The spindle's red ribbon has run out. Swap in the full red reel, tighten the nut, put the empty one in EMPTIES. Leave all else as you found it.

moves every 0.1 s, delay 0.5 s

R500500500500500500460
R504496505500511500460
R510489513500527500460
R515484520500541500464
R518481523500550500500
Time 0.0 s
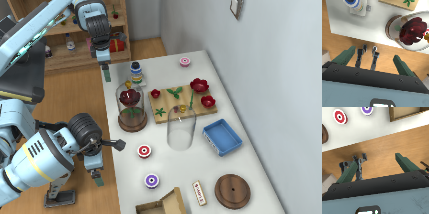C552 R451709351500600500522500403110e388670309 L446705457500600501522501403110e409664523

R520480524500554500500
R520479525501555499500
R520479525501554499500e512473535
R520480524500553500500e519487526
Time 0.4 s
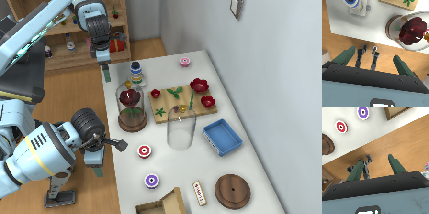C552 R454706355500600500496500400064e389664313 L446705457500600501522501403110e409664523

R520481524500552500500e525500517
R519481524500553500500e527505514
R516483521501547500500e524506512
R512487516501535499500e516502511
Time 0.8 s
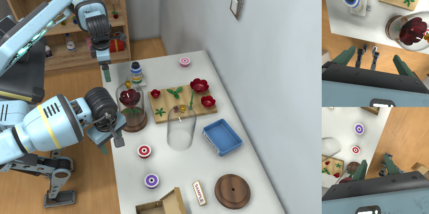C552 R463697365500600500425500434050e393647328 L446705457500600501522501403110e409664523

R508492509500522499500e509500508
hold
R501500500500502500500
R500501500
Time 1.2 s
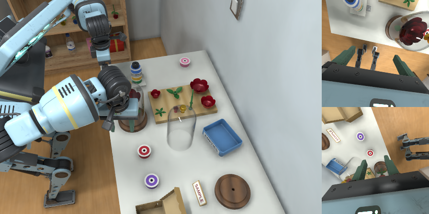C552 R471689376499600500400500507050e403645337 L446705457500600501522501403110e409665523

hold
B500501502
B501505508
B501511517
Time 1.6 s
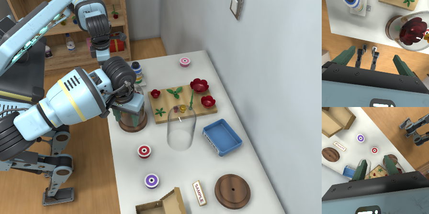C552 R474686379500600500406500533050e408645341 L446705457501600501522501403110e409664523

B502518525
B502523533
B503527540
B503531545
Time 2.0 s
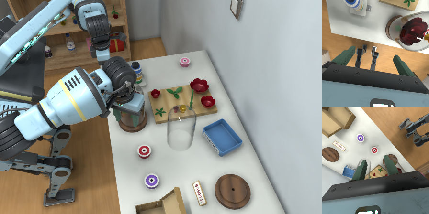C552 R474686380500600500406500533050e408645341 L446705458500600501523501403110e409664524

B503534549
B503535551
B503535552
B502535552
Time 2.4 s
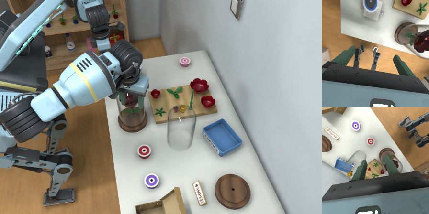C552 R478686401500600500403500525050e414645354 L443705476500600501531501405110e402664536

R500500499 B502534550
B503531546
B503528541
B502523535
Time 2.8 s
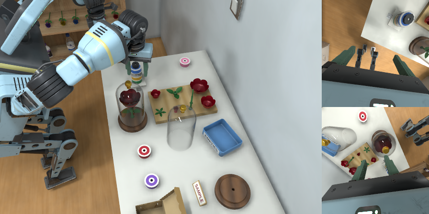C552 R479686438500600500400500510050e424645381 L434705507500600501545500411110e385664560

B502518527
B501513519
B501507511
hold
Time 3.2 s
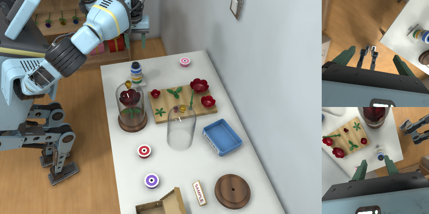C552 R475686475500600500400500495050e429645411 L420705536500600501558500418110e363664581

hold
hold
hold
hold
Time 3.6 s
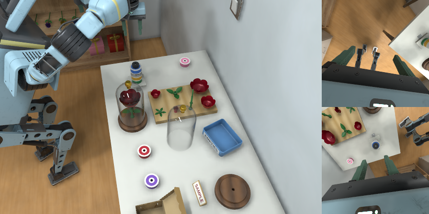C552 R471686493500600500401500488050e430645428 L411705550500600501564500423110e350664592

R500515500
R501531499
R501544498
R501550498500499500500
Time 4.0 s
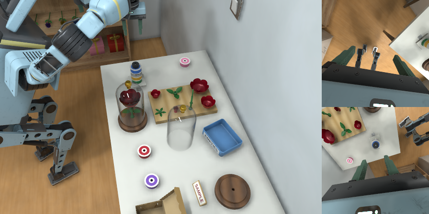C552 R471686492500600500401500487050e430645429 L411705550500600501564501423110e349664592

R500552498
R500548499
R500537499
R500525500500499500500
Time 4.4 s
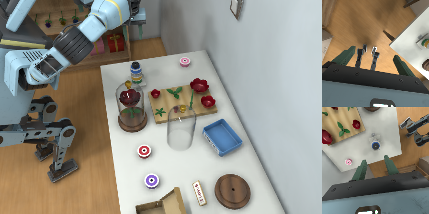C552 R471695493500600500401500487050e431647427 L411705550500600501564501423110e349664592

R500512500
hold
hold
hold
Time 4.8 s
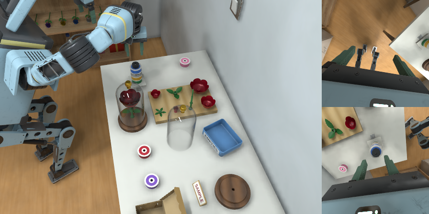C552 R471716492500600500401500486050e435653424 L411705550500600501564501423110e349664592

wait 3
R500510500500498500500
R499519501500495500500
R499523501500494500500
R499520502500494500500
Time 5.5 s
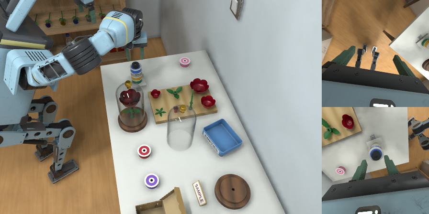C552 R471721492500600500401500486050e437655423 L411705550500600501564501423110e349664592

R499516501
R499511501
R500505500501500500500
hold
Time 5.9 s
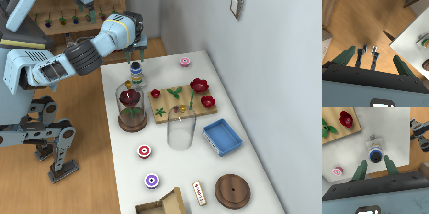C552 R471726492500600500402500481050e438657424 L411705550500600501564501423110e349664592

R500500500
R500500500500500500472
hold
hold
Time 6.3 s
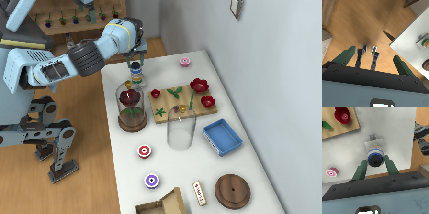C552 R471732493500600500403500477050e439659424 L411705550500600501564501423110e349664592

hold
hold
hold
hold
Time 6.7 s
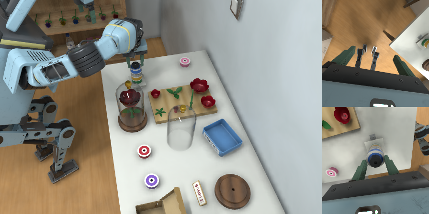C552 R471732492500600501403500476043e439659424 L411705550500600501564501423110e349664592

hold
R500500500500477500500
R500500500500453500500
R500500500500444500500
R500500500500444499500
R500500500500445499500
R500500500500445499500
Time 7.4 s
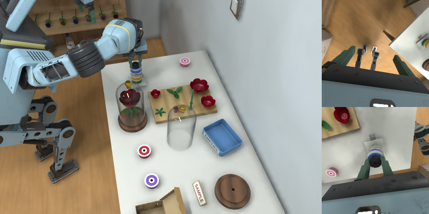C552 R471732492500600500403500476031e440659424 L411705550500600501564501423110e349664592

R500500500500444499500e505512496
R500500500500444499500
R500500500500444499500
R500500500500444499500
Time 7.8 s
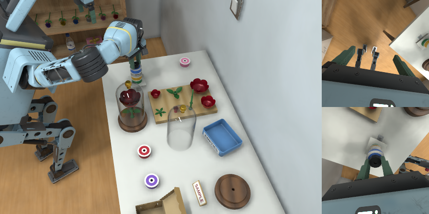C552 R471732492500600500446500416031e442663422 L411705550500600501564501423110e349664592

R500500500500444499500
R500500500500445499500
R500500500500445500500
R500500500500444500500
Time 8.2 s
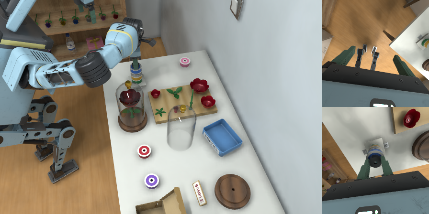C552 R471732492500600500526500403031e444668421 L411705550500600501564501423110e349664592

R500500500500444500500e503509497
R500500500501444500500
R500500500501444500500
R500500500500444500500
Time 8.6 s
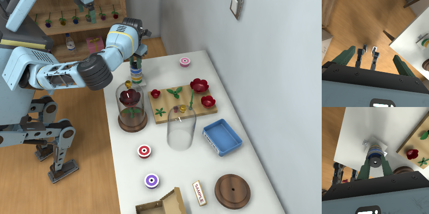C552 R471732492500600500589500454031e445671420 L411705550500600501564501423110e349664592

R500500500500445500500
R500500500501445500500
R500500500501444500500e502508498
R500500500500444500500
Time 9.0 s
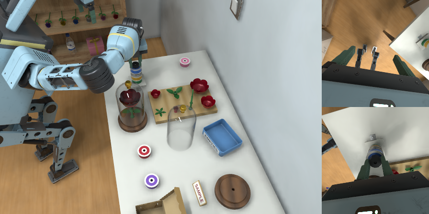C552 R471732492500600500593500536031e446674419 L411705550500600501564500423110e349664592

R500500500500445500500
R500500500500445500500
R500500500500444500500
R500500500500451500511
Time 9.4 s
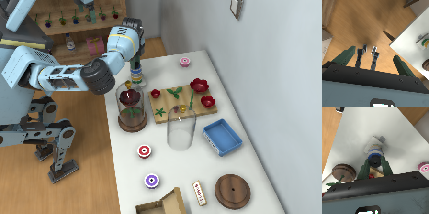C552 R471732492500600500536500593031e447675419 L411705550500600501564501423110e349664592

R500500500500491500500e501504499
R500501500500534500500
R500501500500553500500
R500500501501556500500
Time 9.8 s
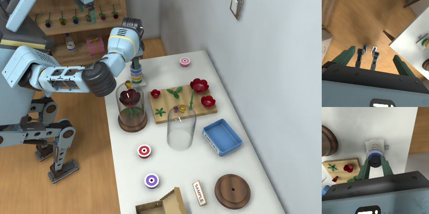C552 R471732492500600500455500589031e447678419 L411705550500600501564501423110e349664592

R500500500501557500500
R500500500500557500500e499497500
R500499500500557500500
R500500500500557501500
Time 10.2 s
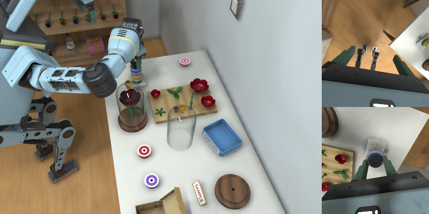C552 R471732492500600500442500581042e447679419 L411705550500600501564501423110e349665592

R500500500500557501500
R500500500500557500500
R500500500500556500500e499496501
R500500500500556500500
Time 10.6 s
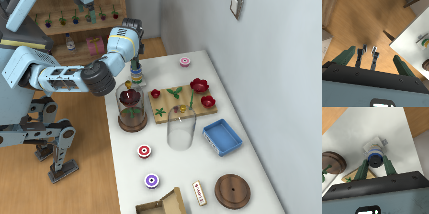C552 R471732492500600501523499597042e447676419 L411705550500600501564501423110e349664592

R500501500500557500500
R500500500500557500500
R500500500500557501500e498495501
R500500500500557500500
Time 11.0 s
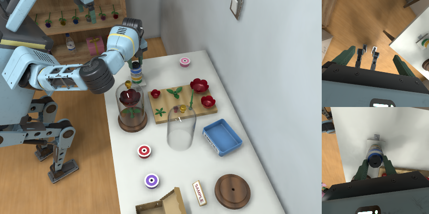C552 R471732492500600500589500546042e446674419 L411705550500600501564501423110e349664592

R500500500500557500500
R500499500500556500500
R500500500500556500500
R500500500501557500500e497494501
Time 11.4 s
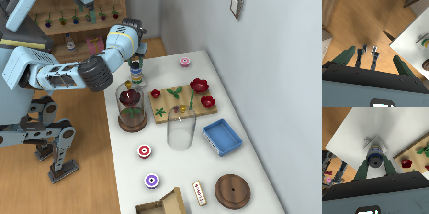C552 R471732492500600500593500464042e445671420 L411705550500600501564501423110e349664592

R500500500501557500500
R500500500500557500500
R500500500500557500500
R500500500500557500500
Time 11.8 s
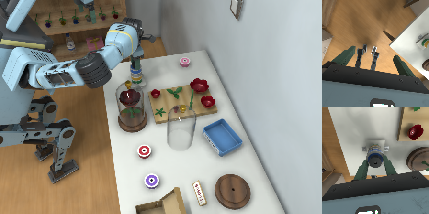C552 R471732492500600500534500406042e444668421 L411705550500600501564501423110e349664592

R500500500500556500500e496491503
R500500500501549500485
R500500500500509500500
R500500500500467500500
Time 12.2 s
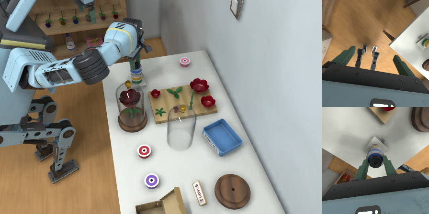C552 R471733492500600500451500413042e442664422 L411705550500600501564501423110e349664592

R500500500500447500500
R500500500500443500500
R500500500500443500500
R500500500500443500500
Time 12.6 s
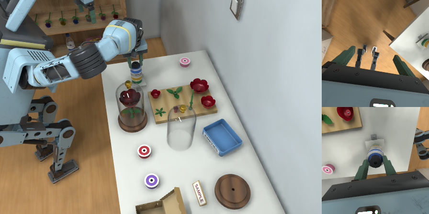C552 R471733492500600500403500475034e440660423 L411705550500600501564500423110e349664592

R500500500500443500500
R500500500500443500500
R500500500500443500500
R500500500500443500500
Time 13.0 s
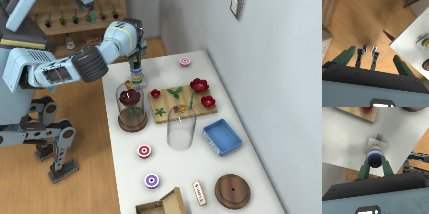C552 R471733492500600500438500422033e442664422 L411705550500600501564501423110e349664592

R500500500500443500500e504510498
R500500500500443500500
R500500500500444499500
R500500500500444499500
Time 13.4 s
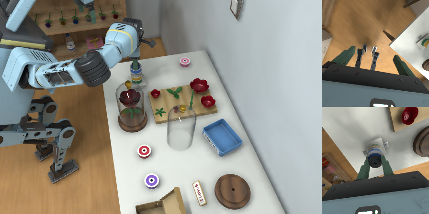C552 R471732492500600500518500402033e443667421 L411705550500600501564501423110e349664592

R500500500500443500500
R500500500500443500500
R500500500500443500500e503508499
R500500500500443499500
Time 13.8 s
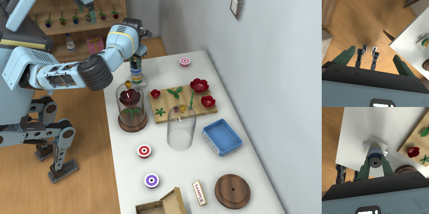C552 R471732492500600500586500449033e445671420 L411705550500600501564501423110e349664592

R500500500500443499500
R500500500500443500500
R500500500500443500500
R500500500500443500500e502507499
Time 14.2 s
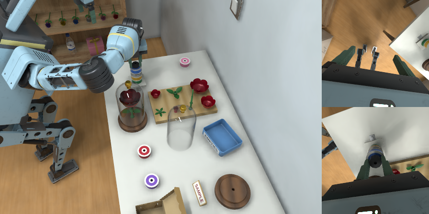C552 R471732492500600500595500531033e446673419 L411705550500600501564501423110e349664592

R500500500500443500500
R500500500500443500500
R500500500500444500500
R500500500500447500500
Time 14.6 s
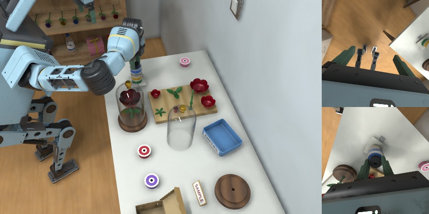C552 R471732492500600500538500592033e447676419 L411705550500600501564501423110e349664592

R500500500500467500500
R500500500500488500500
hold
hold
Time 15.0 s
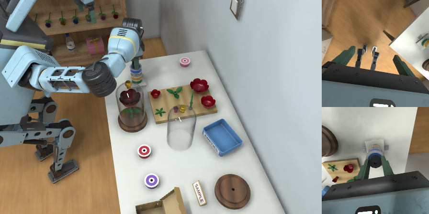C552 R471732492500600500455500590033e447678419 L411705550500600501564501423110e349664592

R500500500500524500510e500502498
R500500500500548500509
R500500500500556500500
R500500501500556500500
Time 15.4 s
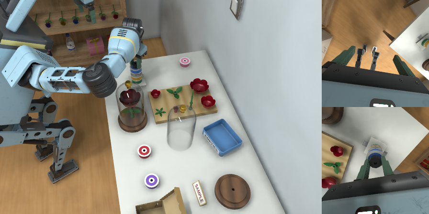C552 R471732492500600500418500557033e448679419 L411705550500600501564501423110e349664592

R500500500500557500500
R500500500500557500500e499498499
R500500500500557500500
R500500500500557500500
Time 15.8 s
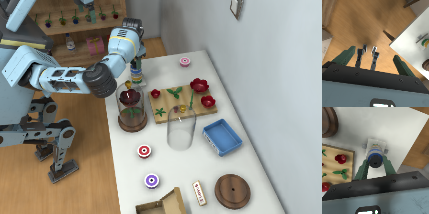C552 R471732492500600500442500581042e448679419 L411705550500600501564501423110e349664592

R500500500500557500500
R500500500500556500500
R500500500500556500500e499496502
R500500500500557500500
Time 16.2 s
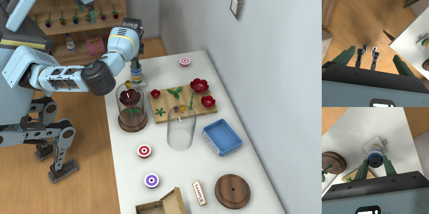C552 R471732492500600500523500597042e447677419 L411705550500600501564501423110e349664592

R500500500500557500500
R500500500500557500500
R500500500500557501500e498495501
R500500500500557500500
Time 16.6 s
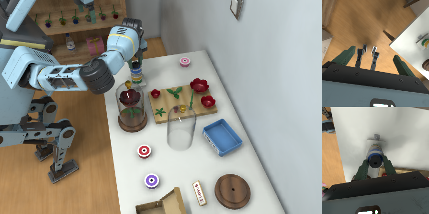C552 R471732492500600500588500547042e446674419 L411705550500600501564501423110e349664592

R500500500500557500500
R500500500501556500500
R500500500500556500500
R500500500500557500500e498494502
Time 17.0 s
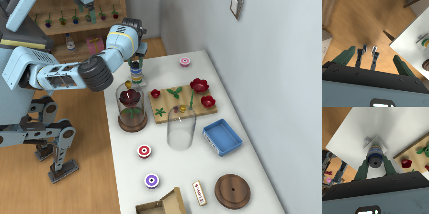C552 R471732492500600500593500464042e445671420 L411705550500600501564501423110e349664592

R500500500500557500500
R500500500501557500500
R500500500501557500500
R500500500500557500500
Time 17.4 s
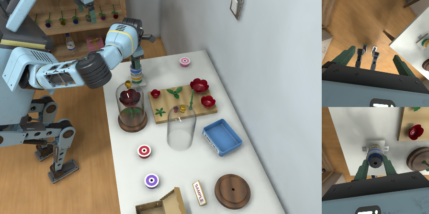C552 R471732492500600500534500406042e444668420 L411705550500600501564501423110e349664592

R500500500500556500500
R500500500500549500486
R500500500500509500500
R500499500500467500500
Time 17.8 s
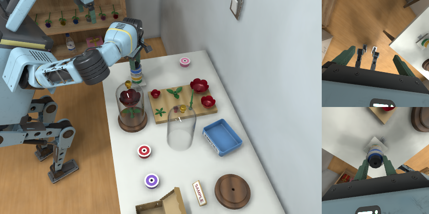C552 R471732492500600500451500413042e442665422 L411705550500600501564501423110e349664592

R500499500500447500500
R500499500500443500494
R500500500500443500500
R500500500500443500500e506513496
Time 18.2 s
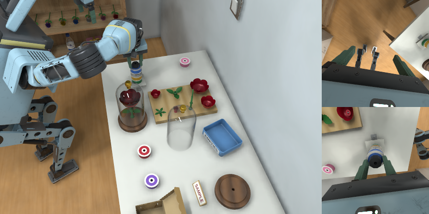C552 R471733492500600500403500475034e440660424 L411705550500600501564501423110e349664592

R500500500500443500500
R500500500500443500500
R500500500500443500500
R500500500500443500500
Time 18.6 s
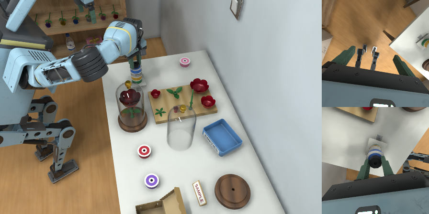C552 R471733492500600500438500422033e442663422 L411705550500600501564501423110e349664592

R500500500500443500500
R500500500500443500500
R500500500500444500500e503509498
R500500500500444499500
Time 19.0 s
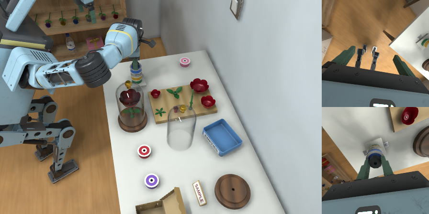C552 R471733492500600500518500402033e444668420 L411705550500600501564501423110e349664592

R500500500500443499500
R500500500500443499500
R500500500500443499500
R500500500500443500500
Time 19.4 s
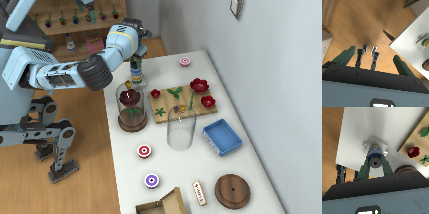C552 R471732492500600500586500449033e445671420 L411705550500600501564501423110e349664592

R500500500500443500500e503508499
R500500500500443499500
R500500500500443499500
R500500500500443500500
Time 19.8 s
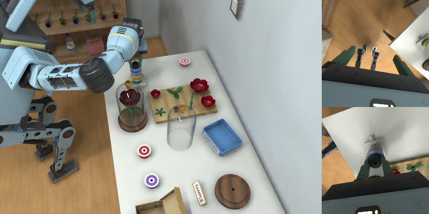C552 R471732492500600500595500531033e446674419 L411705550500600501564501423110e349664592

R500500500500443500500
R500500500500443500500e502507499
R500500500500443500500
R500500500500451500510
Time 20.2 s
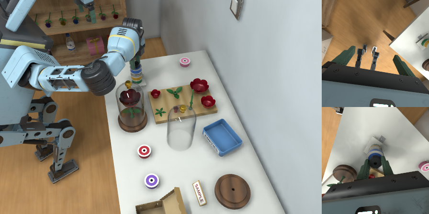C552 R471732492500600500539500592033e447676419 L411705550500600501564500423110e349664592

R500500500500491500500
R500500500500533500500
R500500501500553500500
R500500500500557500500e499498500
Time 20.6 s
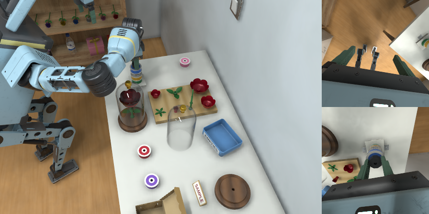C552 R471732492500600500455500590033e447678419 L411705550500600501564501423110e349664592

R500500500500557500500
R500500500500557500500
R500499500500557500500
R500500500500557500500e499497499
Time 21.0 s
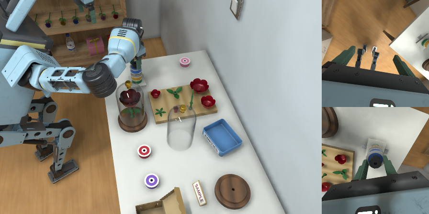C552 R471732492500600500442500581043e447678419 L411705550500600501564501423110e349664592

R500500500500557500500
R500501500500556500500
R500500500500556500500
R500500500500557500500
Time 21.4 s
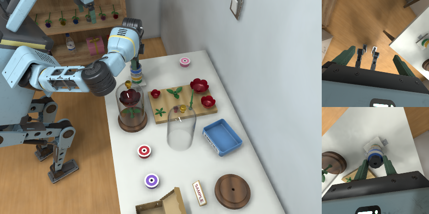C552 R471732492500600500523500597043e447677419 L411705550500600501564501423110e349665592

R500500500500557500500e498496500
R500500500500557500500
R500500500500557500500
R500499500500557500500
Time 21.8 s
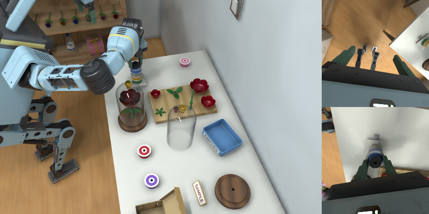C552 R471732492500600500588500547043e446674419 L411705550500600501564501423110e349664592

R500500500500556500500
R500500500501556500500e498495500
R500500500501557500500
R500500500500557500500
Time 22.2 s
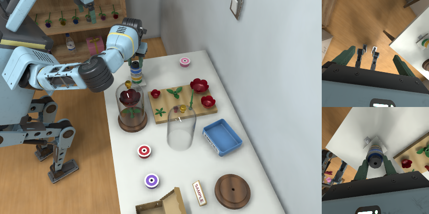C552 R471733492500600500593500464043e445672420 L411705550500600501564501423110e349665592

R500500500500557500500
R500500500500557500500
R500500500500556500500e497494502
R500500500501557500500
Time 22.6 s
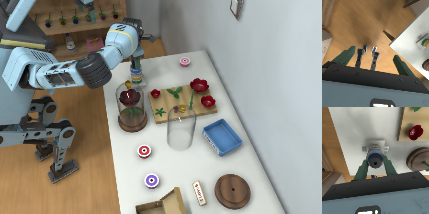C552 R471732492500600500534500406043e444669420 L411705550500600501564500423110e349664592

R500500500501557500500
R500500500500553500500
R500500500500533500500
hold
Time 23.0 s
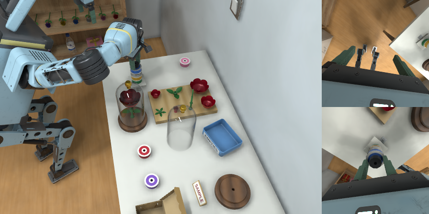C552 R471732492500600500451500413043e442664422 L411705550500600501564501423110e349664592

hold
R500500500500500500500
hold
R500500500500496500485
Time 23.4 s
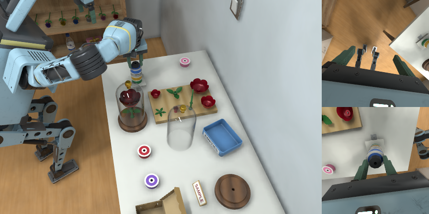C552 R471733492500600500403500477043e440661423 L411705550500600501564501423110e349664592

R500500500500476500500
R500500500500455500500
R500500500500445500500
R500500500500443500500
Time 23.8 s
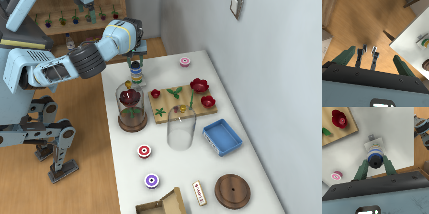C552 R471733492500600500401500488043e440660423 L411705550500600501564501423110e349664592

R500500500500443500500
R500500500500443500500
R500500500500443500500
R500500500500443500500
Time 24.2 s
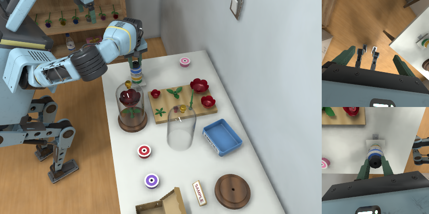C552 R471732492500600500416500445032e441662422 L411705550500600501564501423110e349664592

R500500500500444499500
R500500500500444499500
R500500500500443500500e504510498
R500500500499443500500
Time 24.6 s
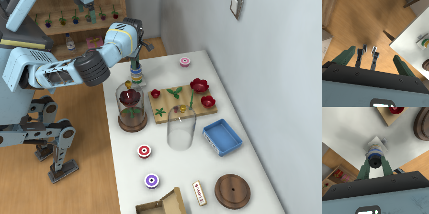C552 R471732492500600500487500401032e443666421 L411705550500600501564501423110e349664592

R500500500500443500500
R500500500500443500500
R500500500500443499500
R500500500500443500500
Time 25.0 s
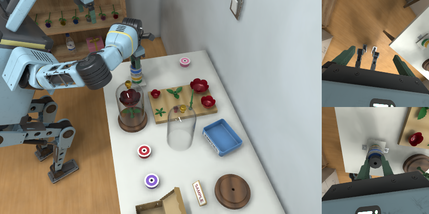C552 R471732492500600501565500424032e444669420 L411705550500600501564501423110e349664592

R500500500500443500500e503508499
R500500500500443499500
R500500500500443499500
R500500500500443500500
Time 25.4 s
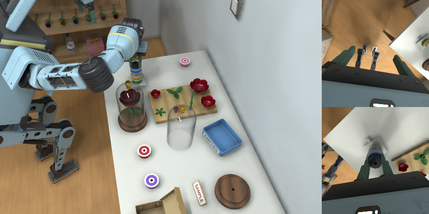C552 R471732492500600500600500500032e445673420 L411705550500600501564501423110e349664592

R500500500500443500500
R500500500500443500500
R500500500500443500500e502507499
R500500500500444500500
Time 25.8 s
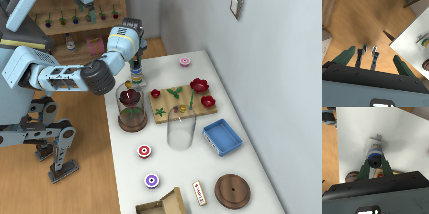C552 R471732492500600500566500576032e446675419 L411705550500600501564501423110e349664592

R500500500500444500500
R500500500501451500510
R500501500500490500500
R500501500500533500500e500500500
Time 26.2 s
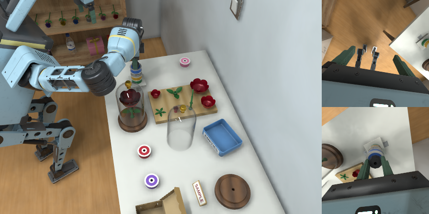C552 R471732492500600500486500599032e447677419 L411705550500600501564501423110e349664592

R500500501500553500500
R500500500500557500500
R500499500500557500500
R500500500500556500500e499497500
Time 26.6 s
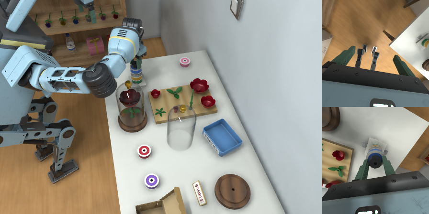C552 R471732492500600500425500566042e448679419 L411705550500600501564501423110e349664592

R500500500500557500500
R500500500500557500500
R500500500500557500500
R500500500500557500500
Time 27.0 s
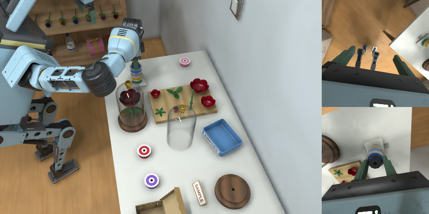C552 R471732492500600500491500600042e447678419 L411705550500600501564501423110e349664592

R500500500500556500500e499497501
R500500500500556500500
R500500500500557500500
R500500500500557500500
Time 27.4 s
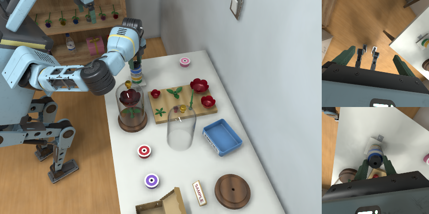C552 R471732492500600500569500572042e446676419 L411705550500600501564501423110e349664592

R500500500500557501500
R500500500501557500500e498495500
R500500500500557500500
R500500500500557500500
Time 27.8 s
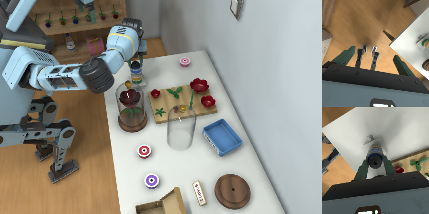C552 R471732492500600500600500495042e446674419 L411705550500600501564501423110e349665592

R500500500500556500500
R500500500500556500500e498495501
R500500500501557500500
R500500500501557500500
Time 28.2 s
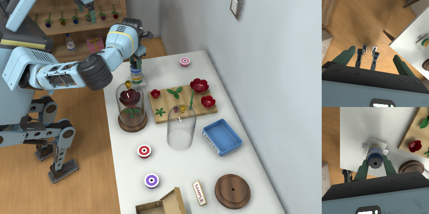C552 R471732492500600500562500421042e445670420 L411705550500600501564500423110e349664592

R500500500500557500500
R500500500500557500500
R500500500500557500500
R500500500500549500486
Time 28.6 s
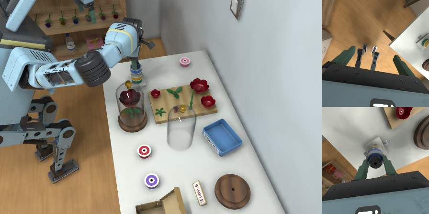C552 R471732493500600500482500402042e443667421 L411705550500600501564501423110e349664592

R500500500501509500500
R500500500500467500500
R500500500500447500500
R500500500500443500500
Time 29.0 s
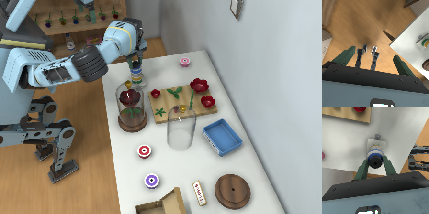C552 R471733492500600500414500450042e441663422 L411705550500600501564501423110e349664592

R500500500500443500494e506513496
R500500500500443500500
R500500500500443500500
R500500500500443500500
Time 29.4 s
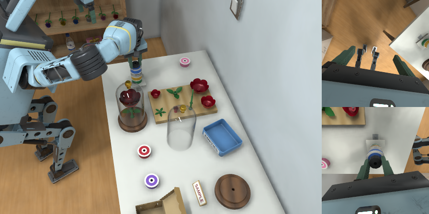C552 R471732492500600500416500446033e441662423 L411705550500600501564501423110e349664592

R500500500500443500500
R500500500500443500500
R500500500500443499500
R500499500500443499500e503509498
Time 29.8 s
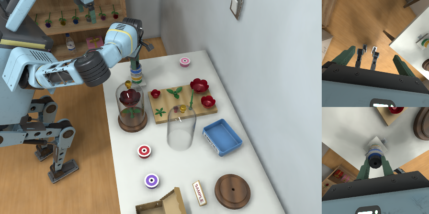C552 R471732492500600500486500401033e443667421 L411705550500600501564501423110e349664592

R500499500500443500500
R500499500500443500500
R500499500500443499500
R500499500500443499500
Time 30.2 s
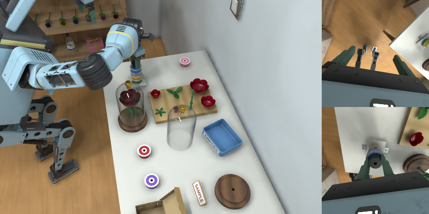C552 R471732492500600500565500424033e444670420 L411705550500600501564501423110e349664592

R500499500500443500500
R500499500500443500500e503508499
R500499500500443499500
R500499500500443499500
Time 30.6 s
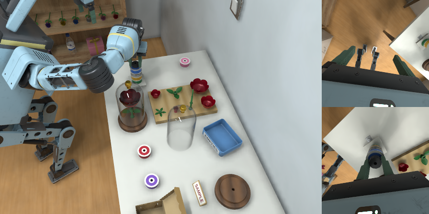C552 R471732492500600500600500500033e446673419 L411705550500600501564501423110e349664592

R500499500500443500500
R500499500500443500500
R500499500501444500500
R499500500500444500500e502507499
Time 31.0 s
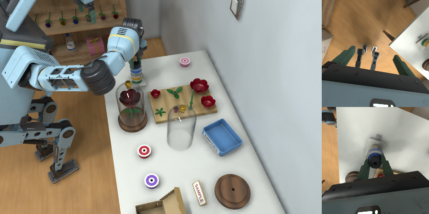C552 R471732492500600500566500576033e446676419 L411705550500600501564500423110e349664592

R500500500500443500500
R500500500500447500500
R500500500500467500500
R500500500500488500500
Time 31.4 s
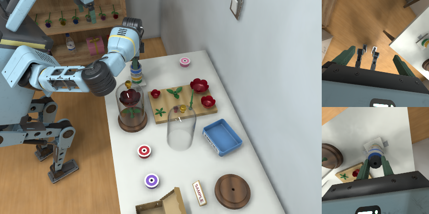C552 R471732492500600500486500599033e447677419 L411705550500600501564501423110e349664592

R500500500
hold
hold
R500497500
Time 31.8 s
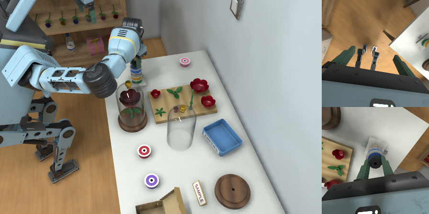C552 R471732492500600500420500560033e448679419 L411705550500600501564501423110e349664592

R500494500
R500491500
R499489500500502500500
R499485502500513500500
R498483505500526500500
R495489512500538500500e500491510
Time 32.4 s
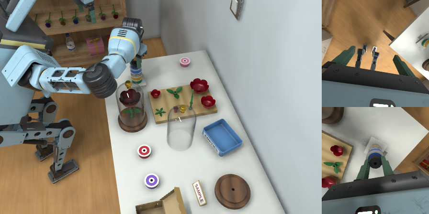C552 R471731492500600500418500557033e448679419 L411705550500600501564501423110e349664592

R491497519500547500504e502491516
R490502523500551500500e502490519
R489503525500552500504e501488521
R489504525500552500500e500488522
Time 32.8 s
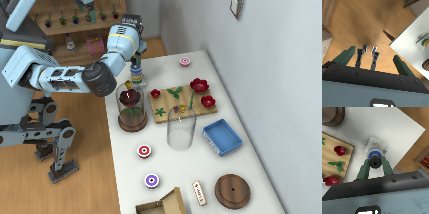C552 R471727493500600500423500563034e447677419 L411705550500600501564501423110e349664592

R489503525500552500500e499488522
R489504525500552500500
R489505524501552500500
R490510521501552500500
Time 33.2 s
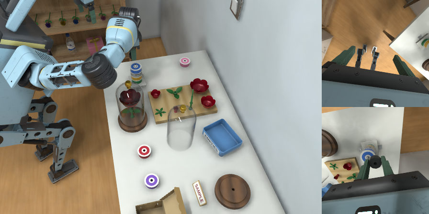C552 R467724500500600500477500597033e447673425 L411705550500600501564501423110e349664592

R492516518500553500500
R495526513500553500500
R497535508500552500500
R499543503501551500500
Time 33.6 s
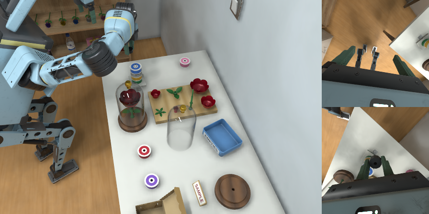C552 R462726511500600500553500585033e447667436 L411705550500600501564501423110e349664592

R500546500501549500500e506511509
R501543499500538500500e510520506
R500537500500524500500e512527503
R500527500501512500500e509522500
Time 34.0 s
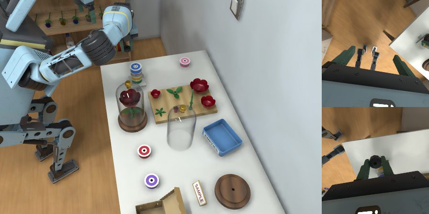C552 R459733519500600500597500522033e446664444 L411705550500600501564501423110e349664592

R500517500501504500517e506515499
R500507500500501500500
hold
hold
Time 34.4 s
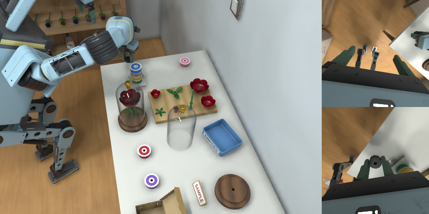C552 R458752519500600500589500455033e448668449 L411705550500600501564501423110e349664592

hold
hold
R500486500e501503494
R500471499500502500522e500500489
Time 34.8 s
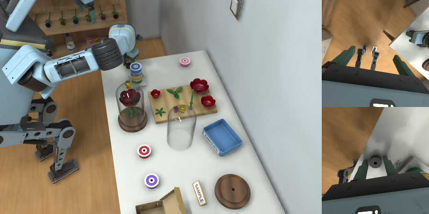C552 R458760520500600500584500446050e451675449 L411705550500600501564500423110e349664592

R502460495500509500500
R503454492500517500500
R504453490500523500500
R505455488500525500500
R506458485500526500500
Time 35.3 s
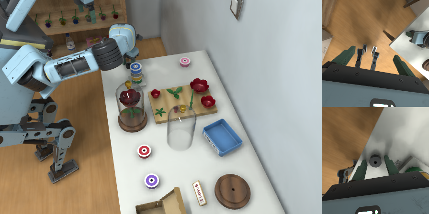C552 R458758520500600500584500446050e451676448 L411705550500600501564501423110e349664592

R507462482500527500500
R510471477500527500500
R513482471500526500500
R515497466500526501500e497507471
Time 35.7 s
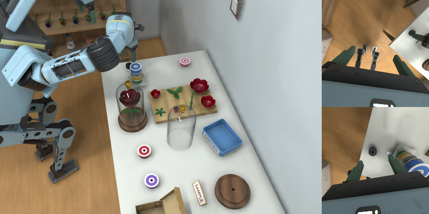C552 R460739517500600500569500428072e449669441 L411705550500600501564500423110e349664592

R516509465500524501500
R513513472500519500500
R508510481499513499500
R503505491499506500500
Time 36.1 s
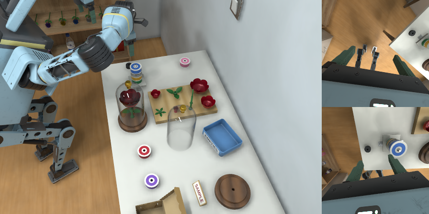C552 R463723509501600500535500406072e444663434 L411705550500600501564500423110e349664592

hold
R501500500500500500500
hold
hold
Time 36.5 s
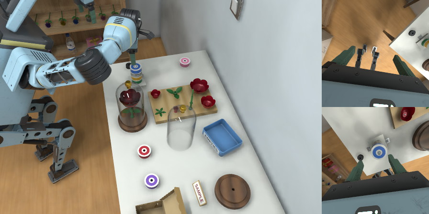C552 R470724495500600501501501400072e443666422 L411705550500600501564501423110e349664592

hold
R500510500
R501520500
R501525500
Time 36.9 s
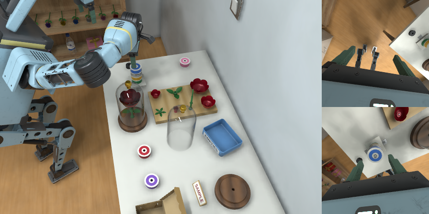C552 R471726492500600500495500400072e443667420 L411705550500600501564501423110e349664592

R501523500
R500518500
R500512500
R501506500
hold
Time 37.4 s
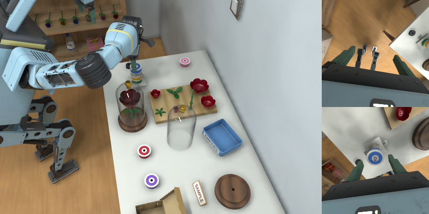C552 R471731492500600500495500400072e444668420 L411705550500600501564501423110e349664592

R500500500
R499500500500500500478
hold
hold
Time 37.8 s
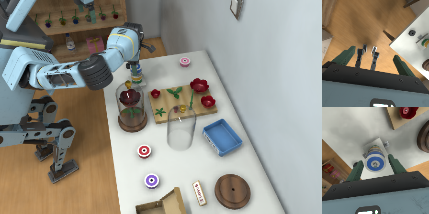C552 R471738492500600500495500400072e445671420 L411705550500600501564501423110e349664592

hold
hold
hold
R500488500500500500496
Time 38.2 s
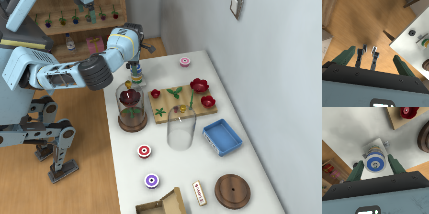C552 R471738492500600500495500400062e445671420 L411705550500600501564501423110e349664592

R500476500
R500474500
R500480500
R500489500
R500496500
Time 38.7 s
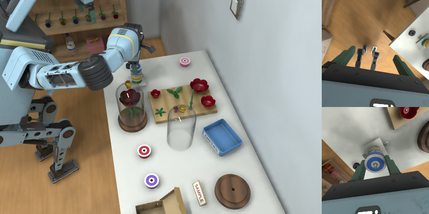C552 R471738492500600500495500400054e445671420 L411705550500600501564501423110e349664592

hold
hold
hold
R500500502
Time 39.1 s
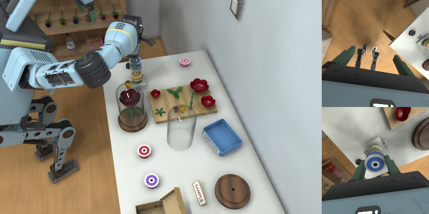C552 R471728492500600500495500400054e443668420 L411705550500600501564501423110e349664592

R500500504
R500500506
R500500506
R501499506501500500500
R501497505
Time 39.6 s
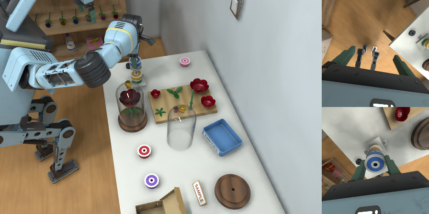C552 R471728492500600500495500400054e443667420 L411705550500600501564501423110e349664592

R501495504
R501494504
hold
hold
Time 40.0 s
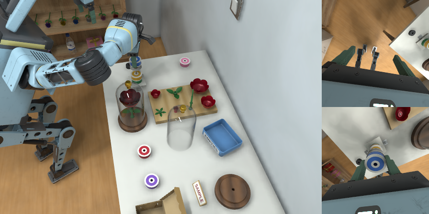C552 R471728493500600499495499400054e443667422 L411705550500600501564501423110e349664592

R500498503
hold
hold
hold
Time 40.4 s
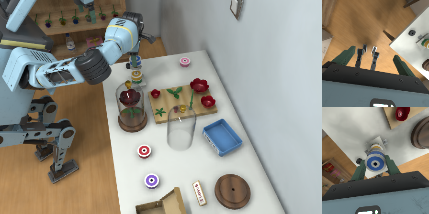C552 R471727494499600498495498400054e443666423 L411705550500600501564501423110e349664592

R500500500
R500500498
R500500496
R500500494e501505494
R500502495
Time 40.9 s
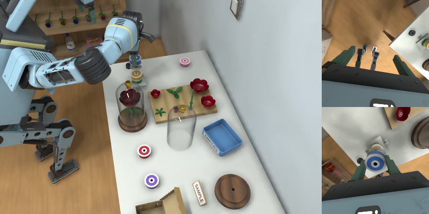C552 R471726494500600499495499400053e443666423 L411705550500600501564501423110e349664592

R500504497
R500504499
R500504500
R499503498
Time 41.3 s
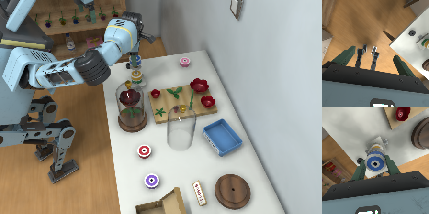C552 R471726493500600500495500400053e443666421 L411705550500600501564500423110e349664592

R499501495
R500500494
R500500494
R500498496
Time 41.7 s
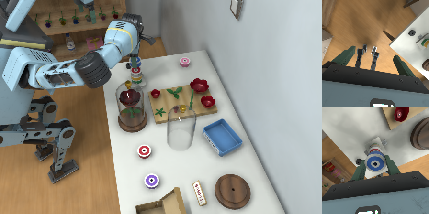C552 R471727492500600500495500400053e444668420 L411705550500600501564501423110e349664592

R500496498
R500495500
R500495500
R500496500
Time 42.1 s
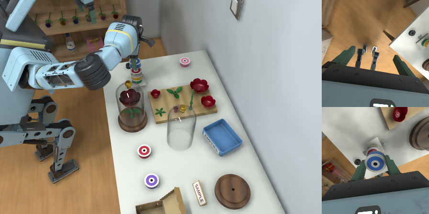C552 R471728490500600500495500400053e443669419 L411705550500600501564501423110e349664592

hold
hold
hold
R488494504
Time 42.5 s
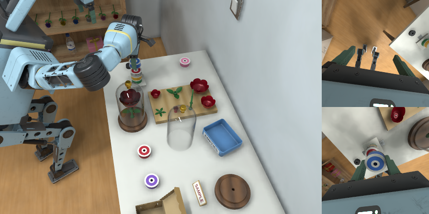C552 R471726490500600500495500400053e443669418 L411705550500600501564501423110e349664592

R474489507
R462494510
R457506512
R464526511
R474543508e507509506
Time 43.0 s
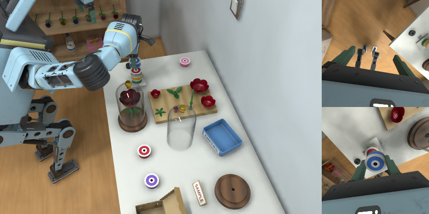C552 R471726489500600500495500400053e443668418 L411705550500600501564501423110e349664592

R482552505e510514507
R486552504e511515509
R490547503
R494541502
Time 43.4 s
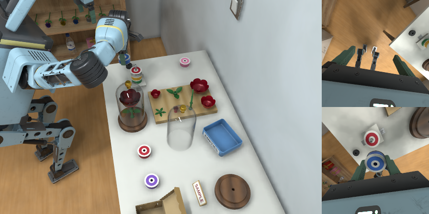C552 R456724494501600500495500400053e441665418 L411705550500600501564501423110e349664592

R497530501
R499519500501500500519
R500509500
hold
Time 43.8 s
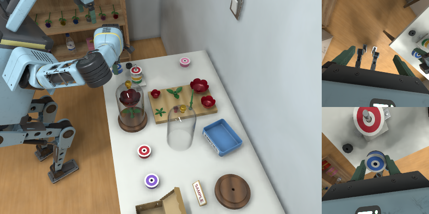C552 R447745496500600500495500400053e445669422 L411705550500600501564501423110e349664592

hold
hold
hold
R501486500
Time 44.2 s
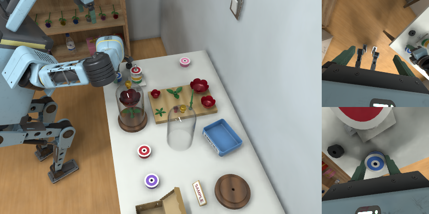C552 R445759497500600500495500400060e448673426 L411705550500600501564501423110e349664592

R503472499
R514464497499500500500
R526462496
R534462495
R537464494
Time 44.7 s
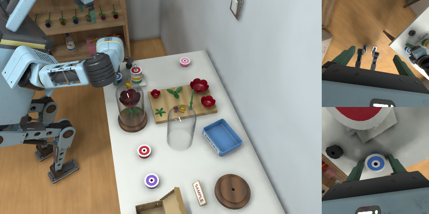C552 R445759497500600500495500400072e448673426 L411705550500600501564501423110e349664592

R536465494
R532468494e499498500
R525476496
R517485497
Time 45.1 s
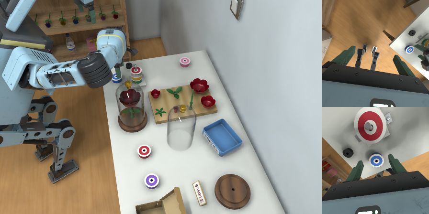C552 R453743495500600500495500400072e445670422 L411705550500600501564500423110e349664592

R508493499
R502498500
hold
hold
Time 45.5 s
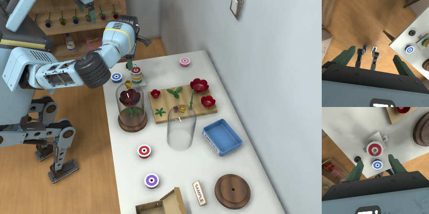C552 R468728493500600500495500400072e443668420 L411705550500600501564500423110e349664592

hold
R500514499
R500528499
R500536499
R500535500
R500528500
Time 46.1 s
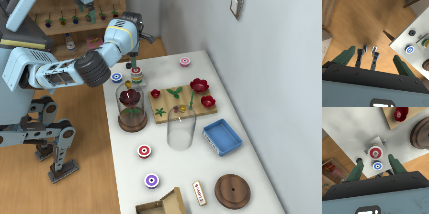C552 R471726493500600499495499400072e443667421 L411705550500600501564501423110e349664592

R500518500501500499500
R500508500
hold
R500500500
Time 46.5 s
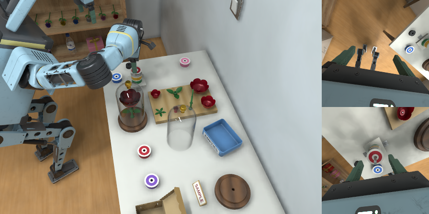C552 R471736492500600499495499400072e445670421 L411705550500600501564501423110e349664592

R500500500500500500477
hold
hold
hold
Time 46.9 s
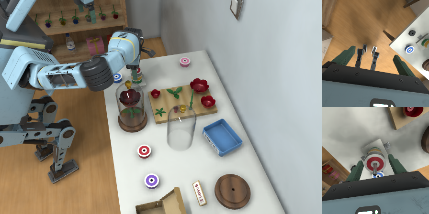C552 R471744492501600500495500400072e446673421 L411705550500600501564501423110e349664592

hold
hold
hold
hold
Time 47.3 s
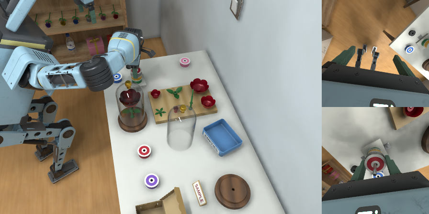C552 R471744492501600500495500400054e446673421 L411705550500600501564501423110e349664592

R500489500
R500477500500500501500
R500471500
R500472500
R500476500
R499481500
R500489500
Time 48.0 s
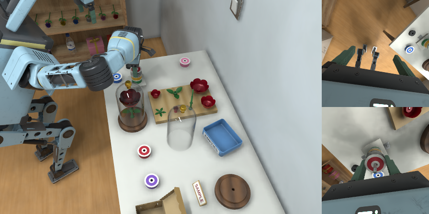C552 R471741492500600500495500400053e446672420 L411705550500600501564501423110e349664592

hold
hold
hold
hold
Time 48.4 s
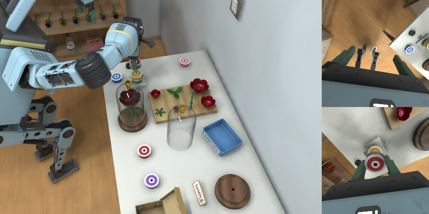C552 R471730492500600500495500400053e444668420 L411705550500600501564501423110e349664592

R504492506
R509484514500502500500
R516485526500503500500
R522493536500504500500e508496542
R524508537500505500500
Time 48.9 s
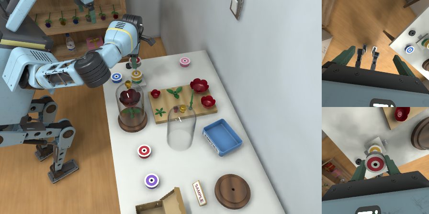C552 R471728492500600500495500400053e443667420 L411705550500600501564501423110e349664592

R521524532500505499500
R516537523501505499500
R511544516501505499500e511521518
R509548513500505500500e512528514
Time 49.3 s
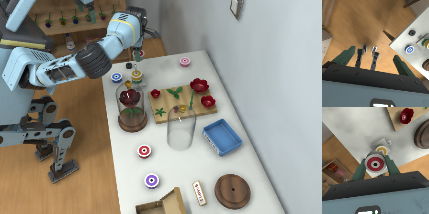C552 R476723500500600500492500400053e444664428 L411705550500600501564501423110e349664592

R508547512500504500500e510527513
R506542508500503500500
R503535504501502499500e506518506
R501525502e505516501
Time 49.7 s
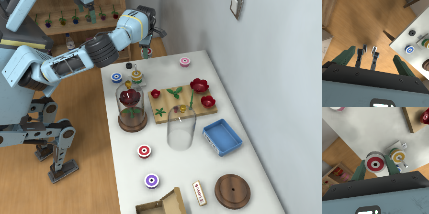C552 R484734513500600500484500401053e448667444 L411705550500600501564501423110e349664592

R501516500500500500519e504514500
R500507500500500500500
hold
hold
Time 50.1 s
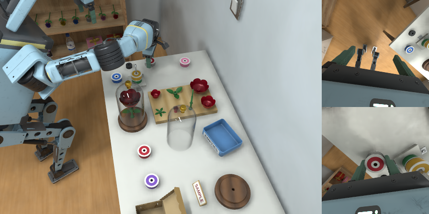C552 R487754517499600499479499402053e452678451 L411705550500600501564501423110e349664592

hold
hold
R500487500
R500471498
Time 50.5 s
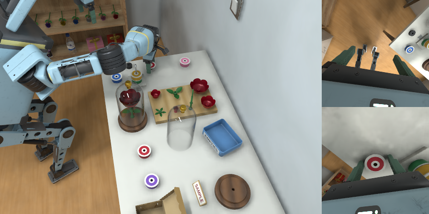C552 R487760517500600500479500402072e454684451 L411705550500600501564501423110e349664592

R500458493
R499453488
R499450485
R499450483
R499450482
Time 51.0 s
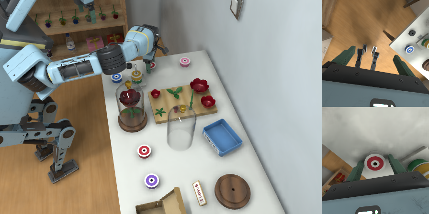C552 R487758517500600500479500402072e454683450 L411705550500600501564501423110e349664592

R499450482
R499450481
R499453478e493488487
R499459470
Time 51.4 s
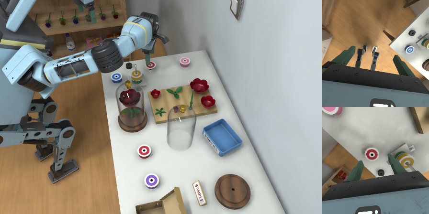C552 R487738513500600500479500402072e451674445 L411705550500600501564501423110e349664592

R499468462
R499480454
R498491449
R498498447
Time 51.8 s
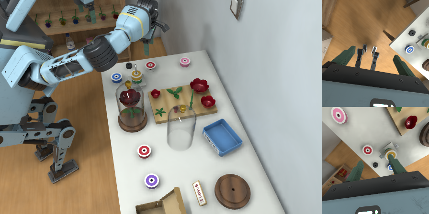C552 R487716505500600500479500402072e447666439 L411705550500600501564500423110e349664592

R498500447
R499500447e488513463
R499500447e484509465
R498500447e482507467
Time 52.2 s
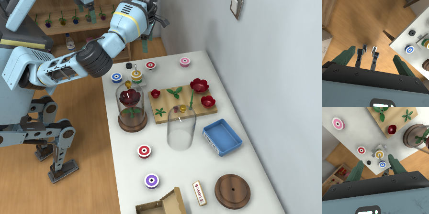C552 R486701489500600500478500402072e444664427 L411705550500600501564500423110e349664592

R498500447e481508469
R498500447e482511471
R498500446e483513474
R498500446e485514477
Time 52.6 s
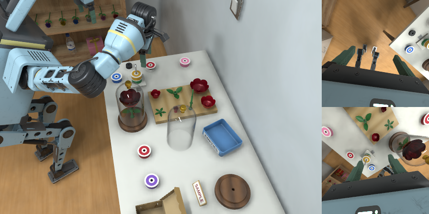C552 R486701466500600500478500402072e439670409 L411705550500600501564500423110e349664592

R498501447e485514479
R499506453e485512482
R499511458e485509484
R499515464e483505485
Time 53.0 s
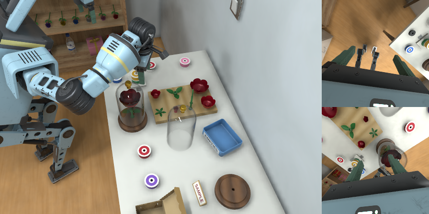C552 R485701442500600500479500402072e431674394 L411705550500600501564500423110e349664592

R499522471e480498486
R499529475e477490488
R499535478e477484491
R499543480e481488493
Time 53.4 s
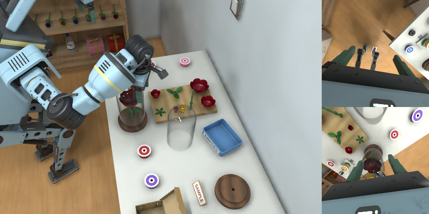C552 R484702420500600500479500402072e424681385 L411705550500600501564500423110e349664592

R499549481e486498493
R500550481e491503494
R500549482
R499546483
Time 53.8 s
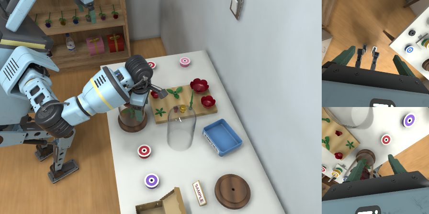C552 R484711407500600500479500402072e416681379 L411705550500600501564500423110e349664592

R499538487
R499526491
R500514495
R500505498
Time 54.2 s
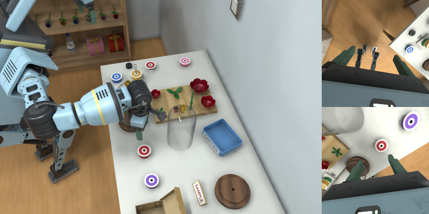C552 R484732399500600500479500402072e410679376 L411705550500600501564500423110e349664592

hold
hold
hold
R501508499
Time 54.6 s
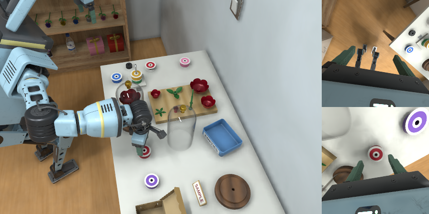C552 R483748393500600500479500402072e409681375 L411705550500600501564500423110e349664592

R502517499
R503520499
R502517499
R501514500
R500510500501500500500
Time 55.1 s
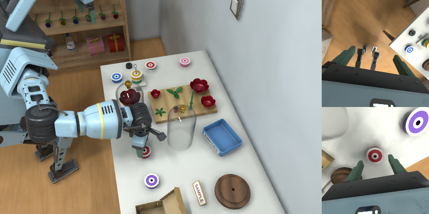C552 R483749392500600500479500402072e409681375 L411705550500600501564501423110e349664592

hold
R500501500
hold
R500500500500500500478
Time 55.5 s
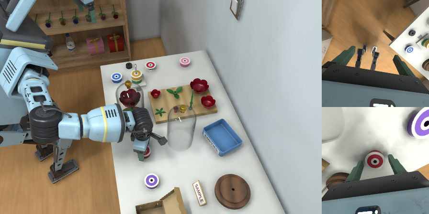C552 R484757392500600500479500402072e411683375 L411705550500600501564501423110e349664592

hold
hold
hold
hold
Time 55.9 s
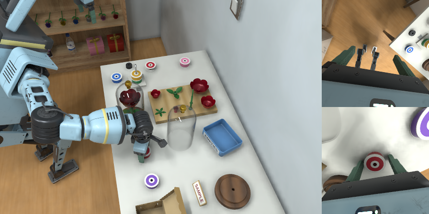C552 R484760392500600501479501402072e411683375 L411705550500600501564501423110e349664592

R500500500500501500495
hold
hold
R500486500
R500471500
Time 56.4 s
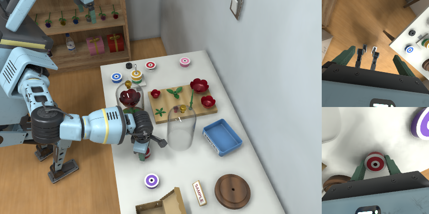C552 R484760392500600501479501402055e411683375 L411705550500600501564501423110e349664592

R499458501
R499451502499499500500
R500447501e496492501
R500447501e499494502
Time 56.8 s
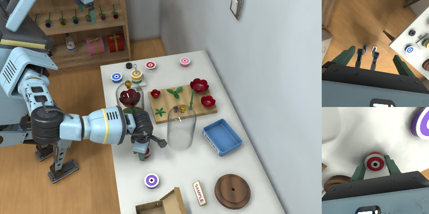C552 R484759392500600501478501402055e411683375 L411705550500600501564501423110e349664592

R499447502e502494503
R499447503
R499448506e504483509
R498450511e502472514
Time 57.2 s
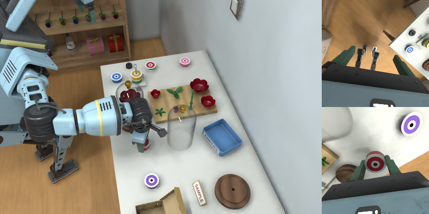C552 R484740392500600500479500402055e409679375 L411705550500600501564501423110e349664592

R496452520500499500500e498464518
R495456529500498500500e500467519
R494461535500498500500e499468521
R493467540500497500500e497468523
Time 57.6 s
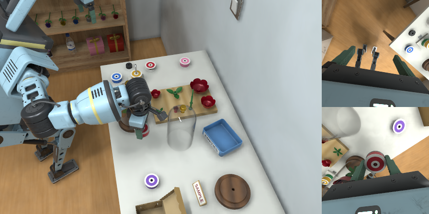C552 R484716393500600500479500402055e409676376 L411705550500600501564501423110e349664592

R493474545501497500500e499473522
R493480549501498500500
R493489550500498500500
R493495552500498500500e508491516
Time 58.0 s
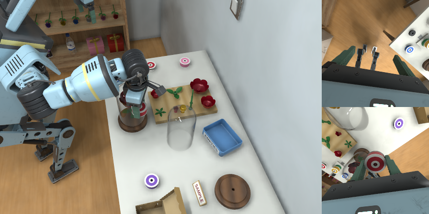C552 R482696403500600499480499402055e409663384 L411705550500600501564501423110e349664592

R494498553501498500500e509491518
R494500553501498500500
R494501553501497500500e512491521
R494503552e516497520
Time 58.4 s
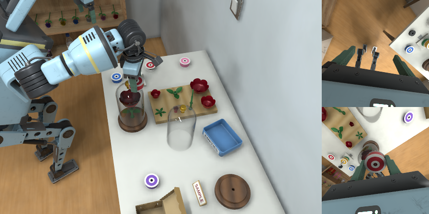C552 R479686423500600499484499401055e409651393 L411705550500600501564501423110e349664592

R495509551500498500500e520503518
R495516549500498500500e521505518
R496525545501498500500e521508516
R496532541501498500500e521510515
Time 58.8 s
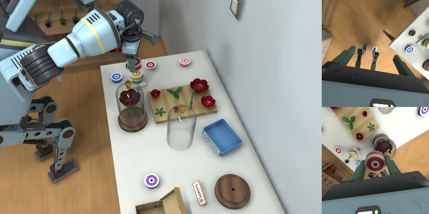C552 R476685447500600499487499401055e413646402 L411705550500600501564501423110e349664592

R497537537501498500500e519509515
R497540535501498500500e520511515
R497542533500498499500e519511517
R498543529500498499500
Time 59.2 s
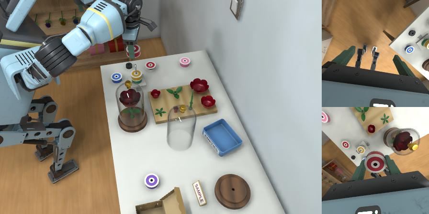C552 R473690469500600499491499400055e421645411 L411705550500600501564501423110e349664592

R499542520
R499540510
R500531503
R501520500
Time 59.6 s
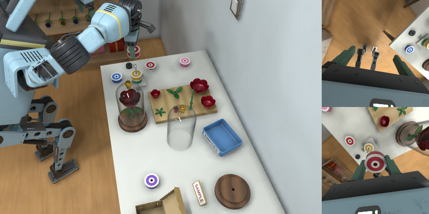C552 R471707485499600499494499400055e430649418 L411705550500600501564501423110e349664592

R500509500
R500503500
hold
hold
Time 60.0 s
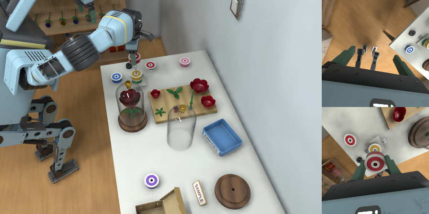C552 R470725492500600499495499400055e436653425 L411705550500600501564501423110e349664592

hold
hold
R500499499
hold
hold
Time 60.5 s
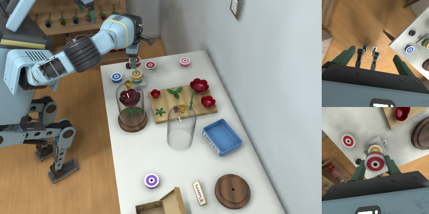C552 R470728492500600499495499400055e437655425 L411705550500600501564501423110e349664592

hold
R501501501
R502502501
R501503501
R501504500
R500504500501500500500
R500504500
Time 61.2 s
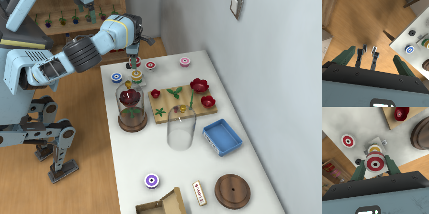C552 R471728492500600499495499400055e437655425 L411705550500600501564501423110e349664592

R500504500
hold
hold
hold
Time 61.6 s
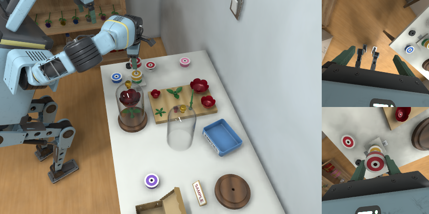C552 R471730492500600499495499400055e437655426 L411705550500600501564501423110e349664592

R500510500
R500521500
R500526500
R500525500
R500520500
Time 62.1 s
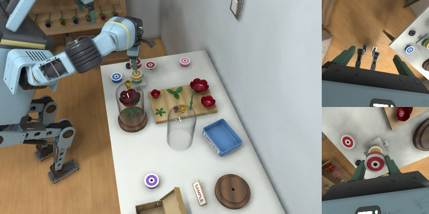C552 R471731492500600500495500400055e438656425 L411705550500600501564501423110e349664592

R500513500500500501518
R500507500
hold
hold
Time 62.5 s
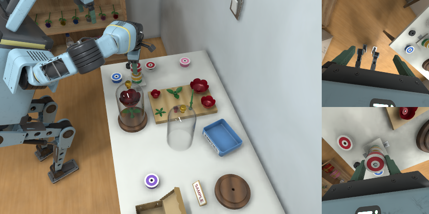C552 R471738492500600500495500400055e440658426 L411705550500600501564501423110e349664592

hold
hold
R500488500
R499475500
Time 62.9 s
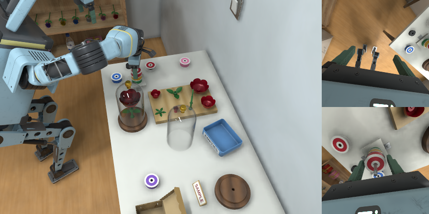C552 R471744492499600500495500400071e441660427 L411705550500600501564501423110e349664592

R497465500500500499500
R493465501
R481487503
R469513505
R464528505499500500500e502503501
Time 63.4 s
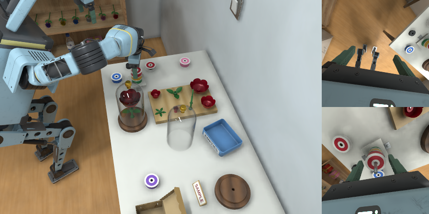C552 R471741492499600500495500400073e441660427 L411705550500600501564501423110e349664592

R465531505e507508502
R468529505e507506505
R472525505e504502509
R478519504e505505506
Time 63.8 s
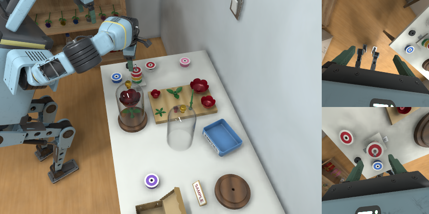C552 R465732493500600500495500400073e437655425 L411705550500600501564501423110e349664592

R486513502e507510501
R493506501e505508498
hold
hold
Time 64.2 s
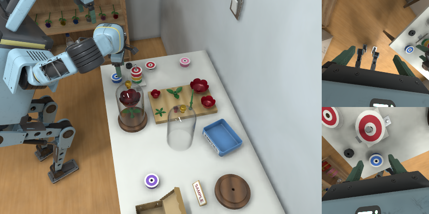C552 R450745496501600500495500400073e439657426 L411705550500600501564501423110e349664592

hold
hold
R501509500
R501517500
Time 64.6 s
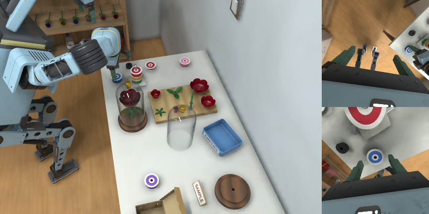C552 R445749496500600500495500400073e441659428 L411705550500600501564501423110e349664592

R500520500
R500518500
R500514499
R500510500
hold
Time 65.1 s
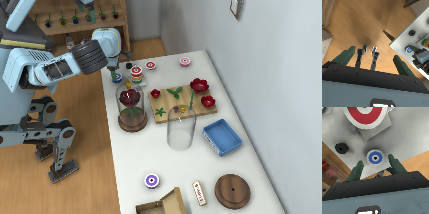C552 R445752496500600500495500400073e441660428 L411705550500600501564501423110e349664592

hold
R500500500
R500500500501500500477
hold
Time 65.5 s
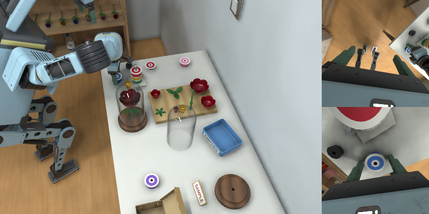C552 R445759496500600500495500400073e444662431 L411705550500600501564501423110e349664592

hold
hold
hold
hold
R500486500
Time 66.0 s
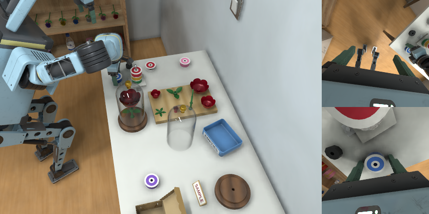C552 R445760496500600500495500400067e444663431 L411705550500600501564501423110e349664592

R502470500
R506457499
R510451498
R514449498
R517450497499500500500
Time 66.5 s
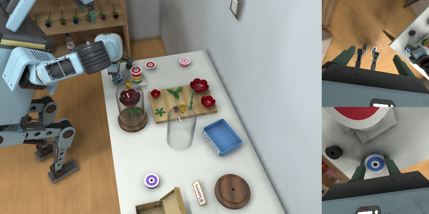C552 R445759496500600500495500400054e444663431 L411705550500600501564501423110e349664592

R526458496
R535470494
R541487493
R539500493
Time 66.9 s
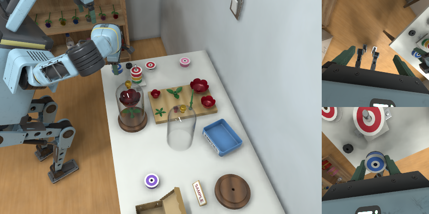C552 R448740496500600501495501400054e439658424 L411705550500600501564500423110e349664592

R527509496
R513512498
R504509499
hold
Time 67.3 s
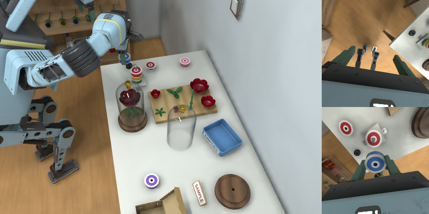C552 R461724494500600500495500400054e436656421 L411705550500600501564500423110e349664592

hold
hold
R500501501
R501502501
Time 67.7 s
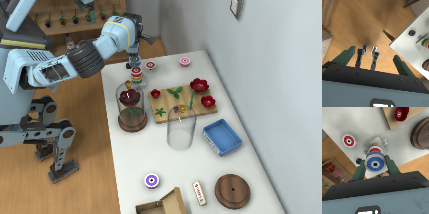C552 R471727492500600500495500400054e439659423 L411705550500600501564501423110e349664592

R501504501
R501505500
R500505500
R500504500
R500503500
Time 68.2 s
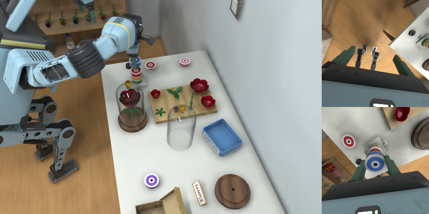C552 R471728492500600500495500400054e439659423 L411705550500600501564501423110e349664592

hold
hold
hold
R500510500501500501500
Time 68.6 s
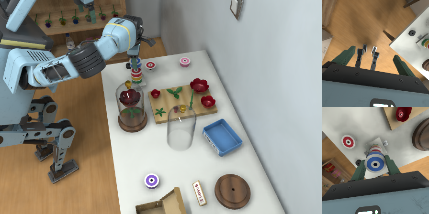C552 R471730493500600500495500400054e440660423 L411705550500600501564501423110e349664592

R500520500
R500520499
R500515500500500500518
R500507500
hold
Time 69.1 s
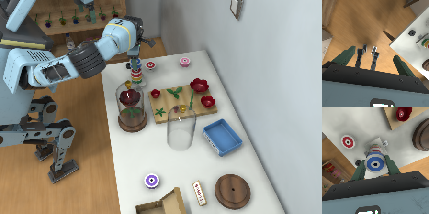C552 R471730493500600500495500400054e440660424 L411705550500600501564501423110e349664592

hold
hold
hold
R500488500
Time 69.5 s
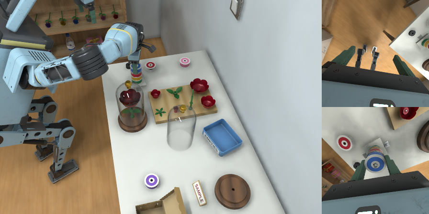C552 R471738492499600501495500400056e442662424 L411705550500600501564501423110e349664592

R499475501500499500500
R496467508500493500500
R492467515499486500500
R490475522499480499500
R488487525500476500500
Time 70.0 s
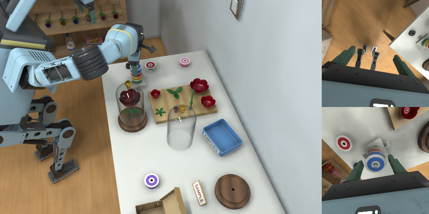C552 R471738492499600500495500400072e442663424 L411705550500600501564501423110e349664592

R488496526500475500500
R488501526500476500478
R489508524500476500500e508507517
R492515519500475500500e513516512
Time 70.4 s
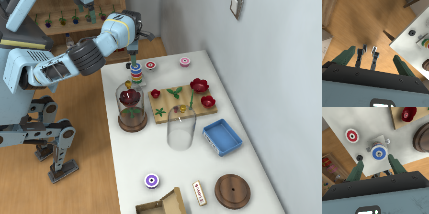C552 R469724497500600500510500400072e440658425 L411705550500600501564501423110e349664592

R494521515500475500500e512517510
R494525513500476500500
R494527512500476500500
R495528510500475500500
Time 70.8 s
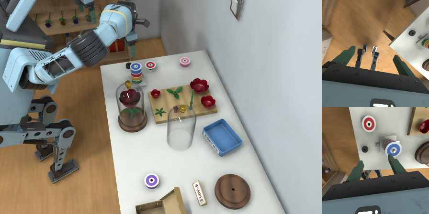C552 R464723508500600500545500411064e440656434 L411705550500600501564501423110e349664592

R496528509500476500500
R497527509501478500500
R497521507501482500500
R497514504500488500500
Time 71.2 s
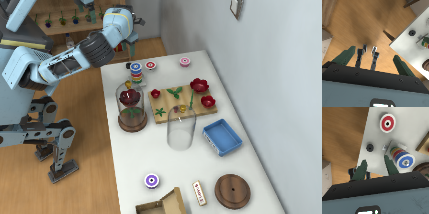C552 R461733515500600499575499434050e445663440 L411705550500600501564501423110e349665592

R499507502500494500500
hold
hold
hold
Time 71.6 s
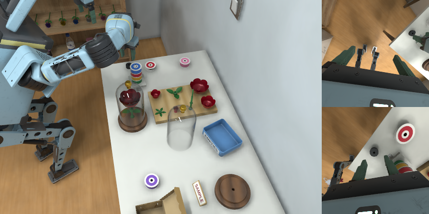C552 R459745519500600500593500463050e448668445 L411705550500600501564501423110e349664592

hold
R500511500e505511500
R501521501e508519501
R502526500e507518502
R501524500e504512503
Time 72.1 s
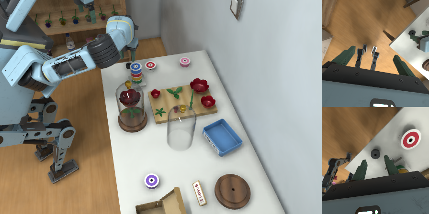C552 R458747519500600500596500471050e449670446 L411705550500600501564501423110e349664592

R500518500e503509503
R500512500
R500505500
R500502500
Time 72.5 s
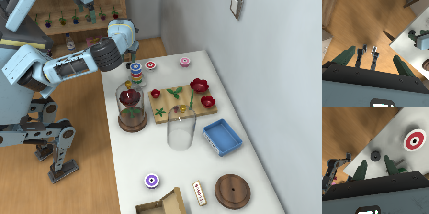C552 R459753520500600500596500471050e451674446 L411705550500600501564500423110e349664592

hold
R500500500500500500472
hold
hold
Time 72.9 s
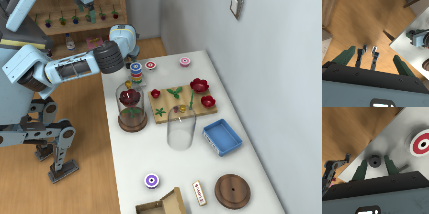C552 R459760520500600500596500471050e452678447 L411705550500600501564500423110e349664592

hold
hold
hold
R500486500500498500500
R500472499500493500500
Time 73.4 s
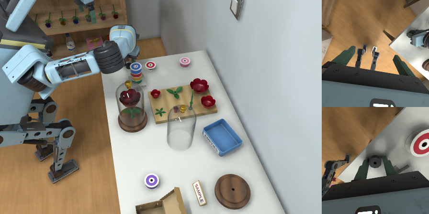C552 R459760520500600500596500471034e452678447 L411705550500600501564501423110e349664592

R501467497500480500500
R502470494500467500500
R503473493500461500500
R503475493499459500500
R503475493499459500500
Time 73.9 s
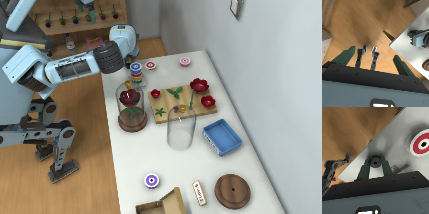C552 R459758520500600500596500472031e452678447 L411705550500600501564501423110e349664592

R503475493500460500500
R503476493500460500500e499500491
R503477492500459500500e500502492
R504479491500459500500
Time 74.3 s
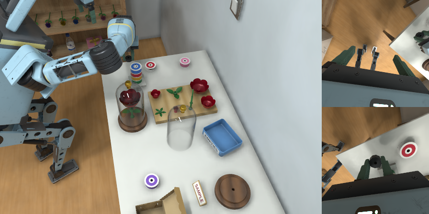C552 R460745517500600501599500515031e451674442 L411705550500600501564501423110e349664592

R505480490500460500500
R505483489500460500500
R506486486500459500500
R508491482500459500500
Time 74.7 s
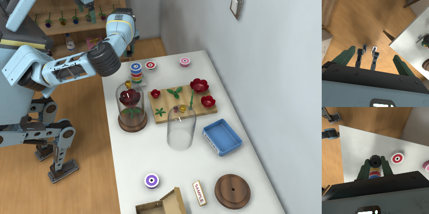C552 R461734514500600500573500569031e450673438 L411705550500600501564500423110e349664592

R509497479499460500500
R510501478499460500500e500512482
R510504478500460500500e500514481
R509506478500461500500e499513481
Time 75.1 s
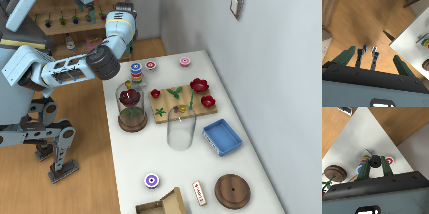C552 R463725510500600500520500598031e449673434 L411705550500600501564500423110e349664592

R509508480500464500500
R506510486500474500500
R503511492500485500500
R502508497
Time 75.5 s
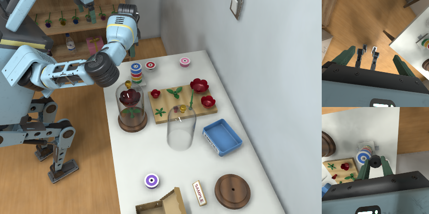C552 R467723501500600500460500592031e449676427 L411705550500600501564500423110e349664592

hold
R500500500500500500500
hold
hold
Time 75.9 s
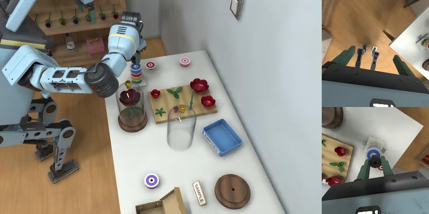C552 R470726493500600500421500561031e449681420 L411705550500600501564500423110e349664592

hold
R500500501e499495501
Re497488502
Re495485500
Re494484500
Re494484501
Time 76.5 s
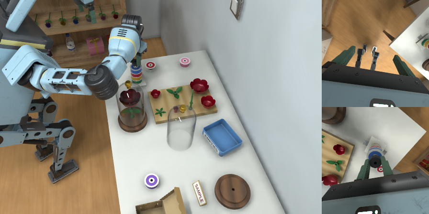C552 R471728492500600500418500557031e449682419 L411705550500600501564501423110e349664592

Re494484502
Re494484502
hold
hold
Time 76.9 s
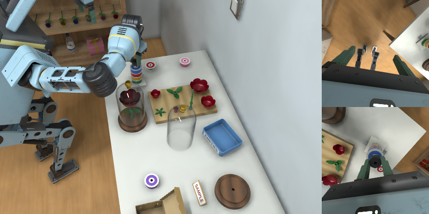C552 R471728493500600500418500557031e447678419 L411705550500600501564501423110e349664592

R500500499
hold
hold
hold
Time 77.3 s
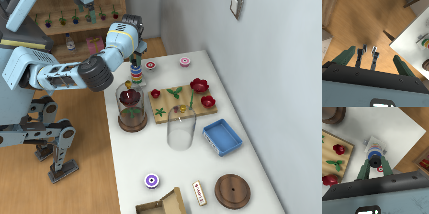C552 R471728492500600500418500557031e445671420 L411705550500600501564501423110e349664592

R500502500
R500504500
R500505500
R500505500
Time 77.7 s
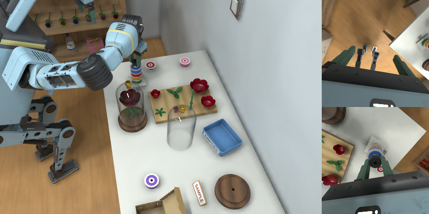C552 R471728492500600500418500557031e445670420 L411705550500600501564501423110e349664592

R500506500
R500506500
hold
hold
hold
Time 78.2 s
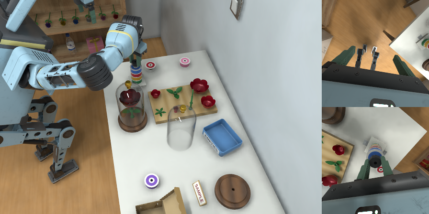C552 R471730492500600500418500557031e445671420 L411705550500600501564501423110e349664592

hold
R500501500500524499506
R500502500500548500500
R500502500500557500500
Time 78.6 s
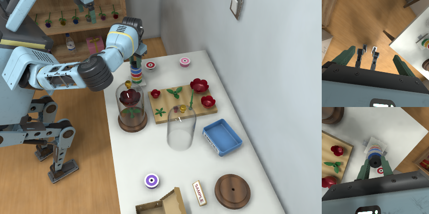C552 R471731492500600500418500557031e445671420 L411705550500600501564500423110e349664592

R500502500500558500500
R500502500500558500500
R500502499500558500500
R500502499500558500500
R500502499500558500500
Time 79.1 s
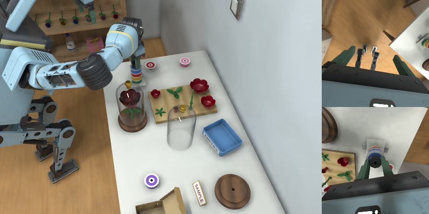C552 R471731492500600500451500587032e444670420 L411705550500600501564501423110e349664592

R501502500500559500500
R501501500500559500500
R501501499500558500500
R500501499500558500500
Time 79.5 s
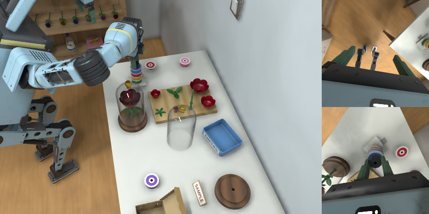C552 R471732492500600500535500594032e443666421 L411705550500600501564500423110e349664592

R500501499500558500500
R500501499500558500500e492485508
R500501499500558500500
R500501499500558500500
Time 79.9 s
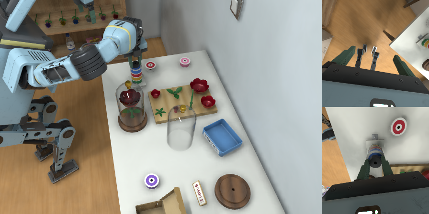C552 R471732492500600500594500533032e441662423 L411705550500600501564501423110e349664592

R500501499501558500500e489483512
R500501499501558500500
R500501500500555500500
R501501500500552500500
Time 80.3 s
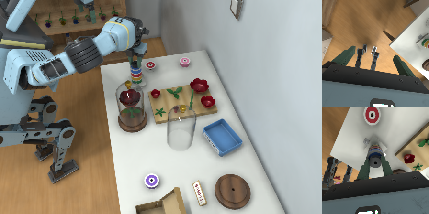C552 R471732492500600500586500449032e438656425 L411705550500600501564501423110e349664592

R501501500500551500500e495493507
R501501499500550500500e500499500
R501501500501550500500e501501498
R500501500500550500500e500501499
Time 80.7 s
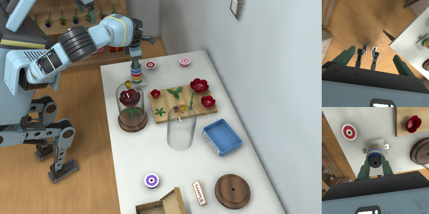C552 R471732492500600500517500401032e433649430 L411705550500600501564501423110e349665592

R501501500500550500500e500500500
R501501500501551500500e501501499
R501501500501548500510
R500502500500513500500e509513488
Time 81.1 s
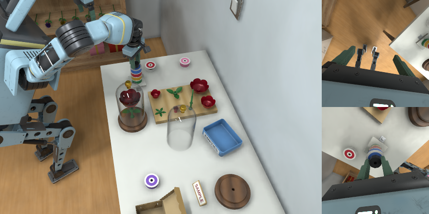C552 R471732492500600500444500417032e431645433 L411705550500600501564500423110e349664592

R500502500500470500500e524535471
R501501499500447500500
R501499499500442500500
R499499501500441500500
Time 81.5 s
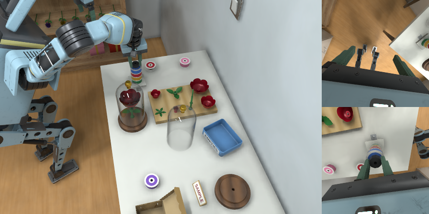C552 R471732492500600500402500478032e431646433 L411705550500600501564500423110e349664592

R499500501500441500500
R500501500500441500500
R500501500500441500500
R500500500500441500500
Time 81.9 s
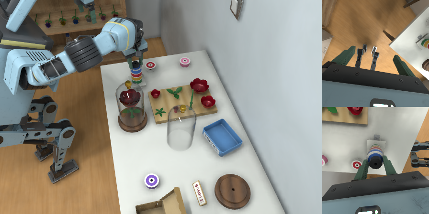C552 R471732492500600500421500439042e437655426 L411705550500600501564501423110e349664592

R500500500500441500500
R500500500500441500500
R500500500500441500500
R500501500500442500500
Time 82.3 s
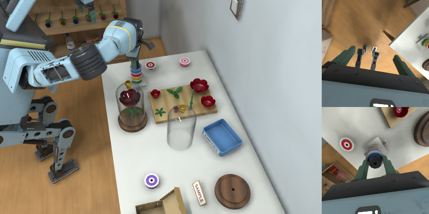C552 R471732492500600500498500400042e441661423 L411705550500600501564501423110e349664592

R500501500499442499500
R500500500500441499500
R500500500500441500500
R500500500499441500500e504510498
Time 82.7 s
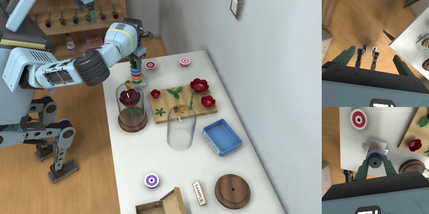C552 R471732492500600500576500435042e443666421 L411705550500600501564501423110e349664592

R500500500500441500500
R500501500500441500500
R500501500500441500500
R500500500500441500500
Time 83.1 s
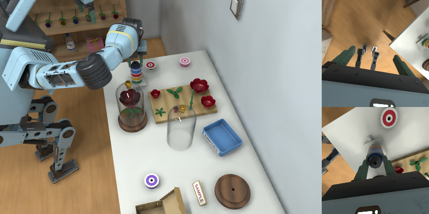C552 R471732492500600500598500518042e444669420 L411705550500600501564500423110e349664592

R500500500500441500500
R500500500500441500500
R500500500500441500500e503509499
R500500501500441500500
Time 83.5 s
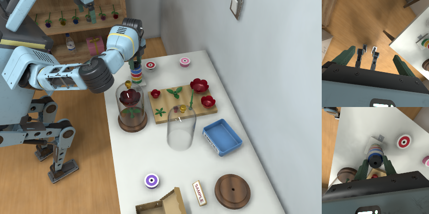C552 R471732492500600500549500587042e446673419 L411705550500600501564501423110e349664592

R500501500500445500486
R500500500500481499500
R500500500500527500500
R500500500500553500500
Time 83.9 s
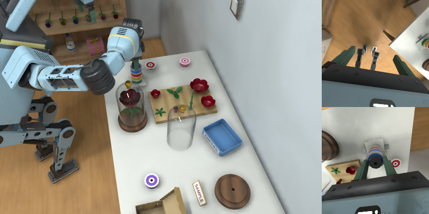C552 R471732492500600500463500593042e446675419 L411705550500600501564501423110e349664592

R500500500500559500500
R500500500500559500494e499497500
R500500500500559500500
R500500500500559500500
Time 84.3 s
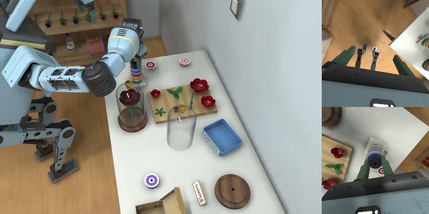C552 R471733492500600500425500566033e447677419 L411705550500600501564501423110e349664592

R500500500500559500500
R500500500500559500500
R500500500500559500500
R500500500500559500500e498496500
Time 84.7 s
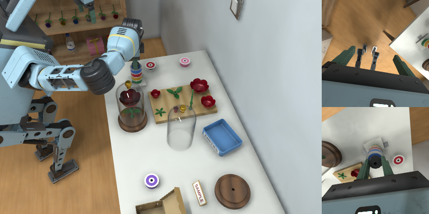C552 R471733492500600500503500600033e446675419 L411705550500600501564500423110e349664592

R500500500500559500500
R500500500500559500500
R500500500500559500500
R500500500500559500500
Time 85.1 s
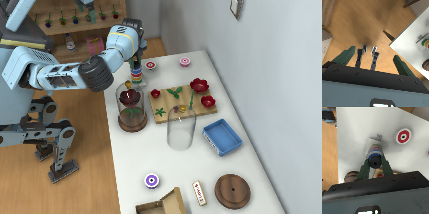C552 R471733492500600500579500561033e445672420 L411705550500600501564501423110e349664592

R500500500500559500500
R500500500500559500500
R500500500500559500500e496492501
R500500500500559500500
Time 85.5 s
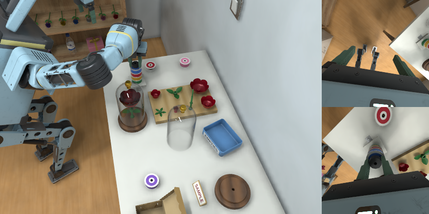C552 R471733492500600500597500477033e444669420 L411705550500600501564501423110e349664592

R500500500500559500500
R500500500500559500500
R500500500500559500500
R501500499500559500500
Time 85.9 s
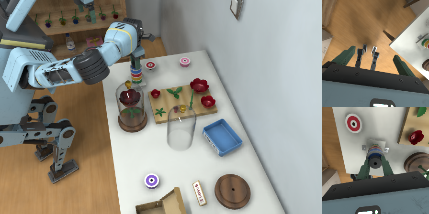C552 R471733492500600500544500410033e442665422 L411705550500600501564501423110e349664592

R501500500500559500500
R501499500500559500500
R501499500500557499500
R501499499500539499500
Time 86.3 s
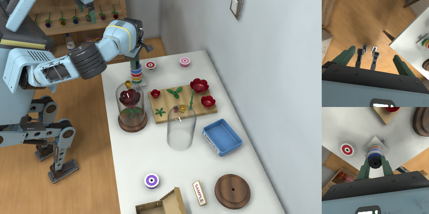C552 R471733492500600500458500409033e440661423 L411705550500600501564501423110e349664592

R501499499500516500500
hold
hold
R500500500500500500500
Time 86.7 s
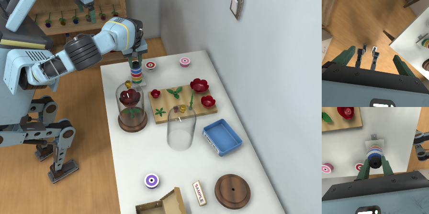C552 R471733492500600500403500475033e437654427 L411705550500600501564501423110e349664592

hold
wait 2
R501500499500474500510
R501499499500450499500
R500500499500442500500
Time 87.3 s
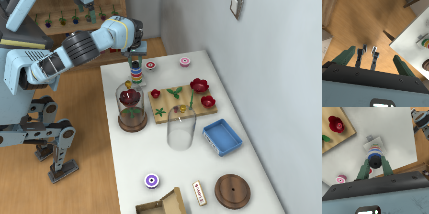C552 R471733492500600500400500500033e435652428 L411705550500600501564501423110e349664592

R499500500500441500500
R500500500500441500500
R500500500500441500500
R500500500499441500500
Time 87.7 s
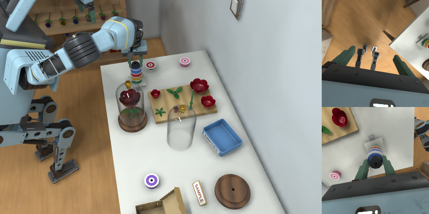C552 R471733492500600500403500474043e436653428 L411705550500600501564500423110e349664592

R500500500499441500500
R500500500500441500500
R500500500500441500500
R500501500500441500500
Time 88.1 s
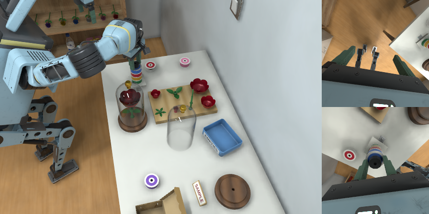C552 R471733492500600500459500409043e440660423 L411705550500600501564500423110e349664592

R500500500500441500500
R500500500500442500500
R500500500500442500500
R500500500500441500500
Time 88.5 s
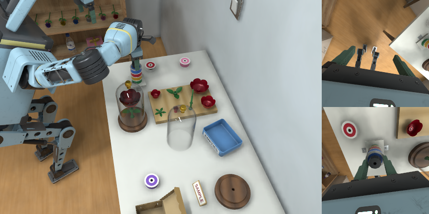C552 R471733492500600500545500411043e442665421 L411705550500600501564500423110e349664592

R500500500500441500500
R500500500500441500500
R500500500500441499500
R500500500500441499500
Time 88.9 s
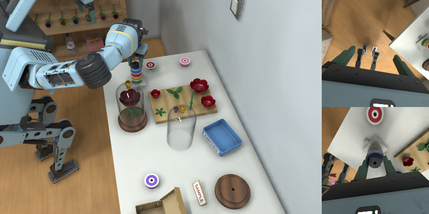C552 R471733492500600500597500478043e444669420 L411705550500600501564501423110e349664592

R499500500500441500500e503508499
R500500500500441500500
R500500500500441500500
R500500500500441500500
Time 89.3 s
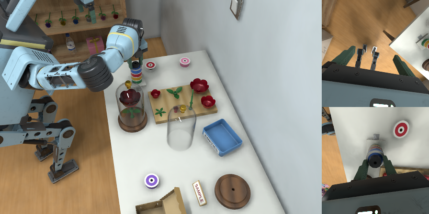C552 R471733492500600500579500561043e445672419 L411705550500600501564501423110e349664592

R500500500500442500500
R500500500500442500500e502507499
R500500500500449500485
R500500500500490500500
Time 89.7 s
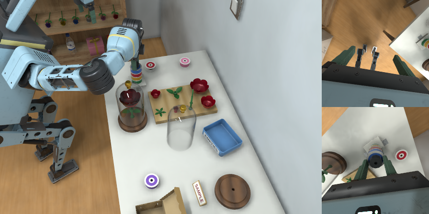C552 R471732492500600500502500600043e446675419 L411705550500600501564501423110e349664592

R500500500500534499500
R501500500500555499500
R501500499500559500500e499496501
R501500499500560500494
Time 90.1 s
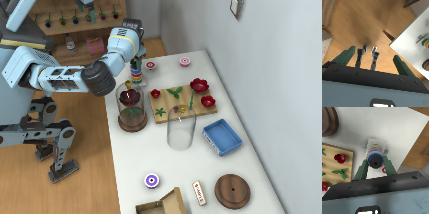C552 R471733492500600500425500566041e447677419 L411705550500600501564501423110e349664592

R501500499500560500500
R501500499500560500500
R501500499500560500500e499496501
R501500499500559500500
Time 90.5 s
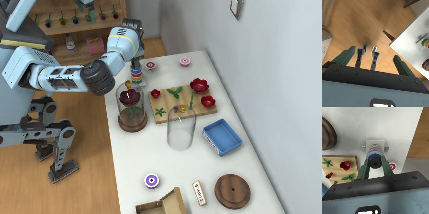C552 R471733492500600500463500593033e446676419 L411705550500600501564500423110e349665592

R501500499500559500500
R501500498500559500500
R501500498500560500500
R501499498500560500500
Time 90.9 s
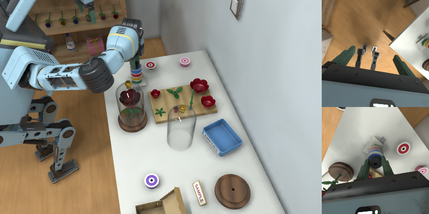C552 R471733492500600500549500587033e446673419 L411705550500600501564500423110e349664592

R500499498500559500500
R500499498500559500500e497494501
R500499498500560501500
R500499498500560501500
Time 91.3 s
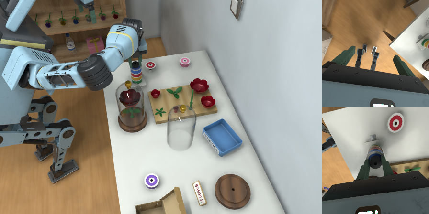C552 R471733493500600500598500518033e445671420 L411705550500600501564500423110e349664592

R500499498500559500500
R500499498500559500500
R500499499500560500500
R500499499500560500500
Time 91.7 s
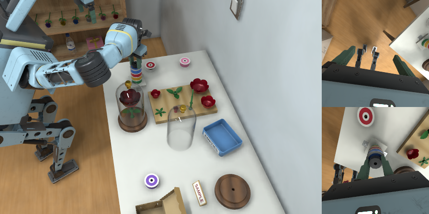C552 R471733493500600500576500435033e443667421 L411705550500600501564501423110e349664592

R500499499501560500500
R500499499501559500500
R500499499500559500500
R500499499500559500500e493487507
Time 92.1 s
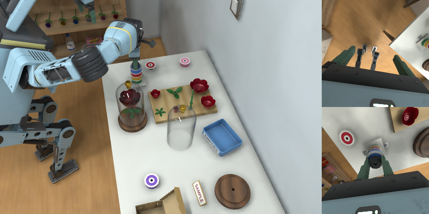C552 R471733492500600500498500400033e441663422 L411705550500600501564500423110e349664592

R500499499500551500510
R501499499500510500509
R501499500500466500500
R500501500500445500500
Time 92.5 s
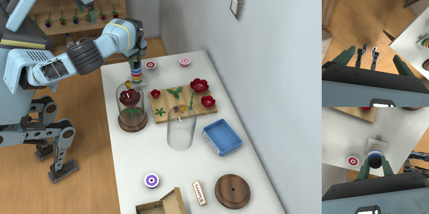C552 R471733492500600500421500439033e439657425 L411705550500600501564501423110e349664592

R500500500500441500500
R499500500500441500500
R500500500500441500500
R500501500500441500500
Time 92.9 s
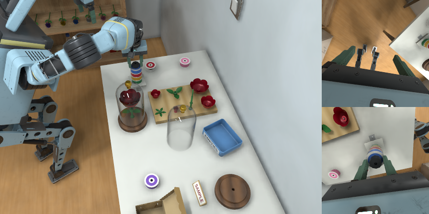C552 R471733492500600500404500473042e437654427 L411705550500600501564500423110e349664592

R500500500500441499500
R500500500500441499500
R500500500499442500500
R500500500499442500500
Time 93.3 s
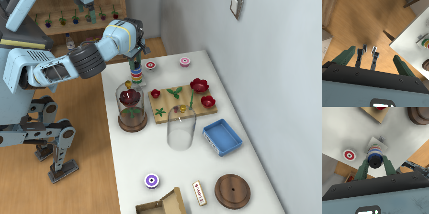C552 R471733492500600500459500409042e440660423 L411705550500600501564500423110e349664592

R500500500500441500500
R500500500500441500500
R500500500500441500500
R500500500500441500500
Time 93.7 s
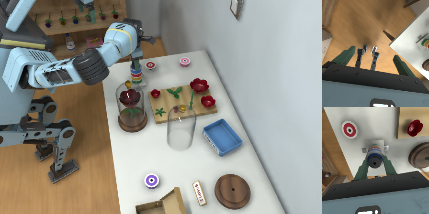C552 R471733492500600500545500411042e442665421 L411705550500600501564500423110e349664592

R500500500500441500500
R500500500500441500500
R500500500500441499500e503509498
R500500500500441499500
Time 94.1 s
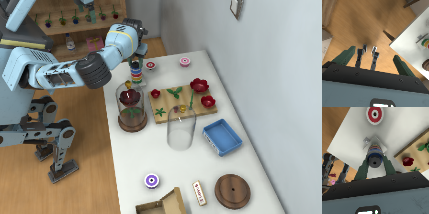C552 R471733492500600500597500478042e444669420 L411705550500600501564501423110e349664592

R499500500499441500500
R500500500499442500500
R500500500500441500500
R500500500500441500500
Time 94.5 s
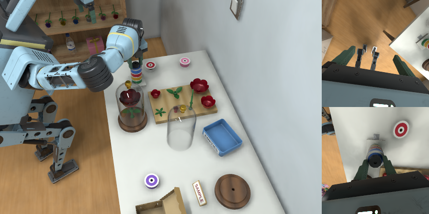C552 R471733492500600500579500562042e445672419 L411705550500600501564501423110e349664592

R500500500500441500500e503508500
R500500501500441500500
R500500500500445500500
R500500500500466500500
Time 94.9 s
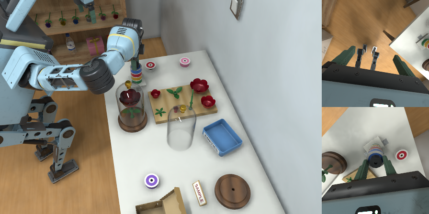C552 R471732492500600500502500600042e446674419 L411705550500600501564501423110e349664592

R500500500500488500500
R500500500
hold
hold
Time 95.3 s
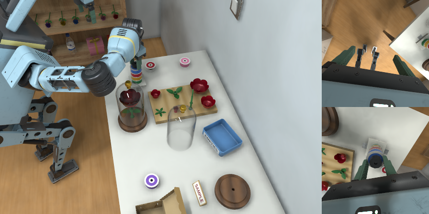C552 R471733492500600500424500565042e447677419 L411705550500600501564501423110e349664592

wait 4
R499500500500525500486
R499501500500549500500
R500500501500558500500e499497500
R501500500500559500500
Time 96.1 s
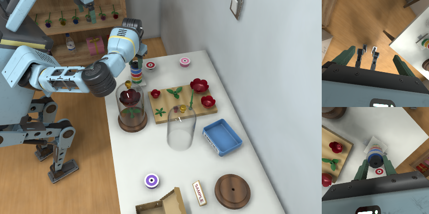C552 R471732492500600500413500549042e447678419 L411705550500600501564501423110e349664592

R501500500500559500500
R501500500500559500495
R501500500500559500500
R501500499500559500500e498496499
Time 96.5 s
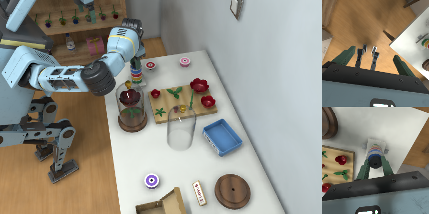C552 R470733492500600500444500583033e447676419 L411705550500600501564501423110e349664592

R501500499500559500500
R501500499500559500500
R501500499500559500500
R501500498500559500500
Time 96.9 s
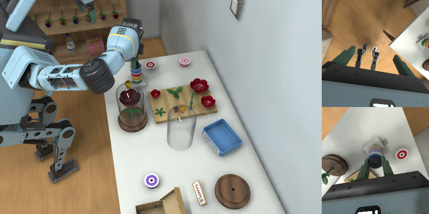C552 R470733492500600500529500596033e446674419 L411705550500600501564500423110e349664592

R500500498500559500500e497494500
R500500498499559500500
R500500498499559500500
R500500498500559500500
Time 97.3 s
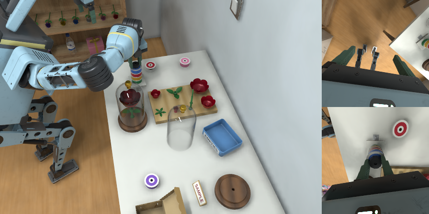C552 R471733493500600500592500538033e445672420 L411705550500600501564500423110e349664592

R499500498500559500500
R499500499500559501500e497492503
R499500499500559501500
R499500499500559501500
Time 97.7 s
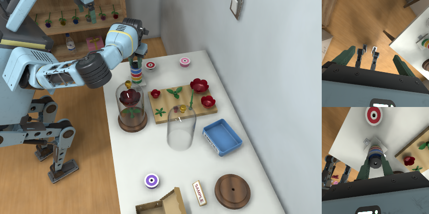C552 R471733493500600500588500453033e444669420 L411705550500600501564501423110e349664592

R499500499500559501500
R499500499500559500500
R499500500500559500500
R499500500500559500500
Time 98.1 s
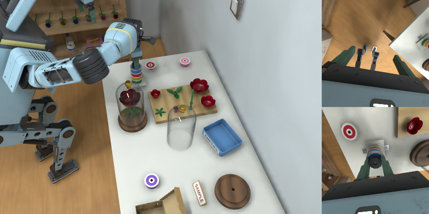C552 R471733492500600500519500402032e442664422 L411705550500600501564501423110e349664592

R499500500501559500500
R500500500501551500510
R500500500500510500500
R500500500500466500500
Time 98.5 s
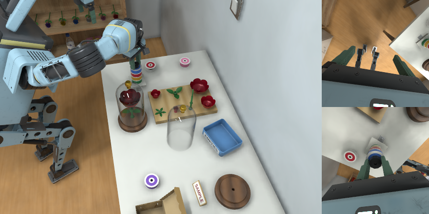C552 R471733492500600500436500423032e440659424 L411705550500600501564501423110e349664592

R500500500500445500500
R500500500500441500500
R500500500500441500500
R500500500500441500500
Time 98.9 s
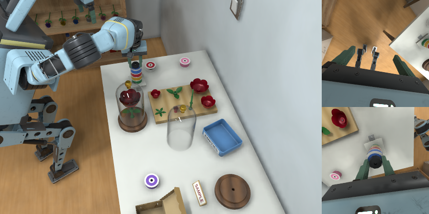C552 R471733492500600500401500487042e436653427 L411705550500600501564501423110e349664592

R500500500500441500500
R500500500500441500500
R500500500500441500500
R500500500500441499500
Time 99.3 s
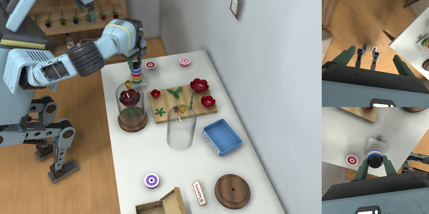C552 R471733492500600500440500420042e439658424 L411705550500600501564501423110e349664592

R500500500500441499500
R500500500499441500500
R500500500499442500500
R500500500500442500500
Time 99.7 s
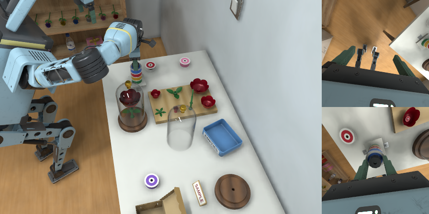C552 R471733492500600500524500403042e442664422 L411705550500600501564501423110e349664592

R500500500500441500500
R500500500500441500500e504510498
R500500500500441500500
R500500500500441500500
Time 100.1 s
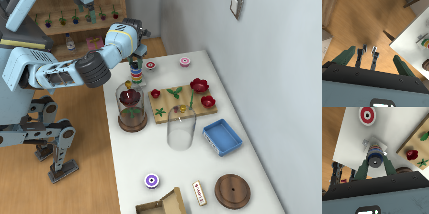C552 R471733492500600500590500457042e444668420 L411705550500600501564501423110e349664592

R500500500500441500500
R500500500500441500500
R500500500500441500500
R500500500500441499500e503509499
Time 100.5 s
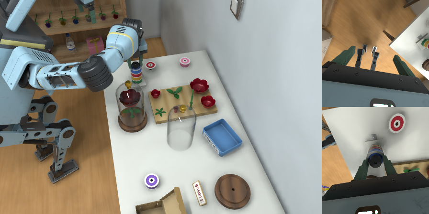C552 R471733492500600500591500542042e445671420 L411705550500600501564500423110e349664592

R500500500500441499500
R500500500500441500500
R500500500500442500500
R500500500500446500500
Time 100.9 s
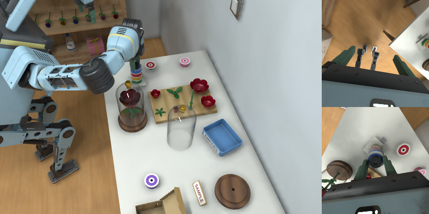C552 R471733492500600500524500597042e446674419 L411705550500600501564501423110e349664592

R500500500500466500500
R500500500500487500500
hold
hold
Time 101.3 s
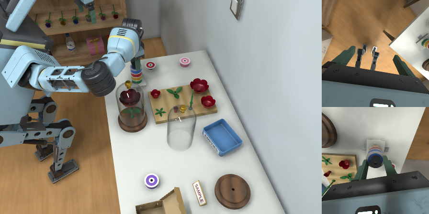C552 R471733492500600500440500580042e447677419 L411705550500600501564501423110e349664592

R500500500500524500480
R500500500500547500500e500499501
R500500501500555500500
R501500500500556500500
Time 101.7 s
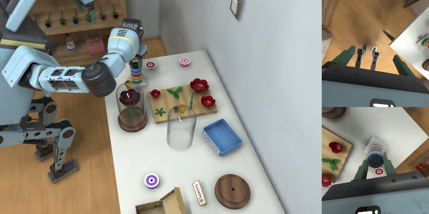C552 R471733492500600500412500548042e447678419 L411705550500600501564501423110e349664592

R501500500500556500500
R501500500500556500500
R501500500500556500500
R501500500500554500500e499497501
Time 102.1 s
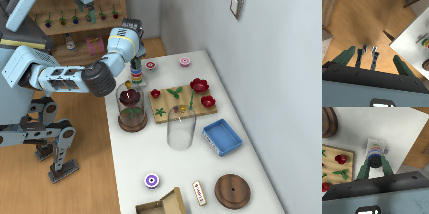C552 R470733492500600500442500581032e447677419 L411705550500600501564501423110e349664592

R501500499500544500500
R501500499500533500500
R501500499500528500500
R501500499500527500500
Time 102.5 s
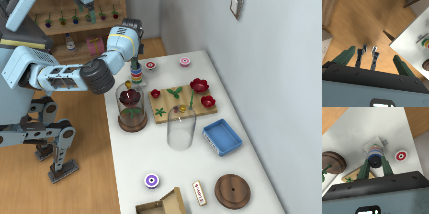C552 R470733492500600500522500598032e446675419 L411705550500600501564500423110e349664592

R501500499500526500500
R500500499500526500500
R500500499500527500500
R500500499500527500500
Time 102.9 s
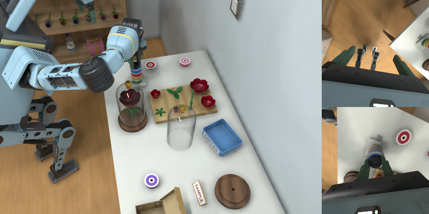C552 R471733493500600500574500567032e446673420 L411705550500600501564500423110e349664592

R500500498500526500500
R500500498500526500500
R500500498500527500500
R500500499500527500500e500500500
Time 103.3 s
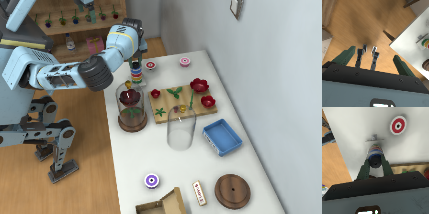C552 R471733493500600500594500533032e445672420 L411705550500600501564500423110e349664592

R500500499500526500500
R500500498500526500500
R500500498499527500500
R499500498499527500500
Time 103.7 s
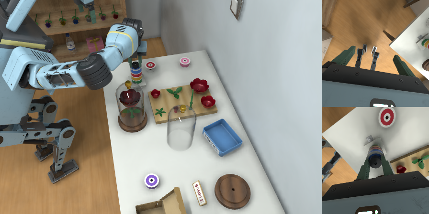C552 R471733493500600500600500493032e444670420 L411705550500600501564500423110e349664592

R499500499500527500500
R499500499500527501500
R499499499500527501500
R499499499500526501500
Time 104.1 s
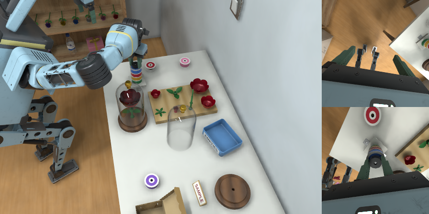C552 R471733493500600501589500455032e444669420 L411705550500600501564500423110e349664592

R500500500500493500500
hold
hold
hold
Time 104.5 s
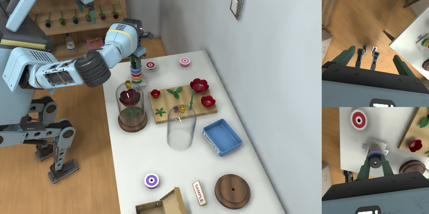C552 R471733493500600500565500424032e443667421 L411705550500600501564501423110e349664592

hold
R500500500500504500500
R500500500500509500500
R500500500500512500500
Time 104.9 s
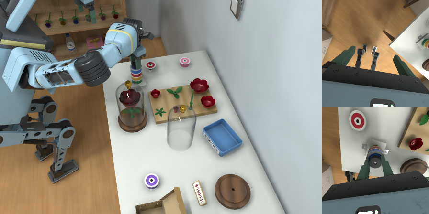C552 R471733493500600500565500424032e443667421 L411705550500600501564501423110e349664592

R500500500500512500500
R500500500500509500500
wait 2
R500500500500503500518
hold
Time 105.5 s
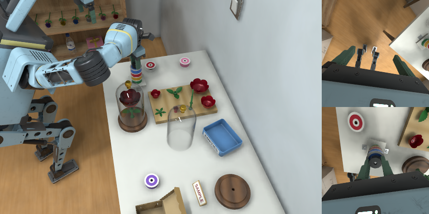C552 R471733493500600500559500419032e443666421 L411705550500600501564501423110e349664592

hold
hold
hold
hold
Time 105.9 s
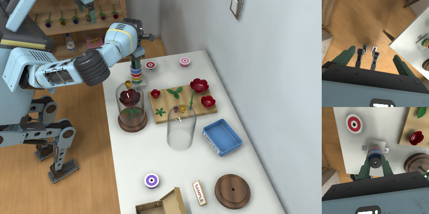C552 R471733493501600500554500416032e443666421 L411705550500600501564501423110e349664592

R500498500
R501486499
R505475498500503500522
R522480491500511500500
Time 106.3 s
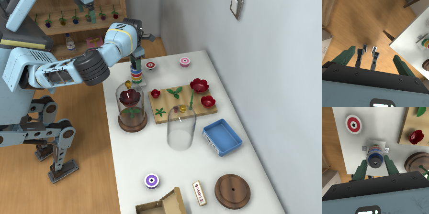C552 R471733493501600500552500415050e443666421 L411705550500600501564501423110e349664592

R539493484500518501500
R547505483500521501500
R545510489500520500500
R534511496500515499500
R522510501500510499500
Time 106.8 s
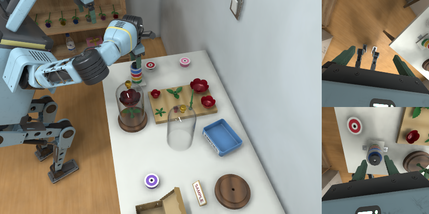C552 R472727492501600500550500414050e442664421 L411705550500600501564501423110e349664592

R511506502
hold
R500500500500500500500
hold
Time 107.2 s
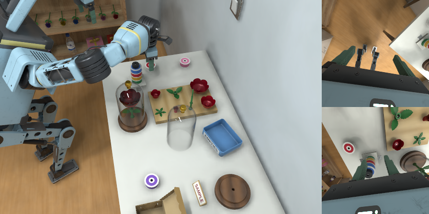C552 R490727486499600500524501403053e444666424 L411705550500600501564501423110e349664592

hold
hold
B500502504
B500509515
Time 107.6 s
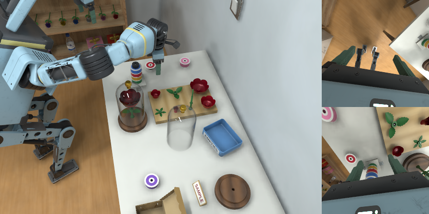C552 R496730486500600500515500401072e446667428 L411705550500600501564501423110e349664592

B500517529
R498499503 B501522538
B501522538
B500517529
B500508514
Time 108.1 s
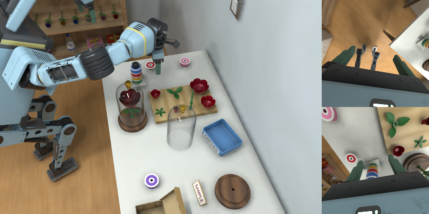C552 R496730488500600501516501401072e446667429 L410705551500600501564501424110e348664593

hold
hold
hold
hold
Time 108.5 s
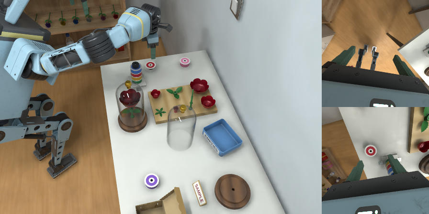C552 R488730515500600500526500404072e445667449 L396705569500600501572500431110e332664602

hold
hold
hold
R500514500
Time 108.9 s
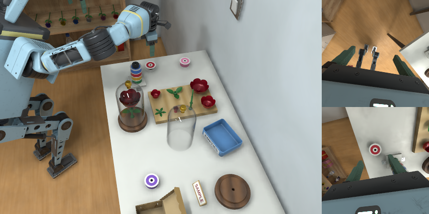C552 R487730517500600500527500404072e445667453 L395705569500600501573501432110e328664604

R500530500
R500541500
R500543501
R499543501
R500539500
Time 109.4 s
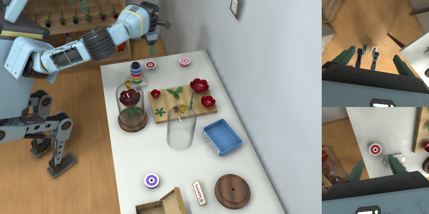C552 R487730517500600500527500404072e445667453 L395705570500600501573501432110e328664604

R500529500
R500519500
R500509500
hold
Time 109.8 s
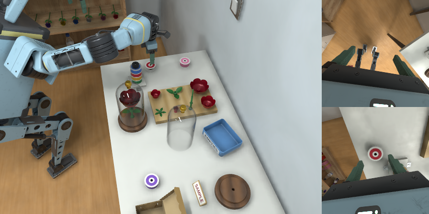C552 R487746518500600500528500404072e447672454 L395705570500600501573501432110e328664604

hold
R500499500500500500478
hold
hold
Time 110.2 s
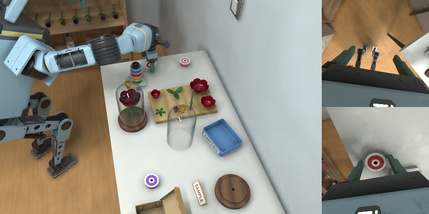C552 R487759518500600500528500404072e449677456 L395705570500600501573501432110e328664604

hold
hold
hold
R500488501
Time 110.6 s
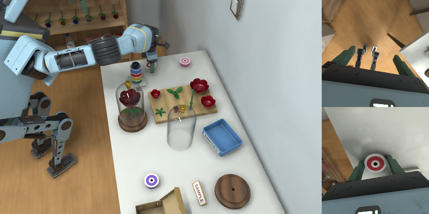C552 R487760517500600500528500404058e449677456 L395705570500600501573501432110e328664604

R500474500
R499462500
R498456499499498500500
R496452496499493500500
R494453492500488500500
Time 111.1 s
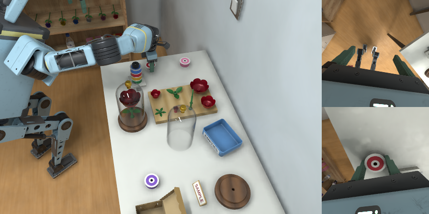C552 R487759517500600500528500404053e449677456 L395705570500600501573501432110e328664604

R491456487500482500500
R488458485499478500500
R488460484499476500500
R488461484499476500500
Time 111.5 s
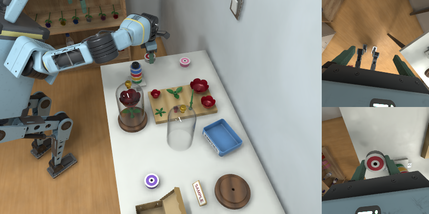C552 R486742517500600500530500405053e447672453 L395705570500600501573501432110e328664604

R488462484500476500500
R489465486500478500500
R492474489499483501500
R494483493499489501500
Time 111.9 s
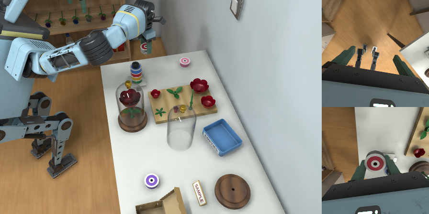C552 R482723512501600500556500417053e443666446 L395705570500600501573500432110e328664604

R497492497500495500500
hold
R500500500
hold
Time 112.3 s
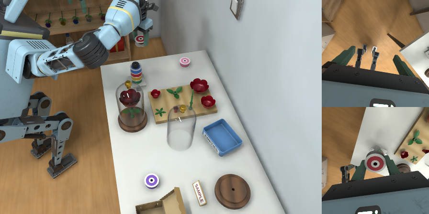C552 R477707505501600500580499441053e440664439 L395705570500600501573500432110e328664604

hold
B500499500
B499496500
B499493500
B499491501
B499489501
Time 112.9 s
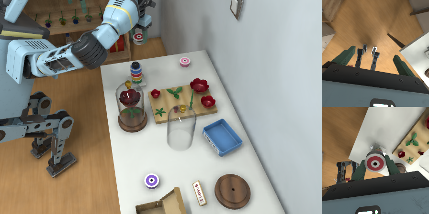C552 R476704504501600500584499446053e439663438 L395705570500600501573501432110e328664604

B498486501
B498483501
B498481501
B497479501
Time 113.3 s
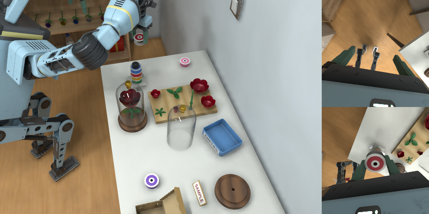C552 R477704502501600500584499446053e440663437 L396705568500600501573500432110e329664603

B497477502
B497475502
B497473502
B496471502
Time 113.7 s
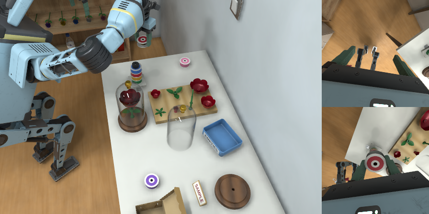C552 R482704498501600500584499446053e444663433 L400705563500600501573500432110e332664598

B496469502
B496468502
B496466502
B495465503
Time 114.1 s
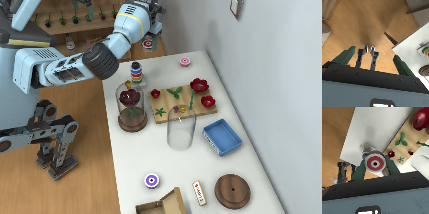C552 R488704491501600500585499447053e450663426 L406705556500600501574500432110e338664590

B495464503
B495463503
B495462502
B495461502
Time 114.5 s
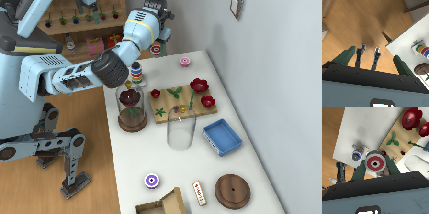C552 R497704481501600500585499447053e459663416 L415705546500600501574500433110e346664580

B495460503
B495460503
B495460503
B495460503
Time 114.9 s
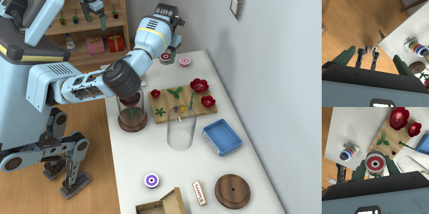C552 R507704470501600500585499448053e470663405 L424705534500600501575500433110e355664568

B495461503
B495461502
B495461502
B495462503
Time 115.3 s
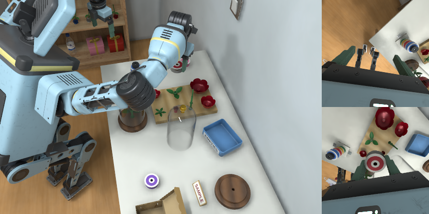C552 R519704458501600500586499449053e482663393 L435705521500600501575501434110e365664555

B496463503
B496464503
B495465502
B495466502
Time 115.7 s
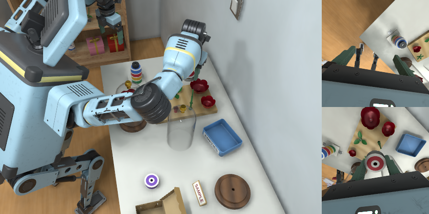C552 R530704447501600500586499449053e493663381 L446705509500600501576500435110e376664542

B496467502
B496469502
B497471502
B497473502
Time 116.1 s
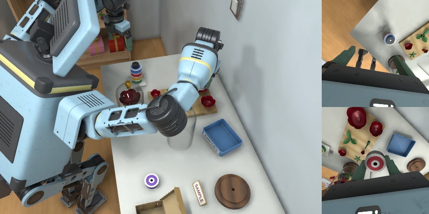C552 R541704436501600500587499450053e505663369 L456705498500600501576501435110e386664530

B497475502
B497477502
B497479502
B497482501
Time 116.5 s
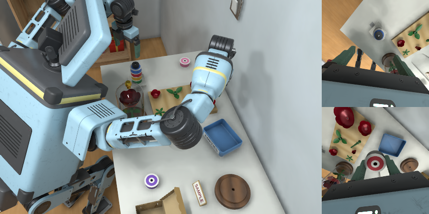C552 R550704426501600500587499451053e515663359 L465705487500600501577501436110e395664519

B498484501
B498486501
B499489501
B499491500
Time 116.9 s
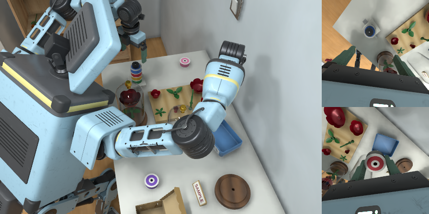C552 R557704419501600500587499451053e523663352 L472705480500600501577501436110e402664511

B499494500
B499496500
hold
hold
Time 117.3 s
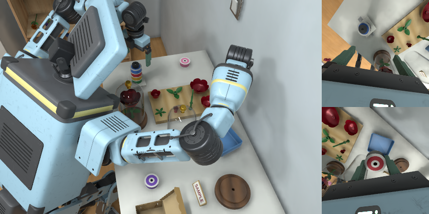C552 R562704415501600500587499452053e528663347 L476705475500600501577501437110e407664505

hold
R501512498
R502525496
R503537494
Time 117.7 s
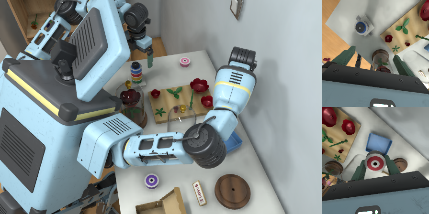C552 R563704413501600500587499452053e530663345 L478705473500600501577501437110e409664503

R503544492
R503547492
R503547493
R503546495
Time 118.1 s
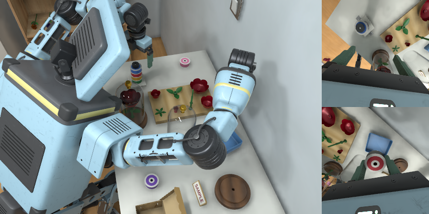C552 R563707412501600500588499452053e530664344 L478705473500600501577500437110e409664503

R502545497500501501500
R501544498
R501542499
R500537500
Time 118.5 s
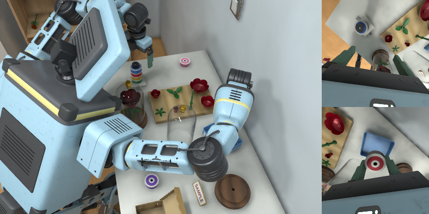C552 R565726409501600500588499452053e533672339 L478705473500600501577500437110e409664503

R500530500
R500520500
R500513500500500499513
R500506500
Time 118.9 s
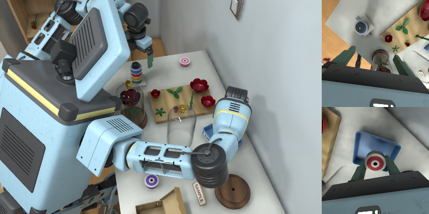C552 R565746408499600500587500451053e535678338 L478705473500600501577501437110e409664503

hold
hold
hold
hold
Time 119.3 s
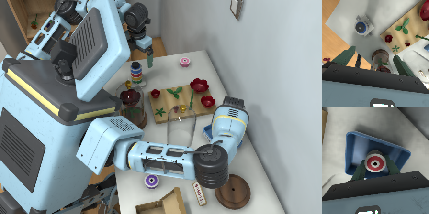C552 R565757408500600500587500451053e537682339 L478705473500600501577501437110e409664503

R500486500
R500471499
R499458497
R499452492e494495488
R499450486500500501500
R498452480
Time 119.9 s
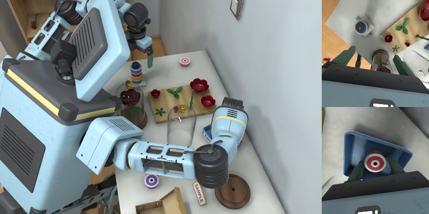C552 R565758408500600500587500451066e537682339 L478705473500600501577501437110e409664503

R498454478
R498458480500500500500
R498468485
R499479490
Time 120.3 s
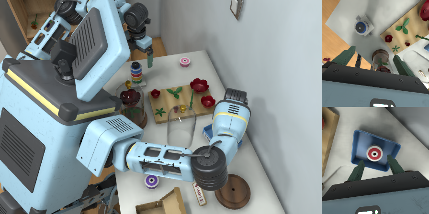C552 R565742406501600500587499451066e535679336 L478705473500600501577500437110e409664503

R500490495
hold
hold
hold
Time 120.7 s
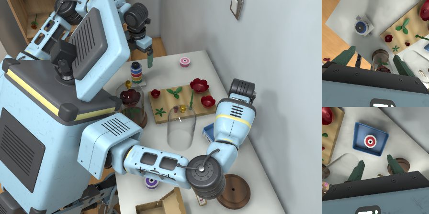C552 R565721398500600501587500451066e531679329 L478705473500600501577500437110e409664503

hold
hold
hold
hold
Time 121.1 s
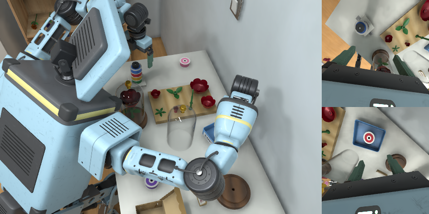C552 R564716395500600500587500451066e530678327 L478705473500600501577501437110e409664503

hold
hold
hold
hold
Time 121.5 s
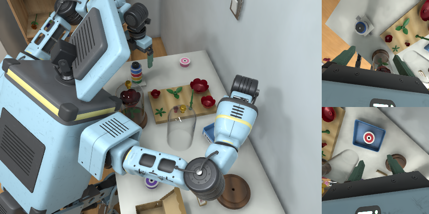C552 R564716395500600500587500451066e530678328 L478705473500600501577501437110e409664503

hold
hold
hold
hold
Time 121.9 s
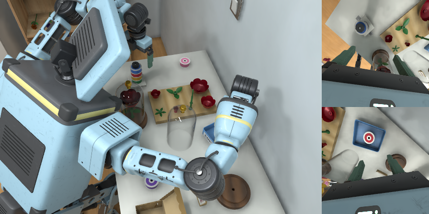C552 R564716395500600500587500451066e530678328 L478705473500600501577501437110e409664503

done
